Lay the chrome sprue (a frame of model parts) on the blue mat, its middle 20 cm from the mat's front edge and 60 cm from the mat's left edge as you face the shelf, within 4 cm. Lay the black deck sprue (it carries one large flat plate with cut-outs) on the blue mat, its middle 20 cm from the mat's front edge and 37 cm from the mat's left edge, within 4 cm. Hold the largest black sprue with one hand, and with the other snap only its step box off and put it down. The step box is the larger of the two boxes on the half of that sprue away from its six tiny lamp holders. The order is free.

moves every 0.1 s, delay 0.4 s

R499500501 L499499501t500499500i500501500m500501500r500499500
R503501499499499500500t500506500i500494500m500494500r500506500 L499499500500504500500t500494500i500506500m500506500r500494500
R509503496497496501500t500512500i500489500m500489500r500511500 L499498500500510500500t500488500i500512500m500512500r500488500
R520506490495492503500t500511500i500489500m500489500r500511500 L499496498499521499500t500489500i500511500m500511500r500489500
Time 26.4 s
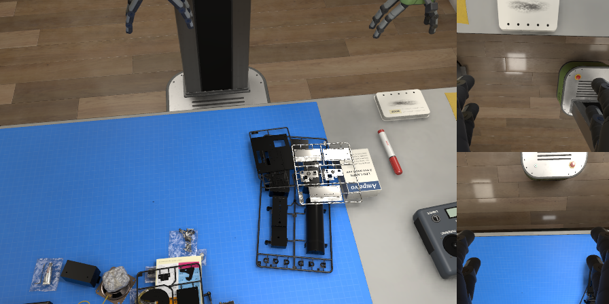C556 R457675463500600500600500510126t518426647i518574647m482574647r482426647e439638533 L614693477500600500400500490126t518574647i518426647m482426647r482574647e558655524

R531511485492488505500t500509499i500490499m500490499r500510499e505513487 L499494495499533499500t500491500i500511500m500511500r500489500
R540514480490485506500t500506500i500489500m500489500r500511500e508515485 L499492492499544500500t500494500i500511500m500511500r500489500
R545515478488483506500t500505500i500489500m500489500r500511500e511516484 L498491490499551500500t500495500i500511500m500511500r500489500
R547514478487482506500t500505500i500488500m500488500r500512500 L498490488499555499500t500495500i500511500m500511500r500489500
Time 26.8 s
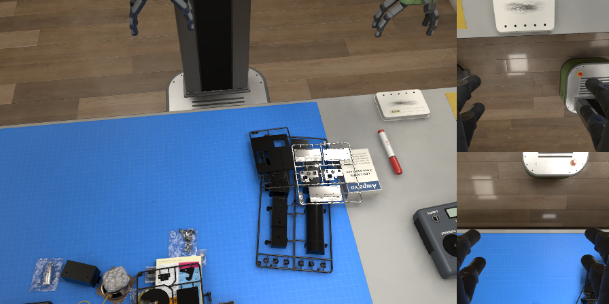C556 R461676460498600497599503515110t518437647i518563647m482563647r482437647e439641531 L614693476500600500400500505110t518563647i518437647m482437647r482563647e558654523

R547512480487482506500t500507500i500489500m500489500r500511500 L498488486499556499500t500493500i500511500m500511500r500489500
R546508482487481507500t500508500i500489500m500489500r500511500 L498487486499556499500t500492500i500511500m500511500r500489500
R545505483487481507500t500508500i500488500m500488500r500512500 L497486485499556498500t500492500i500504500m500504500r500496500
R543503485487481506500t500509500i500488500m500488500r500512500 L497485484499557498500t500491500i500504500m500504500r500496500
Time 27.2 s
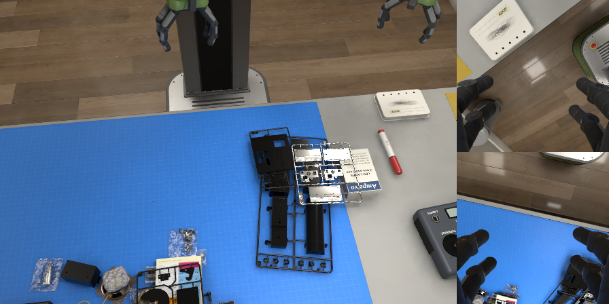C556 R477681452492598483593514533092t518444647i518552647m482552647r482448647e442645525 L614690473500600498420501560091t518556647i518449647m482449647r482551647e558651522

R542501487487481506500t500509500i500488500m500488500r500512500 L497484483499556498500t500492500
R541499488487480507500t500509500i500488500m500488500r500512500 L497484482499556498500t500493499i500517497m500517497r500483497
R540497488487480507500t500511500i500487500m500487500r500513500 L497484482499556498500t500499500i500501500m500501500r500499500
R538496489487480506500t500512500i500489500m500489500r500511500 L497484482499557497500t500499500
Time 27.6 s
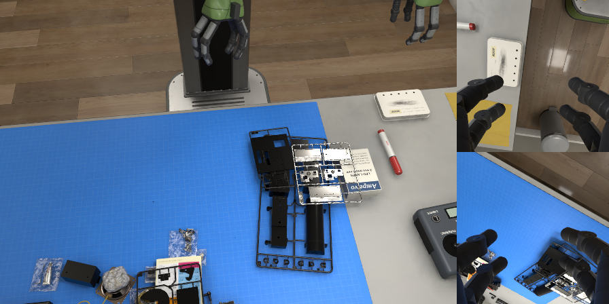C556 R498685443489591461577533554065t518455647i518536647m482536647r482464647e452650519 L613684465500600497498503600070t518545647i518459647m482459647r482541647e560644519

R537495491487481506500t500512500i500494500m500494500r500506500 L497483481499556497500
R536494492486481507500t500512500i500496500m500496500r500504500 L497484481499556497500
R535493491486481507500t500505499i500492498m500492498r500508498 L497483482499556497500
R535493491487480507500t500516494i500475489m500475489r500525489 L497484483499556496500
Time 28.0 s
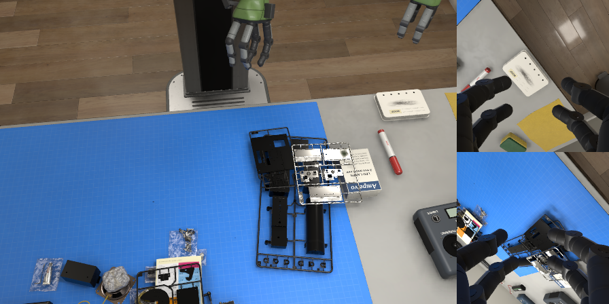C556 R515684437493582443556550565037t518469647i518521647m482521647r482479647e458651517 L612678457501600496570503571060t518540647i518464647m482464647r482536647e561637515

R535493492487480507500t500504500i500501500m500501500r500499500 L497484483498556496500
R535493492487480507500t500509497i500492496m500492496r500508496 L497485483499556496500
R534493492487481507500t500496503i500513505m500511504r500489504 L497485483499556496500
R535492491487481507500e505502499 L497485484499556495500e502476491
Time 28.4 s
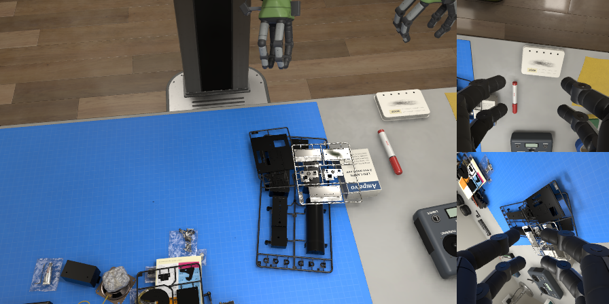C556 R529682434501571430536565567019t518479646i518514646m482514646r482486646e462652517 L612673450500600494600500509062t518539647i518461647m482461647r482539647e563631511

R536492491487480507500 L497486485499556495500e502481492
R535492491488481507500 L498487487499556495500e503487491
R533493491488482507500m500501500r500499500 L498489488499556495500e504494491
R528493493490485505500 L498489490499553495500e503494493
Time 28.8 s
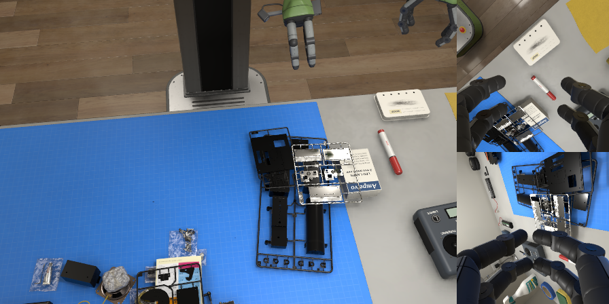C556 R544679430514559420511579560009t518485645i518511645m482511645r482489645e467652516 L611667443500600493576495435062t518539647i518461647m482461647r482539647e564624507

R519496495493489503500 L497492492499547495500
R510496497496494502500e503492497 L498493495499536496500e500497498
Re502493498 L498496498499524498500e502501496
L498497500500513499500e502503496
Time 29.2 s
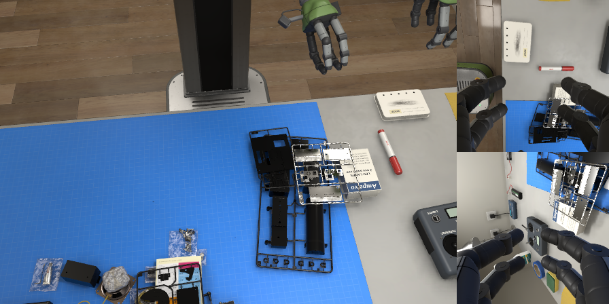C556 R561675426531546417487589545019t518483647i518517647m482517647r482483647e473652513 L611662436501600491497491400062t518539647i518461647m482461647r482539647e565617503

hold
hold
hold
hold
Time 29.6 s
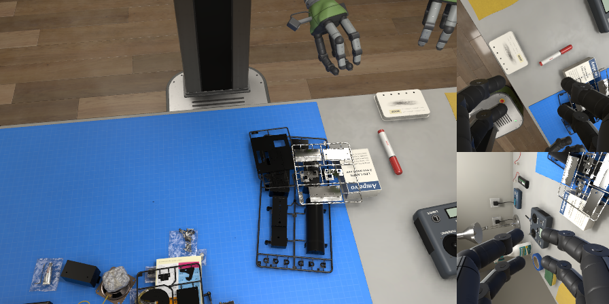C556 R564675425534544417483590541019t518483647i518517647m482517647r482483646e474650513 L610660435501599490459491409062t518539647i518461647m482461647r482539647e565616502

L499499501
hold
R498498502
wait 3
R498500501 L499501501
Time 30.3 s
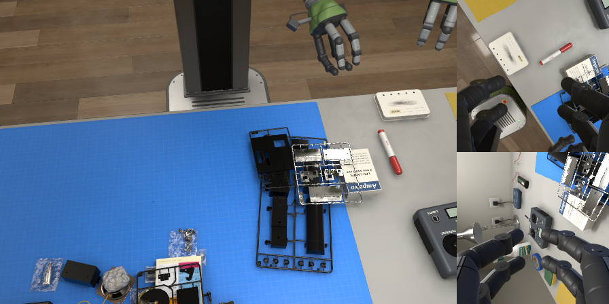C556 R564675425535544417483590541019t518483647i518517647m482517647r482483646e473651513 L610660434501599490459491409062t518539647i518461647m482461647r482539647e565617501

R498505501e500504499 L499505501e501506499
R499511501e500510500 L499511501e501512499
R499518501e500515500 L499517501e500517500
R499520501e500516500 L499520501e500518501
R499517501e500515500 L499517501e500516500
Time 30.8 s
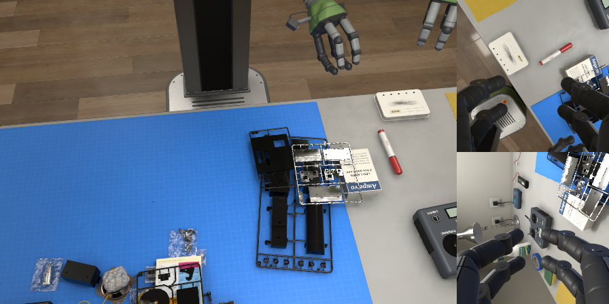C556 R563675425535544417483590541019t518483647i518517647m482517647r482483646e473651513 L610661434501599490459491409062t518539647i518461647m482461647r482539647e565617501

R499514501e500515499 L498514502e500515500
R499513501e500515499 L498514502e500516500
R499514501e500515499 L498514501e500516499
R499515501e500515499 L499515501e501516499
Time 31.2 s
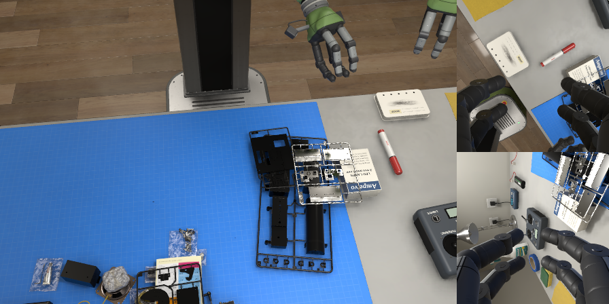C556 R563682425535544417483590541019t518483647i518517647m482517647r482483646e473657513 L610668434501599490459491409062t518539647i518461647m482461647r482539647e565624502

R499515501e500515499 L499514501e501515499
R499514501e500515500 L499514501e501515500
R499513501e500515499 L499513501e501515499
R499514501e500515499 L499514501e501515499
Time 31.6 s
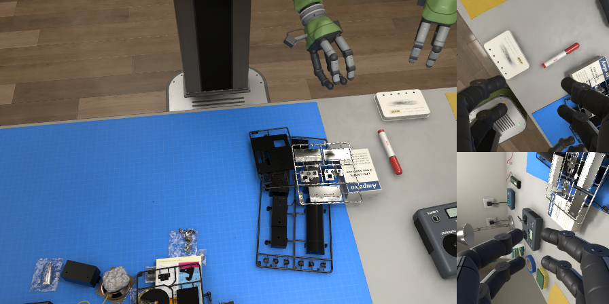C556 R563689425535544417483590541019t518483647i518517647m482517647r482483646e473664513 L610674434501599490459491409062t518539647i518461647m482461647r482539647e565631502

R499514501e500515499 L499514501e500515499
R499514500e500515499 L499514501e500515499
R499515500e500515499 L499515501e500516500
R499515501e500515500 L499515501e500516500
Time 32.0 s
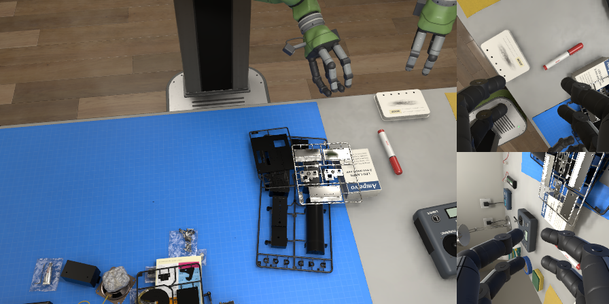C556 R563695425535544417483590541019t518483647i518517647m482517647r482483646e473670513 L610681434501599490459491409062t518539647i518461647m482461647r482539647e565637502

R499514501e500515500 L499514501e500515499
R499514501e500515500 L499514501e500515499
R499514501e500515500 L499513501e500515499
R499514501e500515500 L499513501e500515499
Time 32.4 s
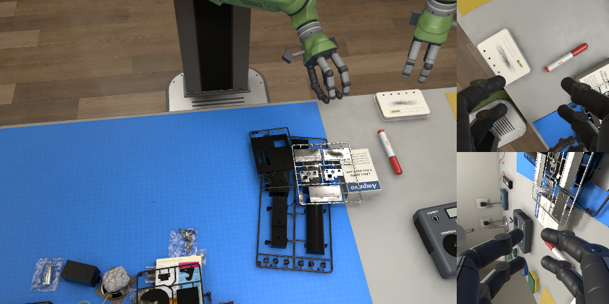C556 R563701425535544417483590541019t518483647i518517647m482517647r482483646e473675513 L610686434501599490459491409062t518539647i518461647m482461647r482539647e565642502

R499514501e500515500 L499513501e500515499
R499514501e500515500 L499514501e500516500
R499514501e500515500 L499515501e500516500
R499514501e500515500 L498514501e500515500
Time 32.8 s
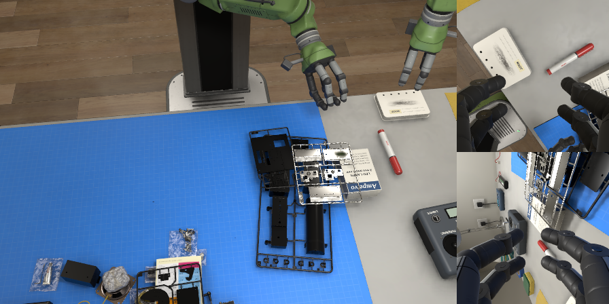C556 R563707425535544417483590541019t518483647i518517647m482517647r482483646e473681513 L610693434501599490459491409062t518539647i518461647m482461647r482539647e565648502

R499513501e500515499 L498513501e501515499
R499510500e501514499 L499510501e501514498
R499505500e501510499 Le501509498
Re500504500
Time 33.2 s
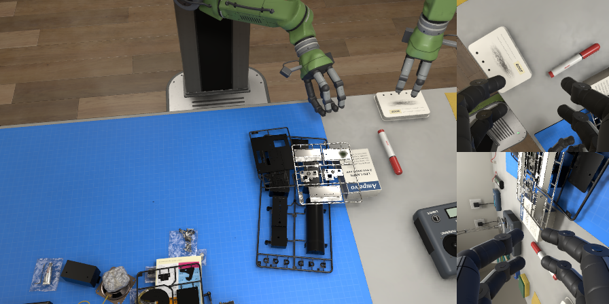C556 R563714425535544417483590541019t518483647i518517647m482517647r482483646e473689513 L610700434501599490459491409062t518539647i518461647m482461647r482539647e565656502

hold
hold
hold
R500501497
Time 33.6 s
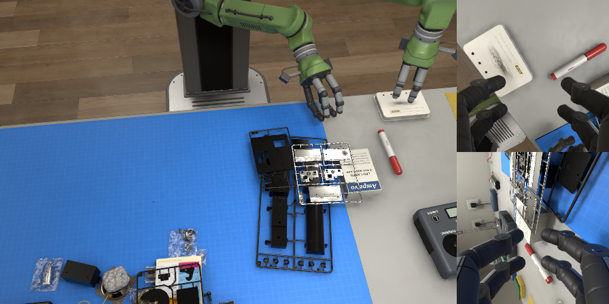C556 R563718425535544417483590541019t518483647i518517647m482517647r482483646e473693513 L610704434501599490459491409062t518539647i518461647m482461647r482539647e566660501

R503503493
R509508490
R514512489
R519514490
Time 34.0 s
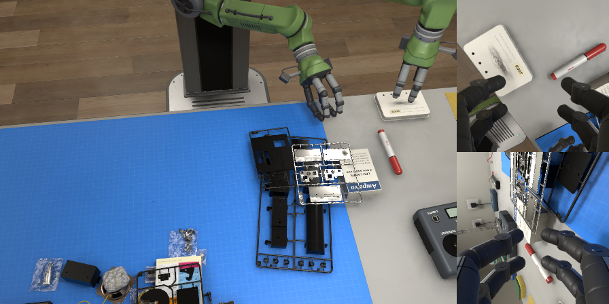C556 R564718425535544417483590541019t518483647i518517647m482517647r482483646e473693513 L610703435501599490459491409062t518539647i518461647m482461647r482539647e566660501

R520515491
R518514491
R513512489
R508508487
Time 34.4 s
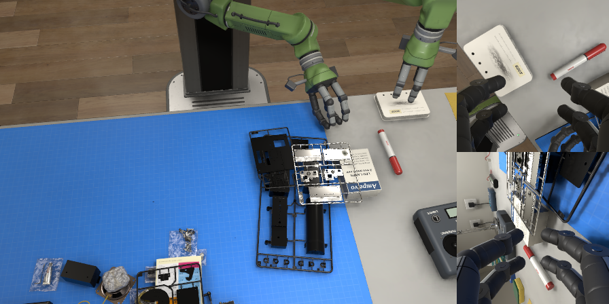C556 R569722420534544417483590541019t518483647i518517647m482517647r482483646e480691509 L610703434501599490459491409062t518539647i518461647m482461647r482539647e566660501

R504505486
R502501487
R500500489500499500500
R499499492
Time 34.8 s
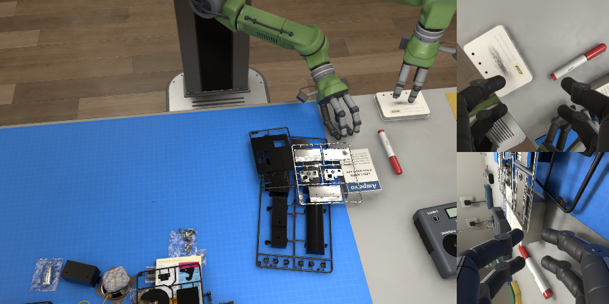C556 R576728415534544417483590541019t518483647i518517647m482517647r482483646e487687504 L610703434501599490459491409062t518539647i518461647m482461647r482539647e565660501

R499499495
hold
hold
hold
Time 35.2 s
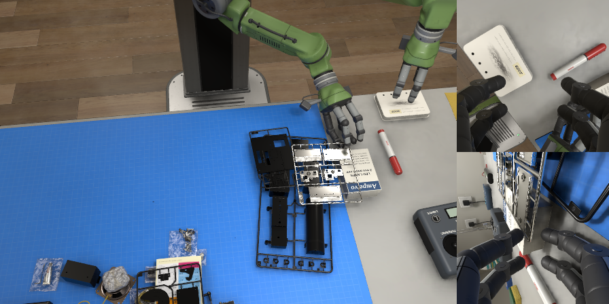C556 R576728410535544417482590540019t518483647i518517647m482517647r482483646e489684501 L610703434501599490459491409062t518539647i518461647m482461647r482539647e565660502

R499499501499500499500t500506500i500495500m500495500r500505500
R499498501
R499497501498500499500t500506500i500495500m500495500r500505500
R499496501497500499500t500506500i500495500m500495500r500505500
R498497501496500498500t500505500i500495500m500495500r500505500
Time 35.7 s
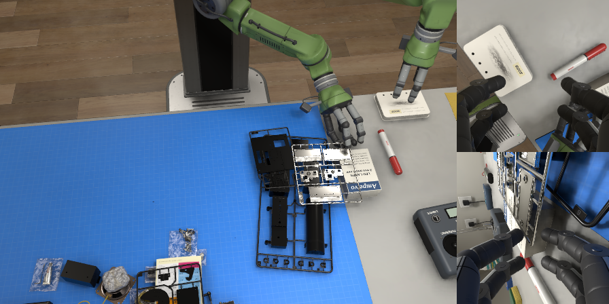C556 R577728409535544417483590540016t518484647i518516647m482516647r482484647e490684500 L610703434501599490459491409062t518539647i518461647m482461647r482539647e565660501

R499496501495500498500t500506500i500494500m500495500r500505500
R499496502495500498500i500494500m500495500r500505500
R499496502495500498500t500501499i500498499m500499499r500501499
R498495501496500498500t500503498i500494497m500496498r500504498
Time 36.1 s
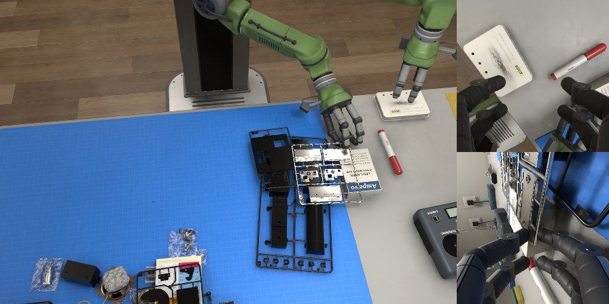C556 R577728409536541416484591537004t518491647i518511647m482511647r482489647e489685501 L610703434501599490459491409062t518539647i518461647m482461647r482539647e565660501

R498494501496500498500
R498490502495500498500t500505498i500493497m500495498r500505498
R498486503494500498500
R498479503494500497500i500494498
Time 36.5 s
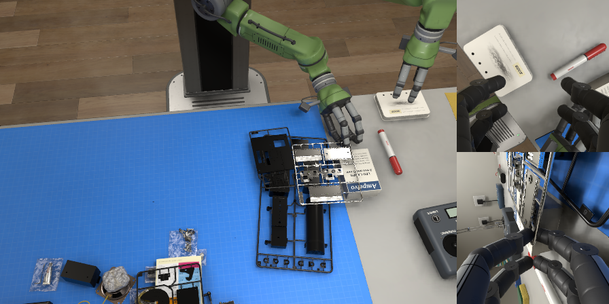C556 R577726409537533413487594531000t518494647i518508647m482507646r482493646e488687502 L610703434501599490459491409062t518539647i518461647m482461647r482539647e565660501

R498474503494500497500t500505498i500492497m500492497r500508497
R498469503495500498500t500510495i500485492m500484492r500516492
R498465503496500499500t500514492i500479488m500478488r500522488
R497464504497500499500
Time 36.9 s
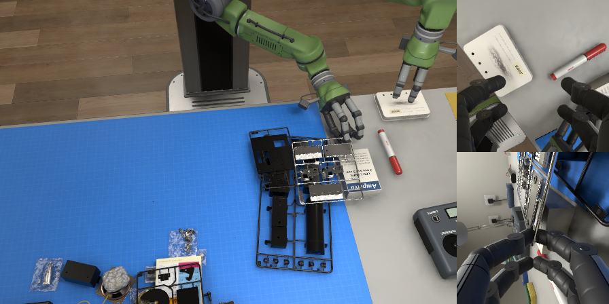C556 R576722410538527411489596525000t518497646i518505646m482506646r482494646e487688503 L610703434501599490459491409062t518539647i518461647m482461647r482539647e565660501

R497465504497500499500t500513493
R498472503497501499500i500481489
R499480502
R499490502499500499500
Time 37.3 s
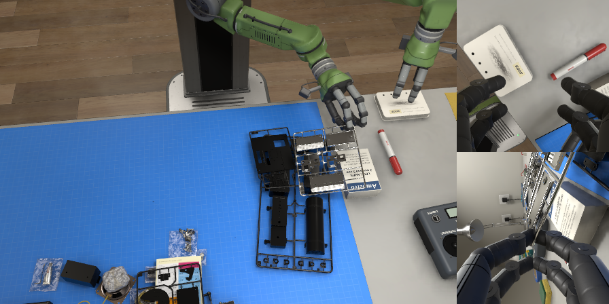C556 R576709411539521410492598519000t519498645i518503645m482505646r482495646e485690505 L610703434501599490459491409062t518539647i518461647m482461647r482539647e566660501

R499496502
hold
hold
hold
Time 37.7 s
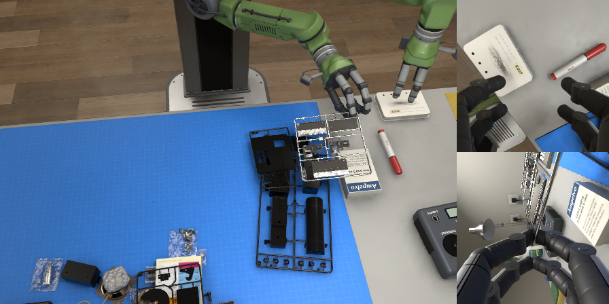C556 R576699412538518409493598516000t518498645i518503645m482505646r482495646e484689506 L610703434501599490459491409062t518539647i518461647m482461647r482539647e566660501

R492499499499501500500
R482499497500503500500
R468500494500505500500
R457500492500507500500
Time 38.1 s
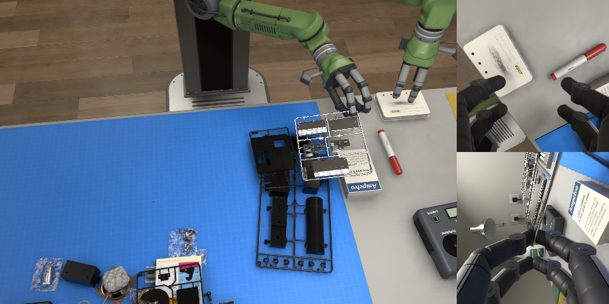C556 R576699412539517409493599516000t518498645i518503645m482505646r482495646e483689506 L610703434501599490459491409062t518539647i518461647m482461647r482539647e565660501

R448502491500509500500
R446501490499509500500
R445501489499510500500
R445501489499510500500
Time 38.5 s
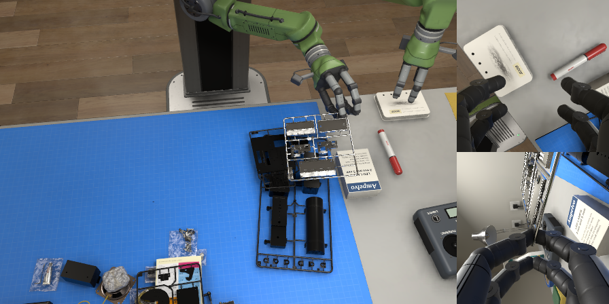C556 R564699409533517407494598516000t518499645i518503645m482505646r482495646e477693508 L610703434501599490459491409062t518539647i518461647m482461647r482539647e566660501

R444501490500510500500
R444501489500510500500
R445501489500510500500
R445502489499510500500
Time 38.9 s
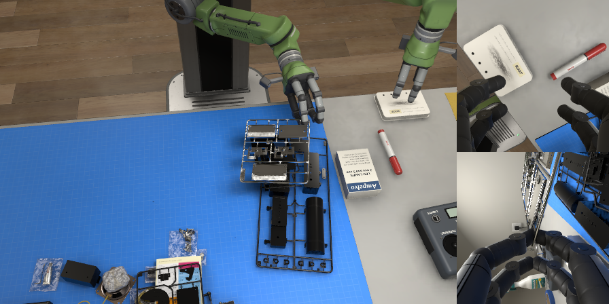C556 R545700405522517404496599517000t518499645i518503645m482505646r482495646e469696510 L610703434501599490459491409062t518539647i518461647m482461647r482539647e566660501

R445504490499509500500
R445506489500509500500
R445507489500510500500
R446509489499510500500
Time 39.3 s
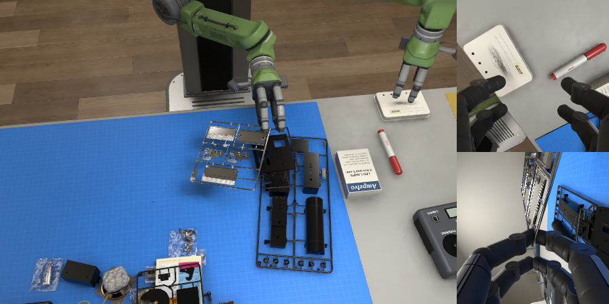C556 R522700400510517402499598517000t518499645i518503645m482505646r482495646e460700513 L610703434501599490459491409062t518539647i518461647m482461647r482539647e566660501

R446512490499509500500
R447513490500509500500
R447516490500509500500
R448517490500509500500
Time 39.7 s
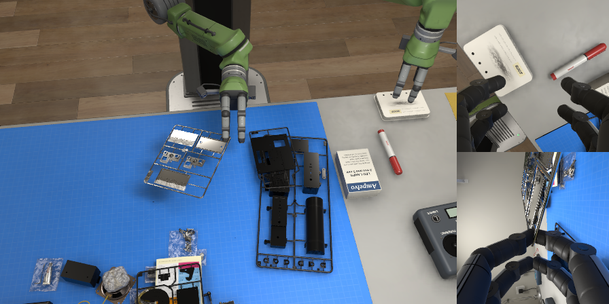C556 R496704395496517402501599517000t518499645i518503645m482505646r482495646e451702516 L610703434501599490459491409062t518539647i518461647m482461647r482539647e566660501

R448519490500509501500
R449520491500509501500
R450520491500509500500
R452520491501509499500
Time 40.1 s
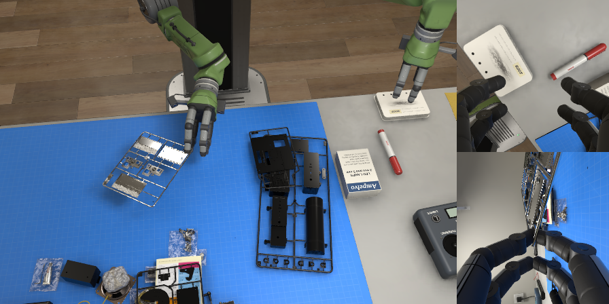C556 R477709390485517403503599517000t518499645i518503645m482505646r482495646e447703518 L610703434501599490459491409062t518539647i518461647m482461647r482539647e566660501

R457518491503507499500
R464518493506506498500
R477515496511505496500
R488512498514503495500
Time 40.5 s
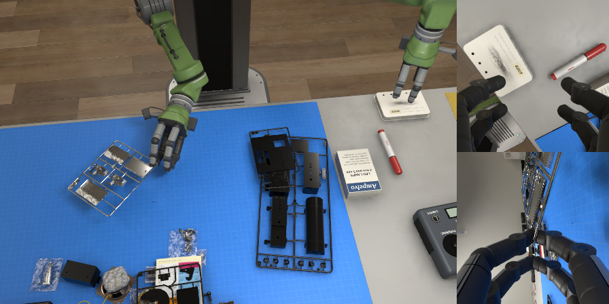C556 R456718386474517405505598517000t518499645i518503645m482505646r482495646e444705518 L610703434501599490459491409062t518539647i518461647m482461647r482539647e566660501

R495509499516501495500
R498507500516500494500
R500506500516500494500
R500506501514500494500
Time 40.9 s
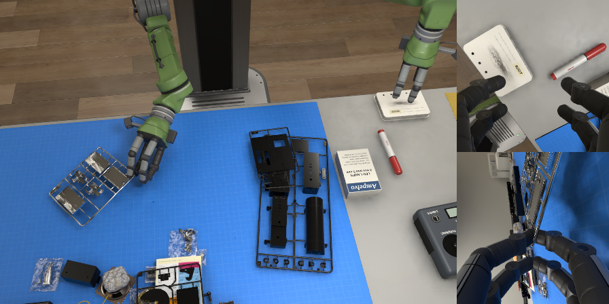C556 R443726383467532411511595530000t518499645i518503645m482505646r482495646e444703514 L610703434501599490459491409062t518539647i518461647m482461647r482539647e566660501

R500505501511500496500
R500503501508500497500
R500501500505500498500
Rt500511495i500477487
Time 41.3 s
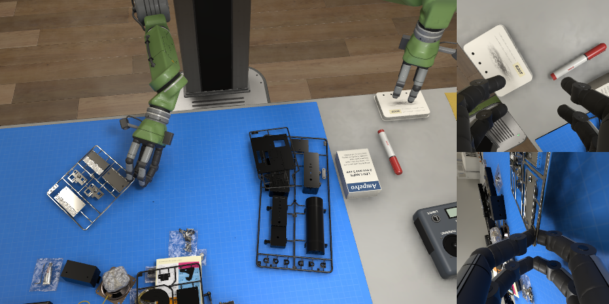C556 R443729383470550419517587547000t518499645i518504646m482505646r482495646e444701510 L610703435501599490459491409062t518539647i518461647m482461647r482539647e566660501

R499500501
hold
Rt500508496i500482490m500484492r500516492
Rt500503499i500493498m500494498r500506498
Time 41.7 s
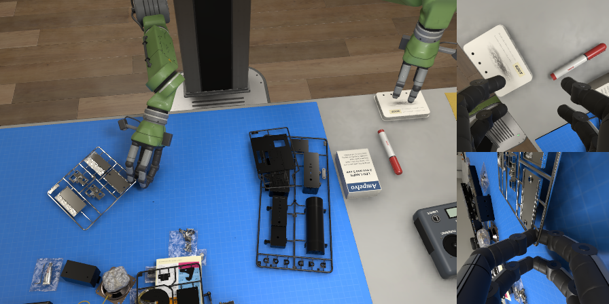C556 R443731383472558424520581555000t518499645i518506647m482505646r482495646e444698506 L610703434501599490459491409062t518539647i518461647m482461647r482539647e566660501

Rt500499500i500501500m500501500r500499500
Rm500501500r500499500
Rt500498500i500501499m500501499r500499499
Rt500497500i500501499m500502499r500498499
Rt500492500i500504499m500505500r500495500
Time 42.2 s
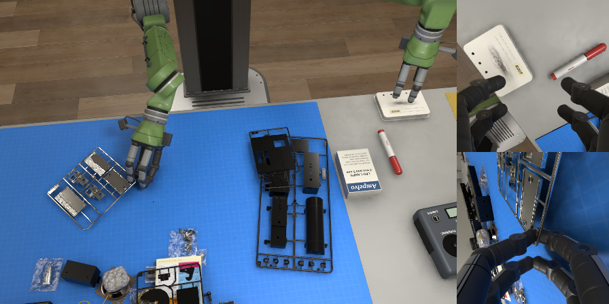C556 R443731383472558424520581555000t518498645i518508648m482506646r482494646e444698506 L610703434501599490459491409062t518539647i518461647m482461647r482539647e566660501

Rt500485501i500510499m500511501r500489501
Rt500482501i500515499m500516501r500484501
Rt500482501i500522499m500520500r500481500
Rt500482500i500528499m500527500r500481500
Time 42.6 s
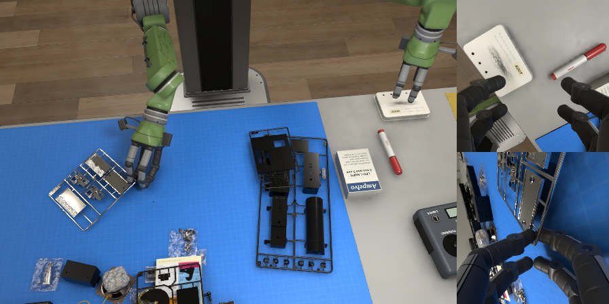C556 R443731383472559424520581555001t518494645i518511647m482509646r482491645e444698506 L610703434501599490459491409062t518539647i518461647m482461647r482539647e566660501

Rt500482500i500534498m500533499r500481500
Rt500482500i500540497m500539497r500481500
Rt500483500i500544495m500543495r500481500
Rt500483500i500548492m500547492r500481500
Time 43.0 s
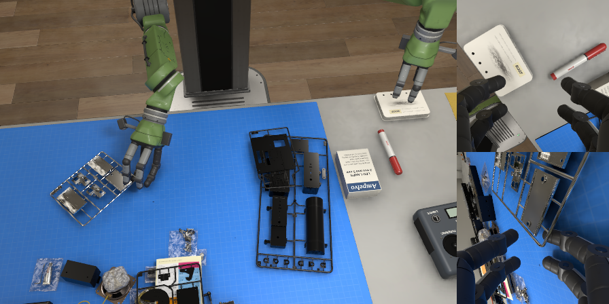C556 R443729383472558424520581554031t518474646i518521645m482521645r482474646e444698506 L610703435501599490459491409062t518539647i518461647m482461647r482539647e566660501

Rt500483500i500550488m500550488r500482500
Rt500483500i500556484m500557484r500482500
Rt500487500i500557481m500557481r500487500
Ri500552480 L499500499
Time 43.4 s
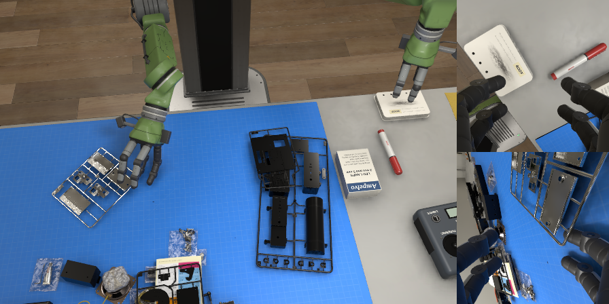C556 R443725382472557423520582554081t518448647i518545645m482545645r482447647e444697505 L610703435501599490459491409062t518539647i518461647m482461647r482539647e566660501

Rt500497500m500550476
Ri500547476m500550473
Ri500548475m500552470
Ri500549473m500553469
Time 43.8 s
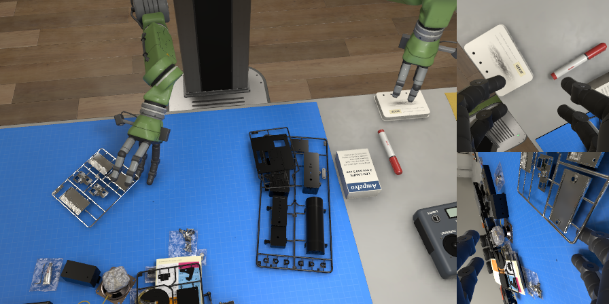C556 R443722381472555421519584551113t518430647i518558649m482557652r482429647e445697504 L610703435501599490459491409062t518539647i518461647m482461647r482539647e566660501

Ri500550472
Rm500552469
R500536509509501497500m500550470
R500536509513501496500m500549471
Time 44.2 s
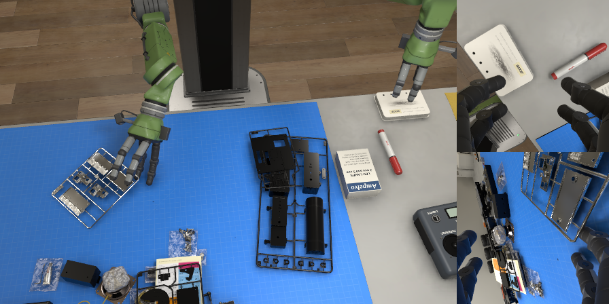C556 R443721381472554421519584551115t518429647i518560649m482557653r482428647e445697505 L610703435501599490459491409062t518539647i518461647m482461647r482539647e566660501

R500535509517501494500m500549472
R500534510521501492500m500548472
R500533510523501492500i500548473m500546473
R500533510523500492500m500543475
R500532510522500492500m500539476
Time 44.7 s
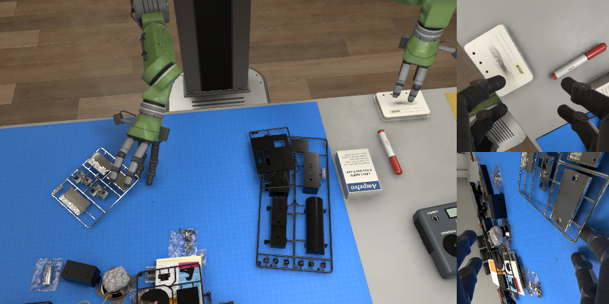C556 R443722381473560425521580556116t518429647i518560649m482557654r482428647e445696503 L610703435501599490459491409062t518539647i518461647m482461647r482539647e566660501

R500530512521500493500m500533478
R502527516519500494500i500531479m500525481 L499499500
R504521519516500495500i500502499m500521483
R505505521515500495500i500476516m500526486 L499499501
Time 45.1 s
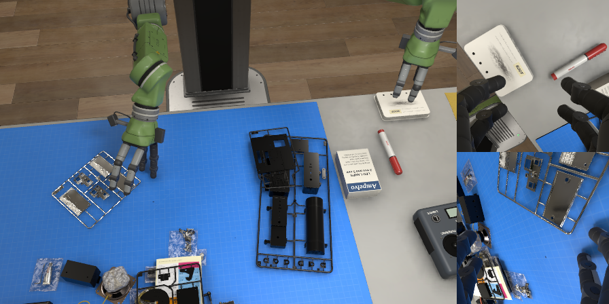C556 R443723381481582445529558576126t518429647i518577644m482569651r482428647e445687490 L610703435501599490459491409062t518539647i518461647m482461647r482539647e566660501

R507490521514500496500i500471518m500520491
R512472517511502496500i500476512m500499503
R520467516510506495500i500487505m500487509
R531469515508511496500m500484510
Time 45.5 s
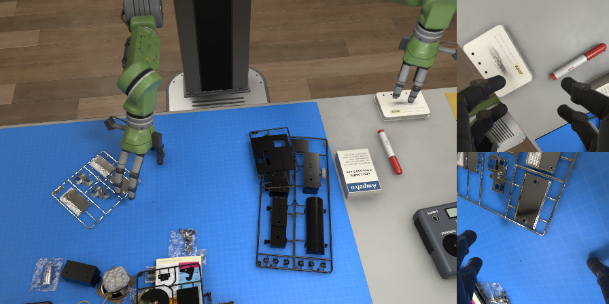C556 R445729388489595469533532588126t518429647i518596634m482584637r482429647e444682484 L610703434501599490459491409062t518539647i518461647m482461647r482539647e566660501

R541475514506515497500i500498501m500488507
R548483513504518497500m500494503
R550489512503519497500
R549494512502519497500
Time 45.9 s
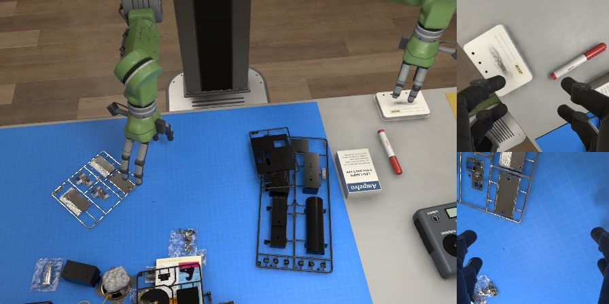C556 R451718394493598482540519590126t518429647i518572646m482580642r482429647e445675481 L610703435501599490459491409062t518539647i518461647m482461647r482539647e566660502

R549496512502519497500
R548499513502519497500
R548501512502519497500
R548502512502518497500
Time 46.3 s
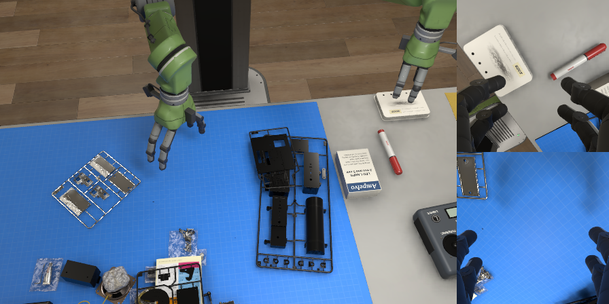C556 R473712400493599489565513575126t518429647i518571647m482572646r482429647e455670478 L610703434501599490459491409062t518539647i518461647m482461647r482539647e566660502

R548502512502518496500
R547502512502519496500
R547502512502519497500
R548502512502519497500
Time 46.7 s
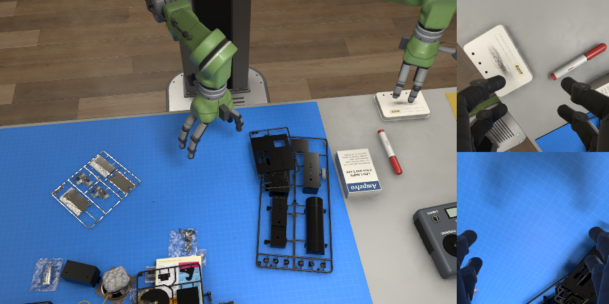C556 R493712405494600494583508555126t518429647i518571647m482572646r482429647e465669477 L610703435501599490459491409062t518539647i518461647m482461647r482539647e566660502

R546502512501518497500
R537501510501515497500
R527500508501511497500
R513500505
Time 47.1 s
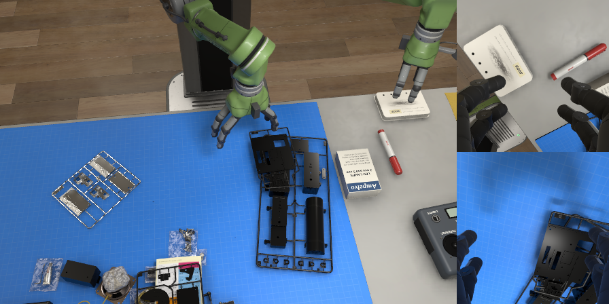C556 R514713410497600498595503531126t518429647i518571647m482572646r482429647e475667475 L610703434501599490459491409062t518539647i518461647m482461647r482539647e566660502

hold
hold
hold
R499499501
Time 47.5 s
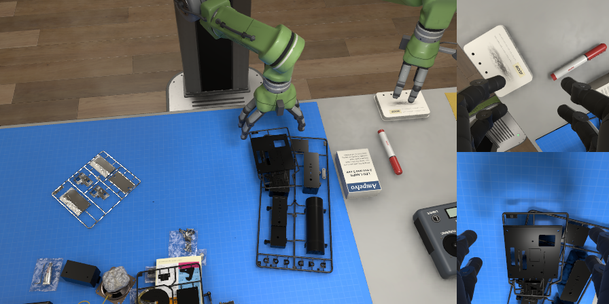C556 R526714413500600500599500515126t518429647i518571647m482572646r482429647e481665474 L610703434501599490459491409062t518539647i518461647m482461647r482539647e565660502

hold
R499501501
R498504501
R498509501500501500500
R498514502
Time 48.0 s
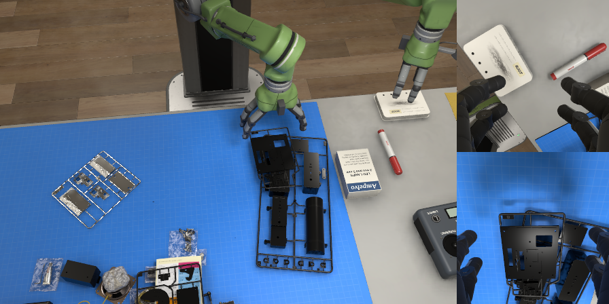C556 R526714413500600500599500516126t518429647i518571647m482572646r482429647e481665474 L610703434501599490459491409062t518539647i518461647m482461647r482539647e565660502

R498517502
R498519502
R498517502
R498515502
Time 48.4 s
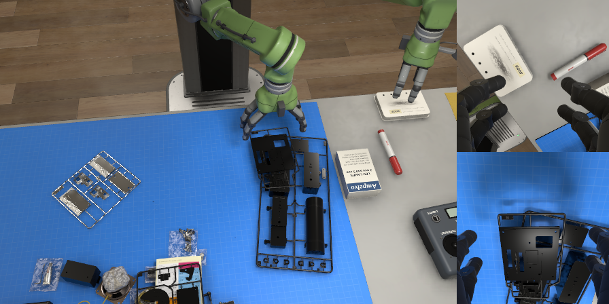C556 R526717413500600500599500515126t518429647i518571647m482572646r482429647e481667474 L610703435501599490459491409062t518539647i518461647m482461647r482539647e565660502

R499512501
R499510501
R499506501
R498504501
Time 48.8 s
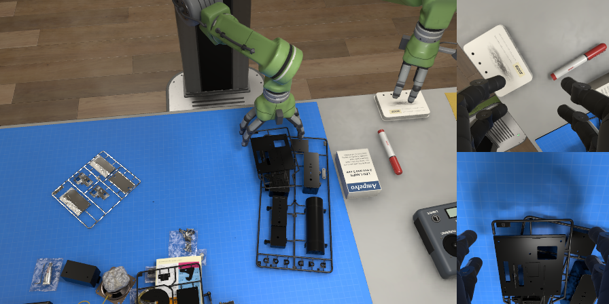C556 R526724413500600500599500515126t518429647i518571647m482572646r482429647e480670475 L610703434501599490459491409062t518539647i518461647m482461647r482539647e565660502

R499502501
hold
hold
hold
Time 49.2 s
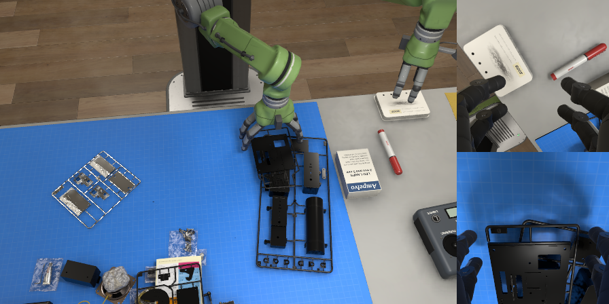C556 R526728413500600500599500515126t518429647i518571647m482572646r482429647e480671475 L610703434501599490459491409062t518539647i518461647m482461647r482539647e565660502

Rt500505500i500494500m500493501r500505500
Rt500511500i500489500m500488501r500510500
Rt500511500i500489500m500488500r500511500
Rt500508500i500489500m500489500r500510500
Rt500505500i500490500m500490500r500510500
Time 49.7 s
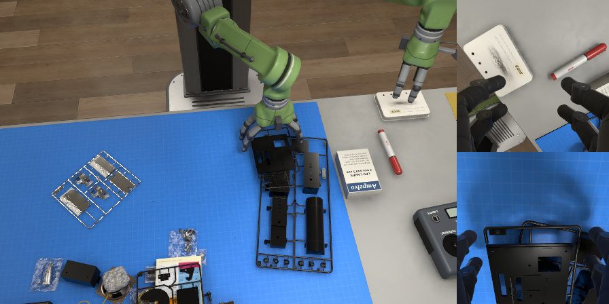C556 R526729413500600500599500515123t518430647i518569647m482570647r482430647e480671475 L610703434501599490459491409062t518539647i518461647m482461647r482539647e565660502

Rt500499500i500499500m500499500r500499500
Rt500498501i500496501m500495501r500505501
Rt500502501i500491501m500491501r500511501
Rt500503501i500490501m500490501
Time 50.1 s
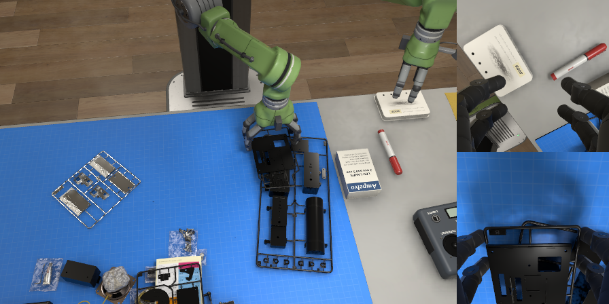C556 R526729413500600500599500515101t518441647i518557647m482557647r482441647e480672475 L610703434501599490459491409062t518539647i518461647m482461647r482539647e565660502

R498498501
R498494501
R499490501
R499486501
R499482501
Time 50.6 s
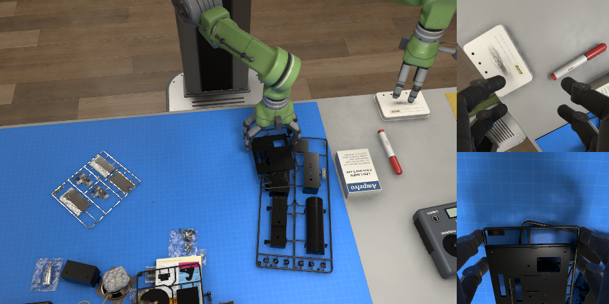C556 R526729413500600500599500515100t518439647i518556647m482556647r482441647e480671475 L610703434501599490459491409062t518539647i518461647m482461647r482539647e565660502

R499481501
R499485501t500507500i500491500m500488500r500513500
R499491501m500489500
hold
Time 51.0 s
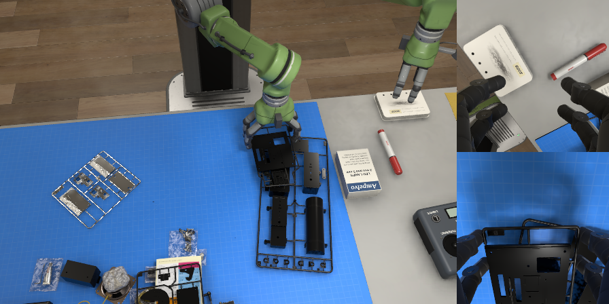C556 R526725413500600500599500515098t518440648i518554647m482554647r482443647e480670475 L610703434501599490459491409062t518539647i518461647m482461647r482539647e565660502

hold
hold
R492499501
R483499499
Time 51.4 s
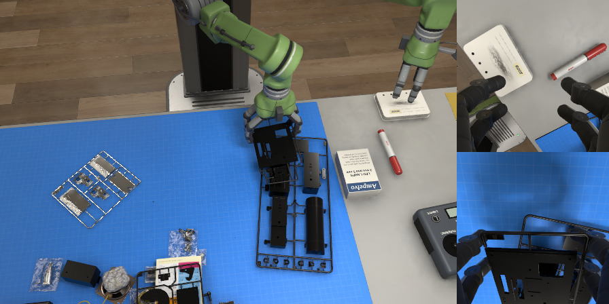C556 R526720413500600500599500515091t518442647i518549647m482551647r482444647e480668475 L610703435501599490459491409062t518539647i518461647m482461647r482539647e565660502

R470498497
R460497496
R452498495
R449498494
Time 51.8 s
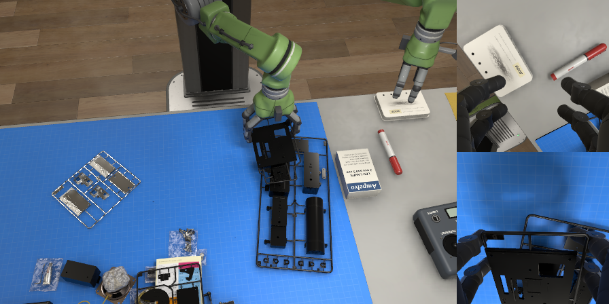C556 R523720413500600500599500515091t518442647i518549647m482551647r482444647e478670475 L610703434501599490459491409062t518539647i518461647m482461647r482539647e565660502

R448497494
R449497494
R450498494
R451501495
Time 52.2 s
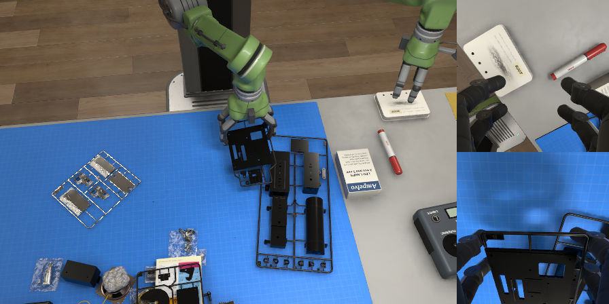C556 R508719410501600500599500515091t518442647i518549647m482551647r482444647e471673476 L610703434501599490459491409062t518539647i518461647m482461647r482539647e565660502

R456505495
R462511496
R472517497
R481522499
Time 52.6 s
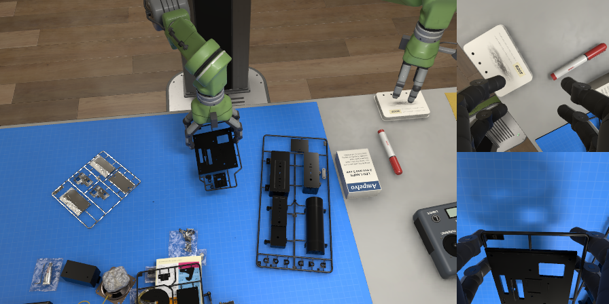C556 R485718407501600500599499515091t518442647i518549647m482551647r482444647e458676478 L610703435501599490459491409062t518539647i518461647m482461647r482539647e566660502

R490521500
R495518501
R498514501
R498511501
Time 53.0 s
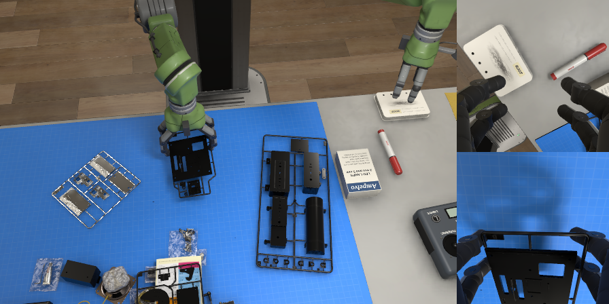C556 R472725405500600500599500515091t518442647i518549647m482551647r482444647e453680478 L610703434501599490459491409062t518539647i518461647m482461647r482539647e566660502

R499506501
R499503500
hold
R499500501
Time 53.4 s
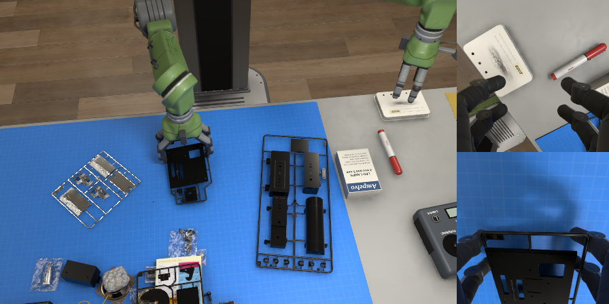C556 R471732405500600500599500515091t518442647i518549647m482551647r482444647e452683479 L610703434501599490459491409062t518539647i518461647m482461647r482539647e566660502

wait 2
Rt500504501i500495501m500493501r500509501
Rt500501500i500498500m500498500r500503500
Rt500499500i500501500m500501500r500499500
Rt500499500i500501500m500501500r500499500
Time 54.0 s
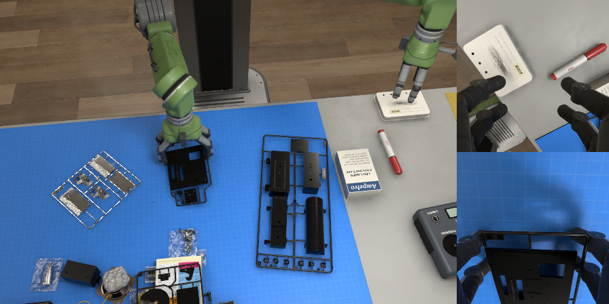C556 R471733405500600500599500515093t518441647i518550647m482552647r482443646e452684479 L610703434501599490459491409062t518539647i518461647m482461647r482539647e566660502

Rt500499500i500502500m500501500r500499500
Rt500498500i500502500m500502500r500498500
Rt500495500i500507500m500507500r500495500
Rt500491500i500515500m500514500r500490500
Rt500489500i500519500m500517500r500486500
Rr500490500
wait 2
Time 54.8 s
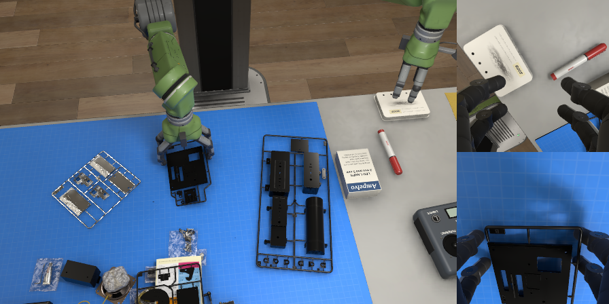C556 R471733405500600500599500515109t518434647i518559647m482561647r482436646e452684479 L610703434501599490459491409062t518539647i518461647m482461647r482539647e566660502

Rr500501500
hold
hold
hold
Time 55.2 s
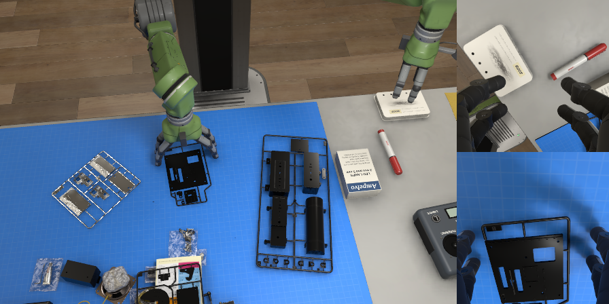C556 R471733405500600500599500515126t518426647i518573647m482573647r482426646e452684479 L610703434501599490459491409062t518539647i518461647m482461647r482539647e566660502

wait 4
L498499500
L493499497500502499500
L487499494500506499500
L477500488500510499500
L467501483500514499500
R499497501 L461501479500517499500
R499494501 L459501478501518499500
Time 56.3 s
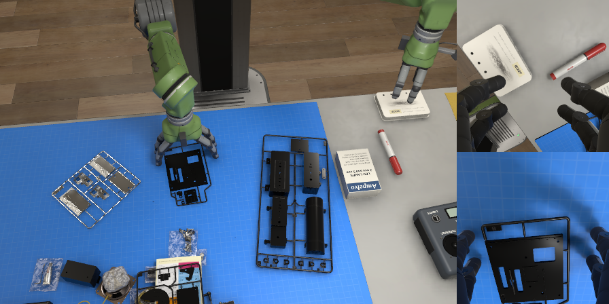C556 R471733405500600500599500515126t518426647i518573647m482573647r482427646e452684479 L609703433501599490457491410062t518539647i518461647m482461647r482539647e564660501

R500487501499499499500 L459501478501518499500
R502480501497498499500 L460502478500519499500
R506472502493496497500 L460501478500519499500
R511469504490493496500 L460501479500518499500
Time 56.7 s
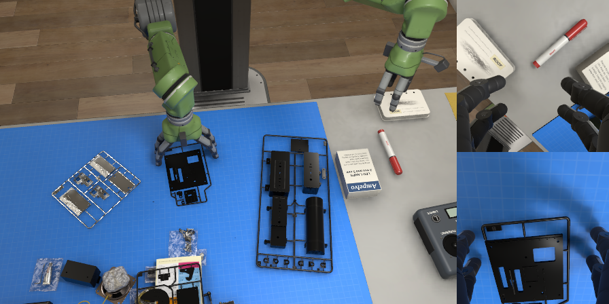C556 R471733405500600500599500515126t518426647i518573647m482573647r482427646e452683479 L598704427501600490442492419062t518539647i518461647m482461647r482539647e561660499

R520472504487491494500 L460500478500518499500
R528480504486490494500 L461501478500519499500
R535489504485489494500 L461501478500519499500
R540496505485489494500e504509510 L461502478500518499500e486499481
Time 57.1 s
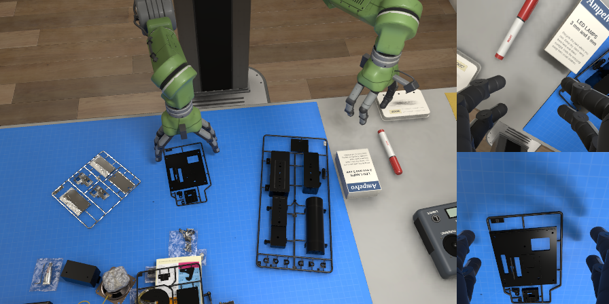C556 R472725405502600495598499518126t518426647i518573647m482573647r482427646e452683481 L581705417500600492422495437062t518539647i518461647m482461647r482539647e555659494

R542500505485489493500e504506510 L460502478500518499500e485499479
R543501505484490493500 L460501478500518499500
R543502506483490493500 L459501479500518499500
R543502505484489493500e501510513 L459502479500518499500e483497478
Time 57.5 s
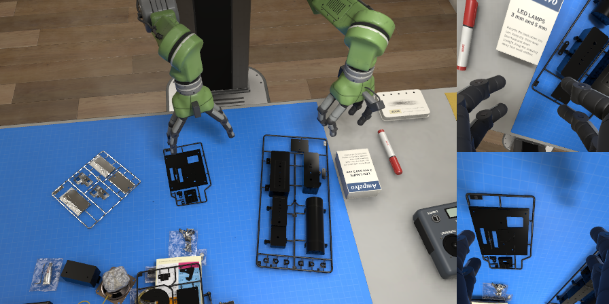C556 R483716406512596477595496532126t518426647i518573647m482573647r482427646e453687488 L565706408500600493408497460062t518539647i518461647m482461647r482539647e549657487

R542501504485489493500 L461505480500517499500
R539502504486490493500 L464508481500514499500
R530502504489493495500 L471512487499510500500
R519501502492495497500 L477515492499507500500
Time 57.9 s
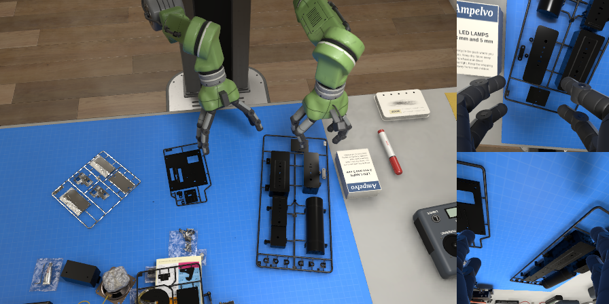C556 R504717408527586457587497548126t518427647i518573647m482573647r482427646e456693499 L547707397500600494401499488062t518539647i518461647m482461647r482539647e541655476

R510500502 L486514497
L492510499
R500499501500500499500
hold
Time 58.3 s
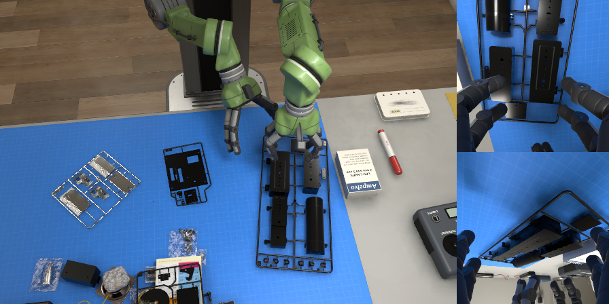C556 R519717408538576448581500559126t518427647i518573647m482573647r482427646e456696503 L533711390500600495400500507062t518539647i518461647m482461647r482539647e535654470

L500499501
hold
hold
hold
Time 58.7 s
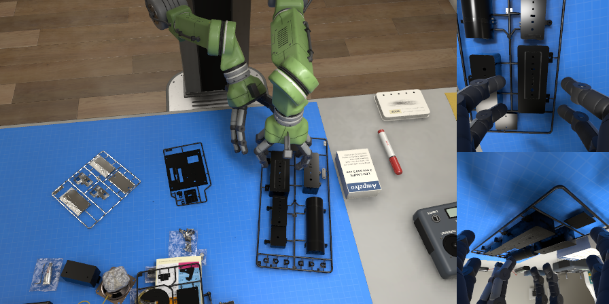C556 R520717409540574447580500560126t518427647i518573647m482573647r482427646e456697504 L530715389500600495400500508062t518539647i518461647m482461647r482539647e534655470

L500498502
R501499500
Re502507497
Re501508497 L500499502
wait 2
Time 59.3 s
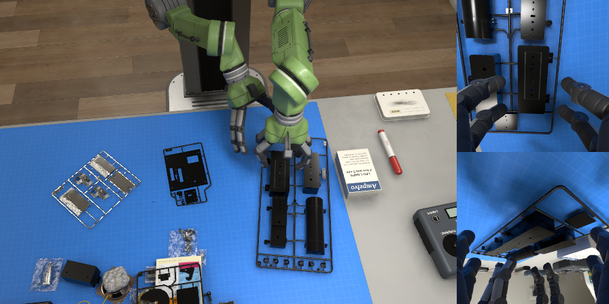C556 R520717408540574447580500560126t518427647i518573647m482573647r482427646e456697504 L530715389500600494400500508062t518539647i518461647m482461647r482539647e534655470

Rt500503499i500496500
Rt500515504i500482504
Rt500536507i500477505
Rt500536505i500477504
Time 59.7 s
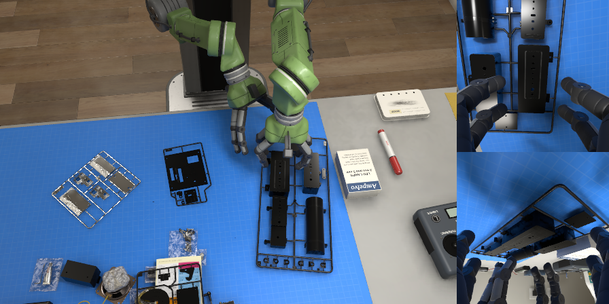C556 R521717408540574447580500560126t518427647i518573647m482573647r482427646e457698503 L530715389500600494400500508062t518539647i518461647m482461647r482539647e534655470

Rt500536501i500477502
Rt500527497i500477500
Rt500521495i500477498
Rt500513495i500478496
Rt500507496i500479495
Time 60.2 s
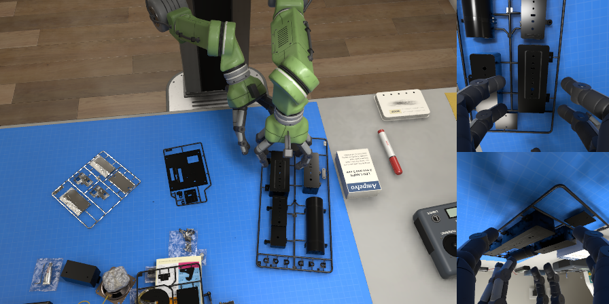C556 R521717408540574447580500560068t518464653i518548652m482573647r482427646e457698503 L530715389500600494400500508062t518539647i518461647m482461647r482539647e534655470

Ri500485496
Ri500491498
hold
hold
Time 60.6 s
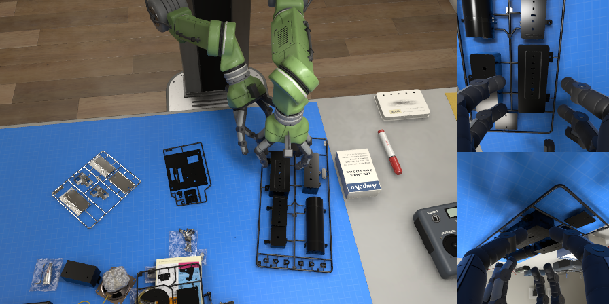C556 R521717408540574447580500560019t518489649i518523650m482573647r482427646e457698503 L530715389500600494400500508062t518539647i518461647m482461647r482539647e534655470

R500501500 L500502501
R501504499 L500506501
R503508497 L500513501
R505511495 L500517501500501500500
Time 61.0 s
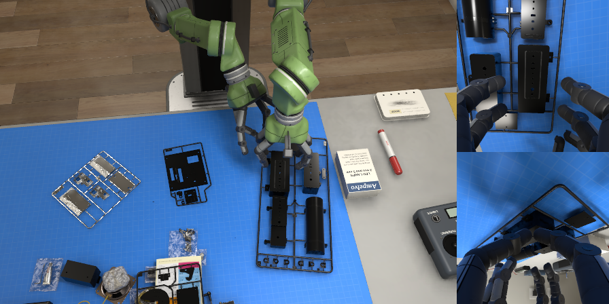C556 R521717408540574447580500560000t518492646i518508647m482573647r482427646e457698503 L530715389500600494400500508062t518539647i518461647m482461647r482539647e534655470

R505513494 L500519502
R504513494 L500518501
R503512496 L500517502
R503510498 L499513501
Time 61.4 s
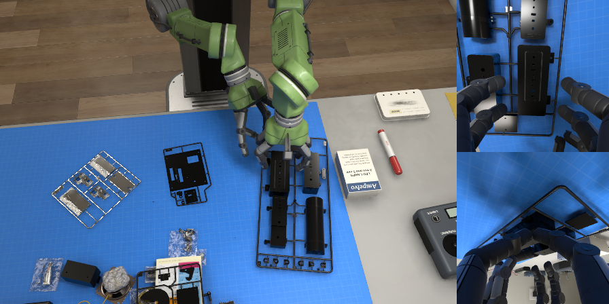C556 R521720407540574447580500560000t518492646i518508647m482573647r482427646e457698502 L530719389500600495400500508062t518539647i518461647m482461647r482539647e534657470

R501509500 L499511502500500500500
R500507500 L499508501
R499504500 L500507501
L500504501
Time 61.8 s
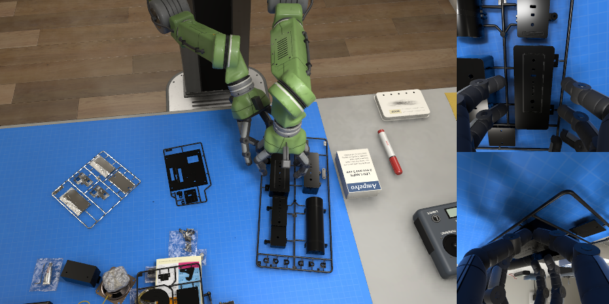C556 R523725405540574447580500560000t518492646i518508647m482573647r482427646e458698501 L530726389500600495400500509062t518539647i518461647m482461647r482539647e534661470

R500500501
hold
hold
R500500501i500501500 Lt500494500i500506500m500506500r500494500
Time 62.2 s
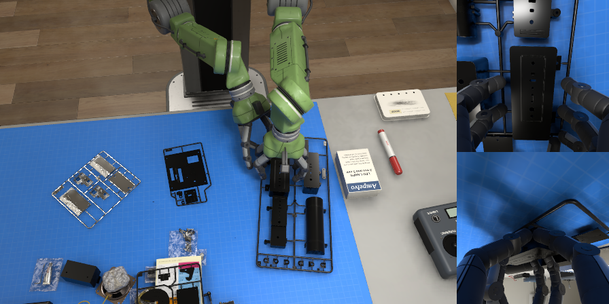C556 R524728404540574447580500560000t518492646i518508647m482573647r482427646e458699501 L530730389500600495400500509062t518539647i518461647m482461647r482539647e534661469

Rt501501501 Lt500489500i500511500m500511500r500489500
Lt500488500i500512500m500512500r500488500
R500501501 Lt500495500i500504500m500504500r500496500
Rt501501500 Lt500491497i500514496m500514496r500487496
Rt501501499 Lt500478492i500533487m500533487r500469488
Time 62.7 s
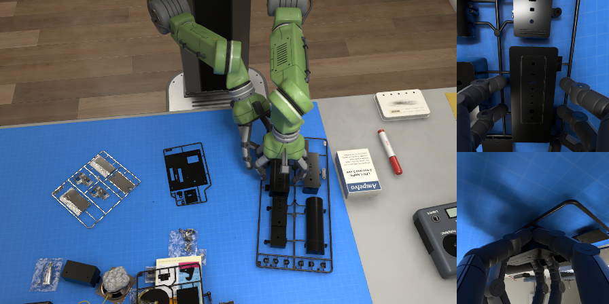C556 R524728404540574447580500560000t518492646i518508646m482573647r482427646e458699501 L530730389500600495400500509056t518536647i518464647m482464647r482536647e534662470

Rt500500498 Lt500467485i500547476m500547476r500455477
Rt500500498i500499500 Lt500467485r500455477
Li500545477
Rt499499499 Lt500468486
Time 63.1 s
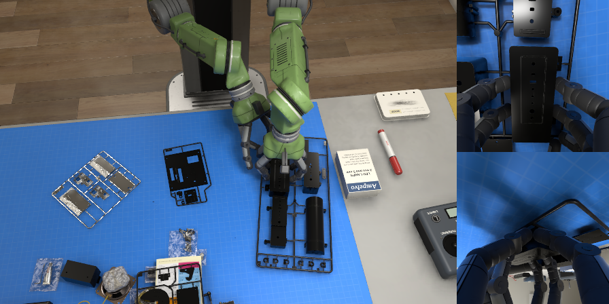C556 R524728404540574446580500560000t519492647i518509647m482573647r482427646e458699501 L530730389500600495400500509043t518529646i518471646m482471646r482529646e534662470

Rt499499501
R499501501t499500502i500501501
R499502501t500500501
R499504501t501501500i500502501
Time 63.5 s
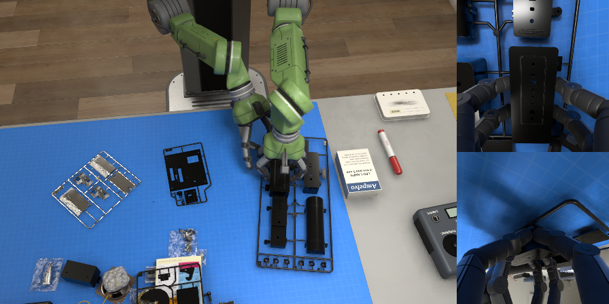C556 R524728404540574447580500560000t519492645i518508646m482573647r482427646e458699501 L530731389500600495400500509041t518528646i518471646m482471646r482528646e534662470

R499505501t502501500i500503501
R499506502
R500507502t502500501i500504501
R500509502t503499501
R500505501t500499500i500502501
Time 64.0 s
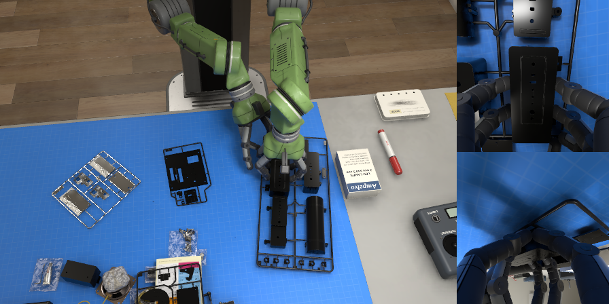C556 R524728404540574446580500560000t518492646i518507647m482573647r482427646e458699501 L530730389500600495400500509041t518528646i518471646m482471646r482528646e534662470

R499505501
R499506501t497500499
Rt498500500i500503503
Rt499500500i500504503
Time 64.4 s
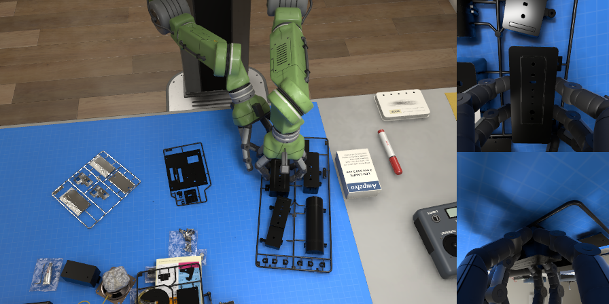C556 R524730404540574446580500560000t520492647i518508646m482573647r482427646e458699502 L530730389500600495400500509041t518528646i518471646m482471646r482528646e534662470

hold
Ri500507503
Ri500508503
Ri500510503
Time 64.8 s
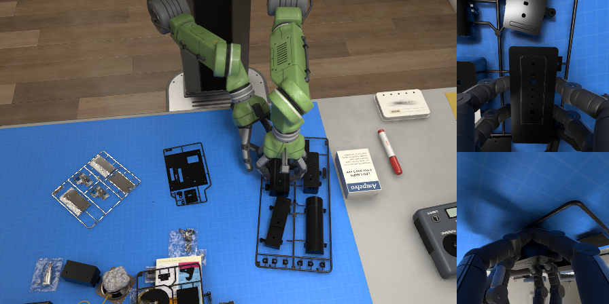C556 R524730404541574446580500560000t518492647i518507646m482573647r482427646e458699502 L530730389500600495400500509041t518528646i518471646m482471646r482528646e534662469

Ri500511503
Ri500512503 L500498501
R500504503i500512504 L500496501
L500493501
R500503503 L500490502
R500501503i500510504 L500488502
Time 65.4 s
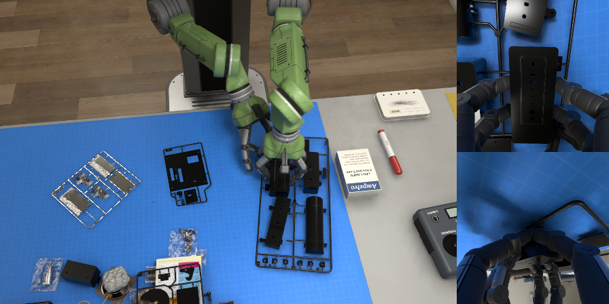C556 R523730404541574446580500560000t518492647i518508646m482573647r482427646e458699501 L530730389500600495400500509041t518528646i518471646m482471646r482528646e534661469

R501499503 L500488501
R501495503i500508504 L500489501
R500489503i500506502 L500490501
R496484506i500501500 L500493502
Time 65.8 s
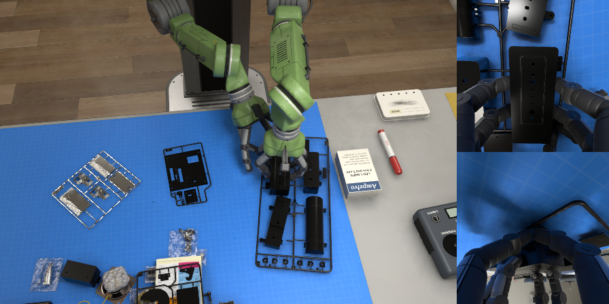C556 R523730404540574446580500560002t518492647i518509647m482573647r482427646e458699502 L530727389500600495400500509041t518528646i518471646m482471646r482528646e534661470

R489478513i500495498 L500495502
R479476519499501500500i500494497 L498496503
R468476520500503500500i500495498 L495497505
R457480516500505500500 L489499509
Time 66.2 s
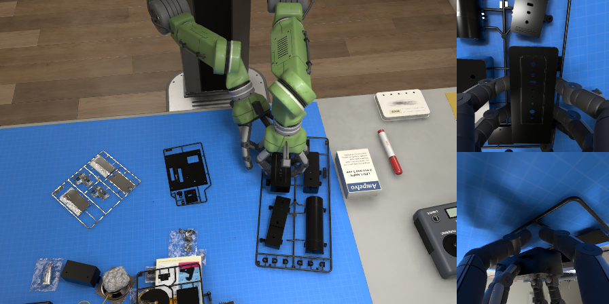C556 R523726405540574447580500560007t518492647i518515649m482573647r482427646e458699502 L530723389500600495400500509041t518528646i518471646m482471646r482528646e534659470

R449484510500507500500 L482500514
R444487506500508500500 L477500518
R443487504500509500500 L474500520
R442487504500509501500 L472500522
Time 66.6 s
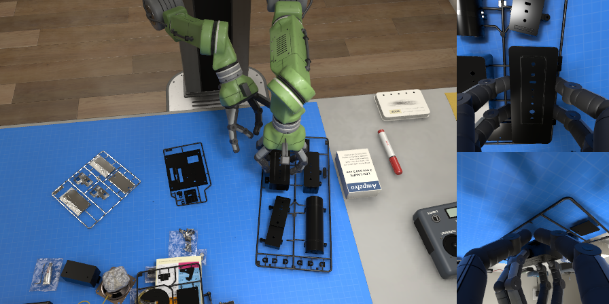C556 R511717412538574445582500557001t518492647i518509647m482573647r482427646e452701509 L528723391500600495400500509041t518528646i518471646m482471646r482528646e533660471

R442487504500509501500 L472500522
R442488504500509501500 L472501523
R443488503500509500500 L473501522
R447489503500509500500 L474502521
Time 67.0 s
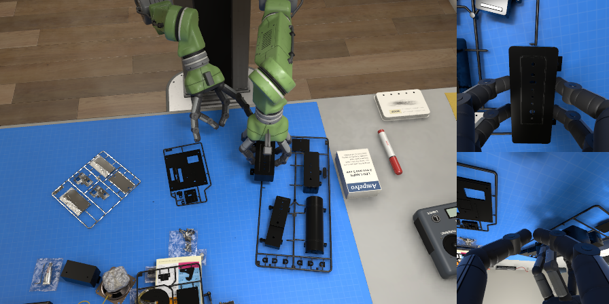C556 R488712414532574441588500547001t518492647i518508647m482573647r482427646e445702515 L518723398500600494400500509041t518528646i518471646m482471646r482528646e529665478

R457490503500507501500 L477505518
R471493502500505501500 L482509515
R486497501 L488512511
L493513507
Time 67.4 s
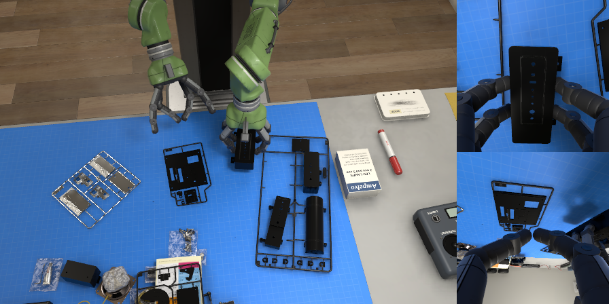C556 R467708415526574438593499538001t518492647i518508647m482573647r482427646e441702519 L508723406500600494400500509041t518528646i518471646m482471646r482528646e525668484

L497511504
L499508502500500501500
L500505501
hold
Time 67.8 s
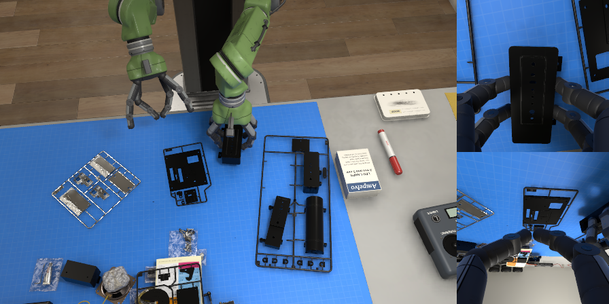C556 R457706415522574437595500533001t518492647i518508647m482573647r482427646e440701520 L501727411500600495400500509041t518528646i518471646m482471646r482528646e522671488

hold
hold
hold
hold
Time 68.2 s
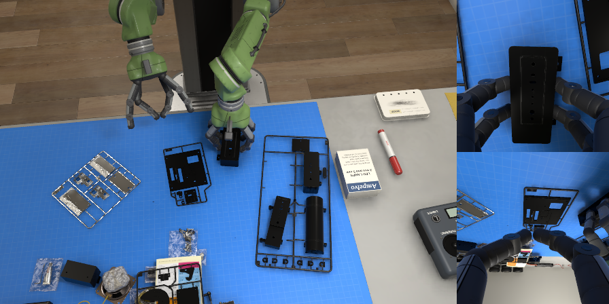C556 R457706415522574437595500532001t518492647i518508647m482573647r482427646e440701520 L500731411499600495400500509041t518528646i518471646m482471646r482528646e522673489

L501500501
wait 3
Rt501478501i500526500m500462501r500538501 Lt500480493i500530489m500530489r500471489
Rt501469500i500532500m500467500r500533500 Lt500496499i500506499m500506499r500495499
Rt500468499i500532499m500481498r500518498 Lt500501500i500499500m500499500r500501500
Rt500476499i500524499m500505498r500494498 Lt500501500i500499500m500499500r500501500
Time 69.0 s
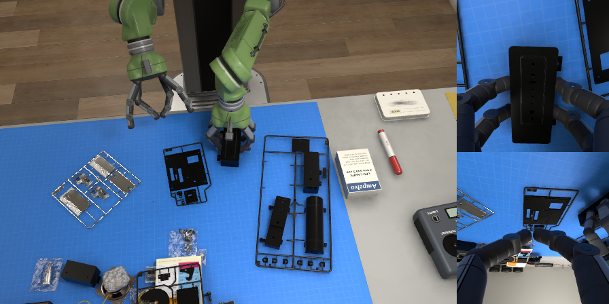C556 R457706415522574437595500532001t518492647i518508647m482573647r482427646e440701520 L500731411499600495400500509041t518528646i518471646m482471646r482528646e522673489

Rt500481499i500520499m500515499r500485499 Lt500501500i500499500m500499500r500501500
Rt500483500i500519500m500517500r500483500 Lt500502500i500498500m500498500r500502500
Rt500483500i500519500m500518500r500482500 Lt500507500i500493500m500493500r500508500
Rt500487501i500517500m500516500r500484500 Lt500513500i500487500m500487500r500513500
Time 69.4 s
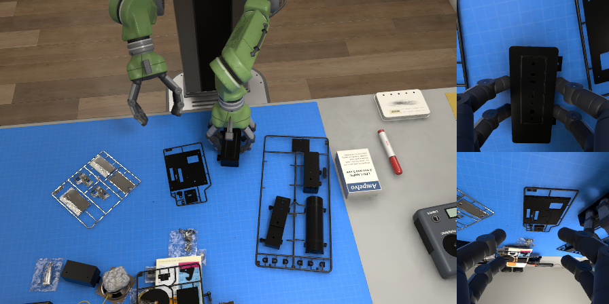C556 R457706415522574437595500532065t518459647i518540647m482543647r482457647e440701520 L500731411499600495400500509046t518530646i518469646m482469646r482530646e522673489

Rt500490500 Lt500515500i500486500m500486500r500515500
Rt500494500
Rt500498499
hold
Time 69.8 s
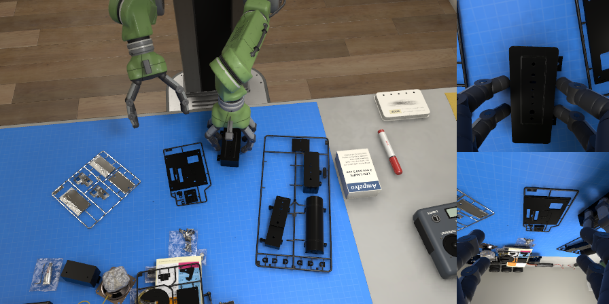C556 R457706415522574437595500532119t519433647i518568647m482567647r482432647e440701520 L500731411499600495400500509060t518538646i518462646m482462646r482537646e522673489

hold
hold
hold
hold
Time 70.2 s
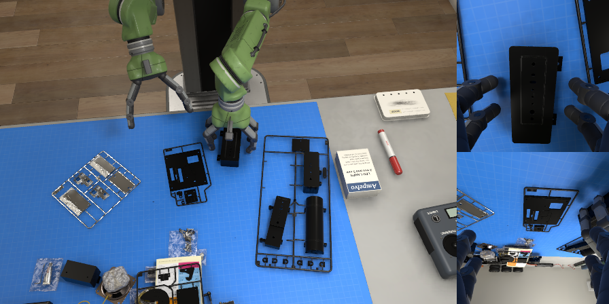C556 R457706415522574437595500532126t519428647i518572647m482572647r482428647e440701520 L500731411499600495400500509079t518548646i518453646m482453646r482547646e522673489

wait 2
L501498501
L501497501
L501495501
L500492501
L500487501
L501480502
L504473503498500500500
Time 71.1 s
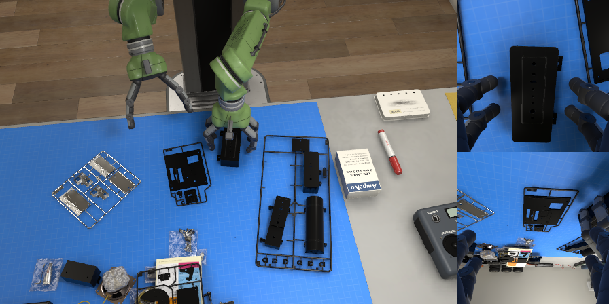C556 R457706415522574437595500532126t519428646i518572647m482572647r482428647e440701520 L500730411499600495400500509080t518548646i518453646m482453646r482548646e522673489

L508467506496500499500
L512464509494500499500
L516463510492500499500
L517468511492500499500
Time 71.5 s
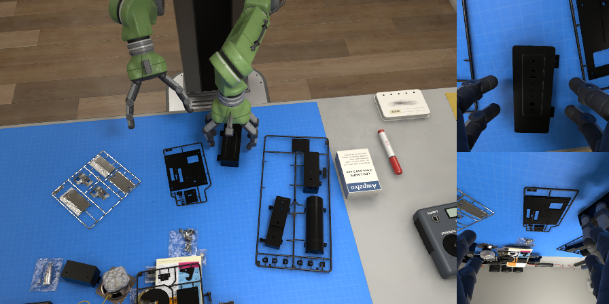C556 R457706415522574437595500532126t519428646i518572647m482572647r482428647e440701520 L500725411499600495400500509080t518548646i518453646m482453646r482548646e522671489

L513477509494500499500
L508486505496500499500
L504493502
hold
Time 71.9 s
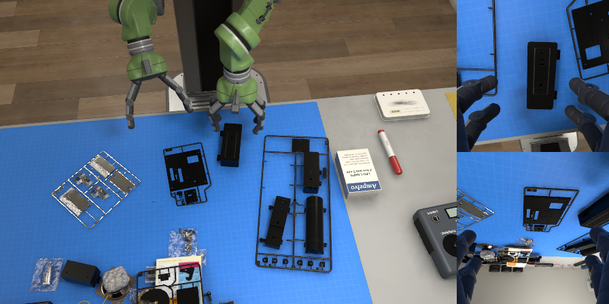C556 R457706415522574437595500533126t519428646i518572647m482572647r482428647e440701520 L506709414500599484400502509080t518548646i518452646m482452646r482548646e526669497

hold
hold
hold
hold
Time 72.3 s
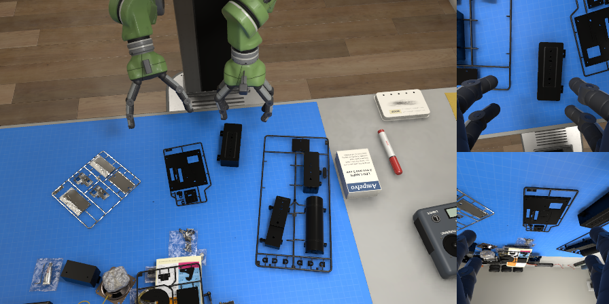C556 R457706415522574437595500532126t519428646i518572647m482572647r482428647e440701520 L509704416501598479400503509080t518548646i518452646m482452646r482548646e527669499

hold
hold
hold
hold
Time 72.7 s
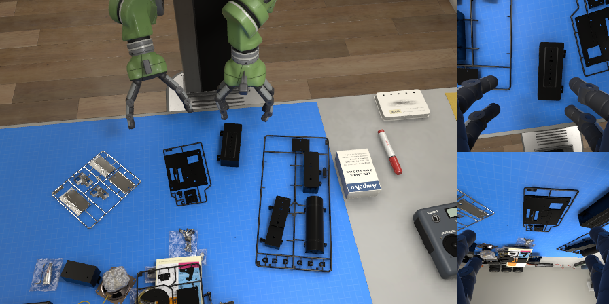C556 R457706415522574437595500532126t519428646i518572647m482572647r482428647e440701520 L509704416501598480400503509080t518548646i518452646m482452646r482548646e526669499

hold
hold
hold
hold
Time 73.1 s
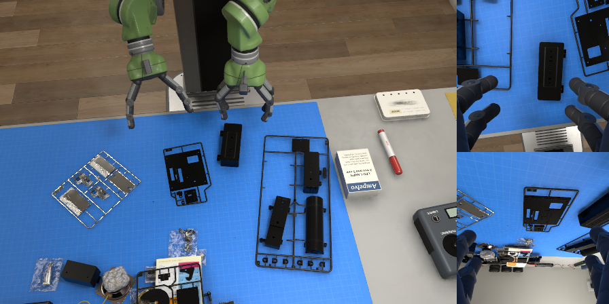C556 R457706415522574437595500532126t519428646i518572647m482572647r482428647e440701520 L509704416501598480400503509080t518548646i518452646m482452646r482548646e526669499

done
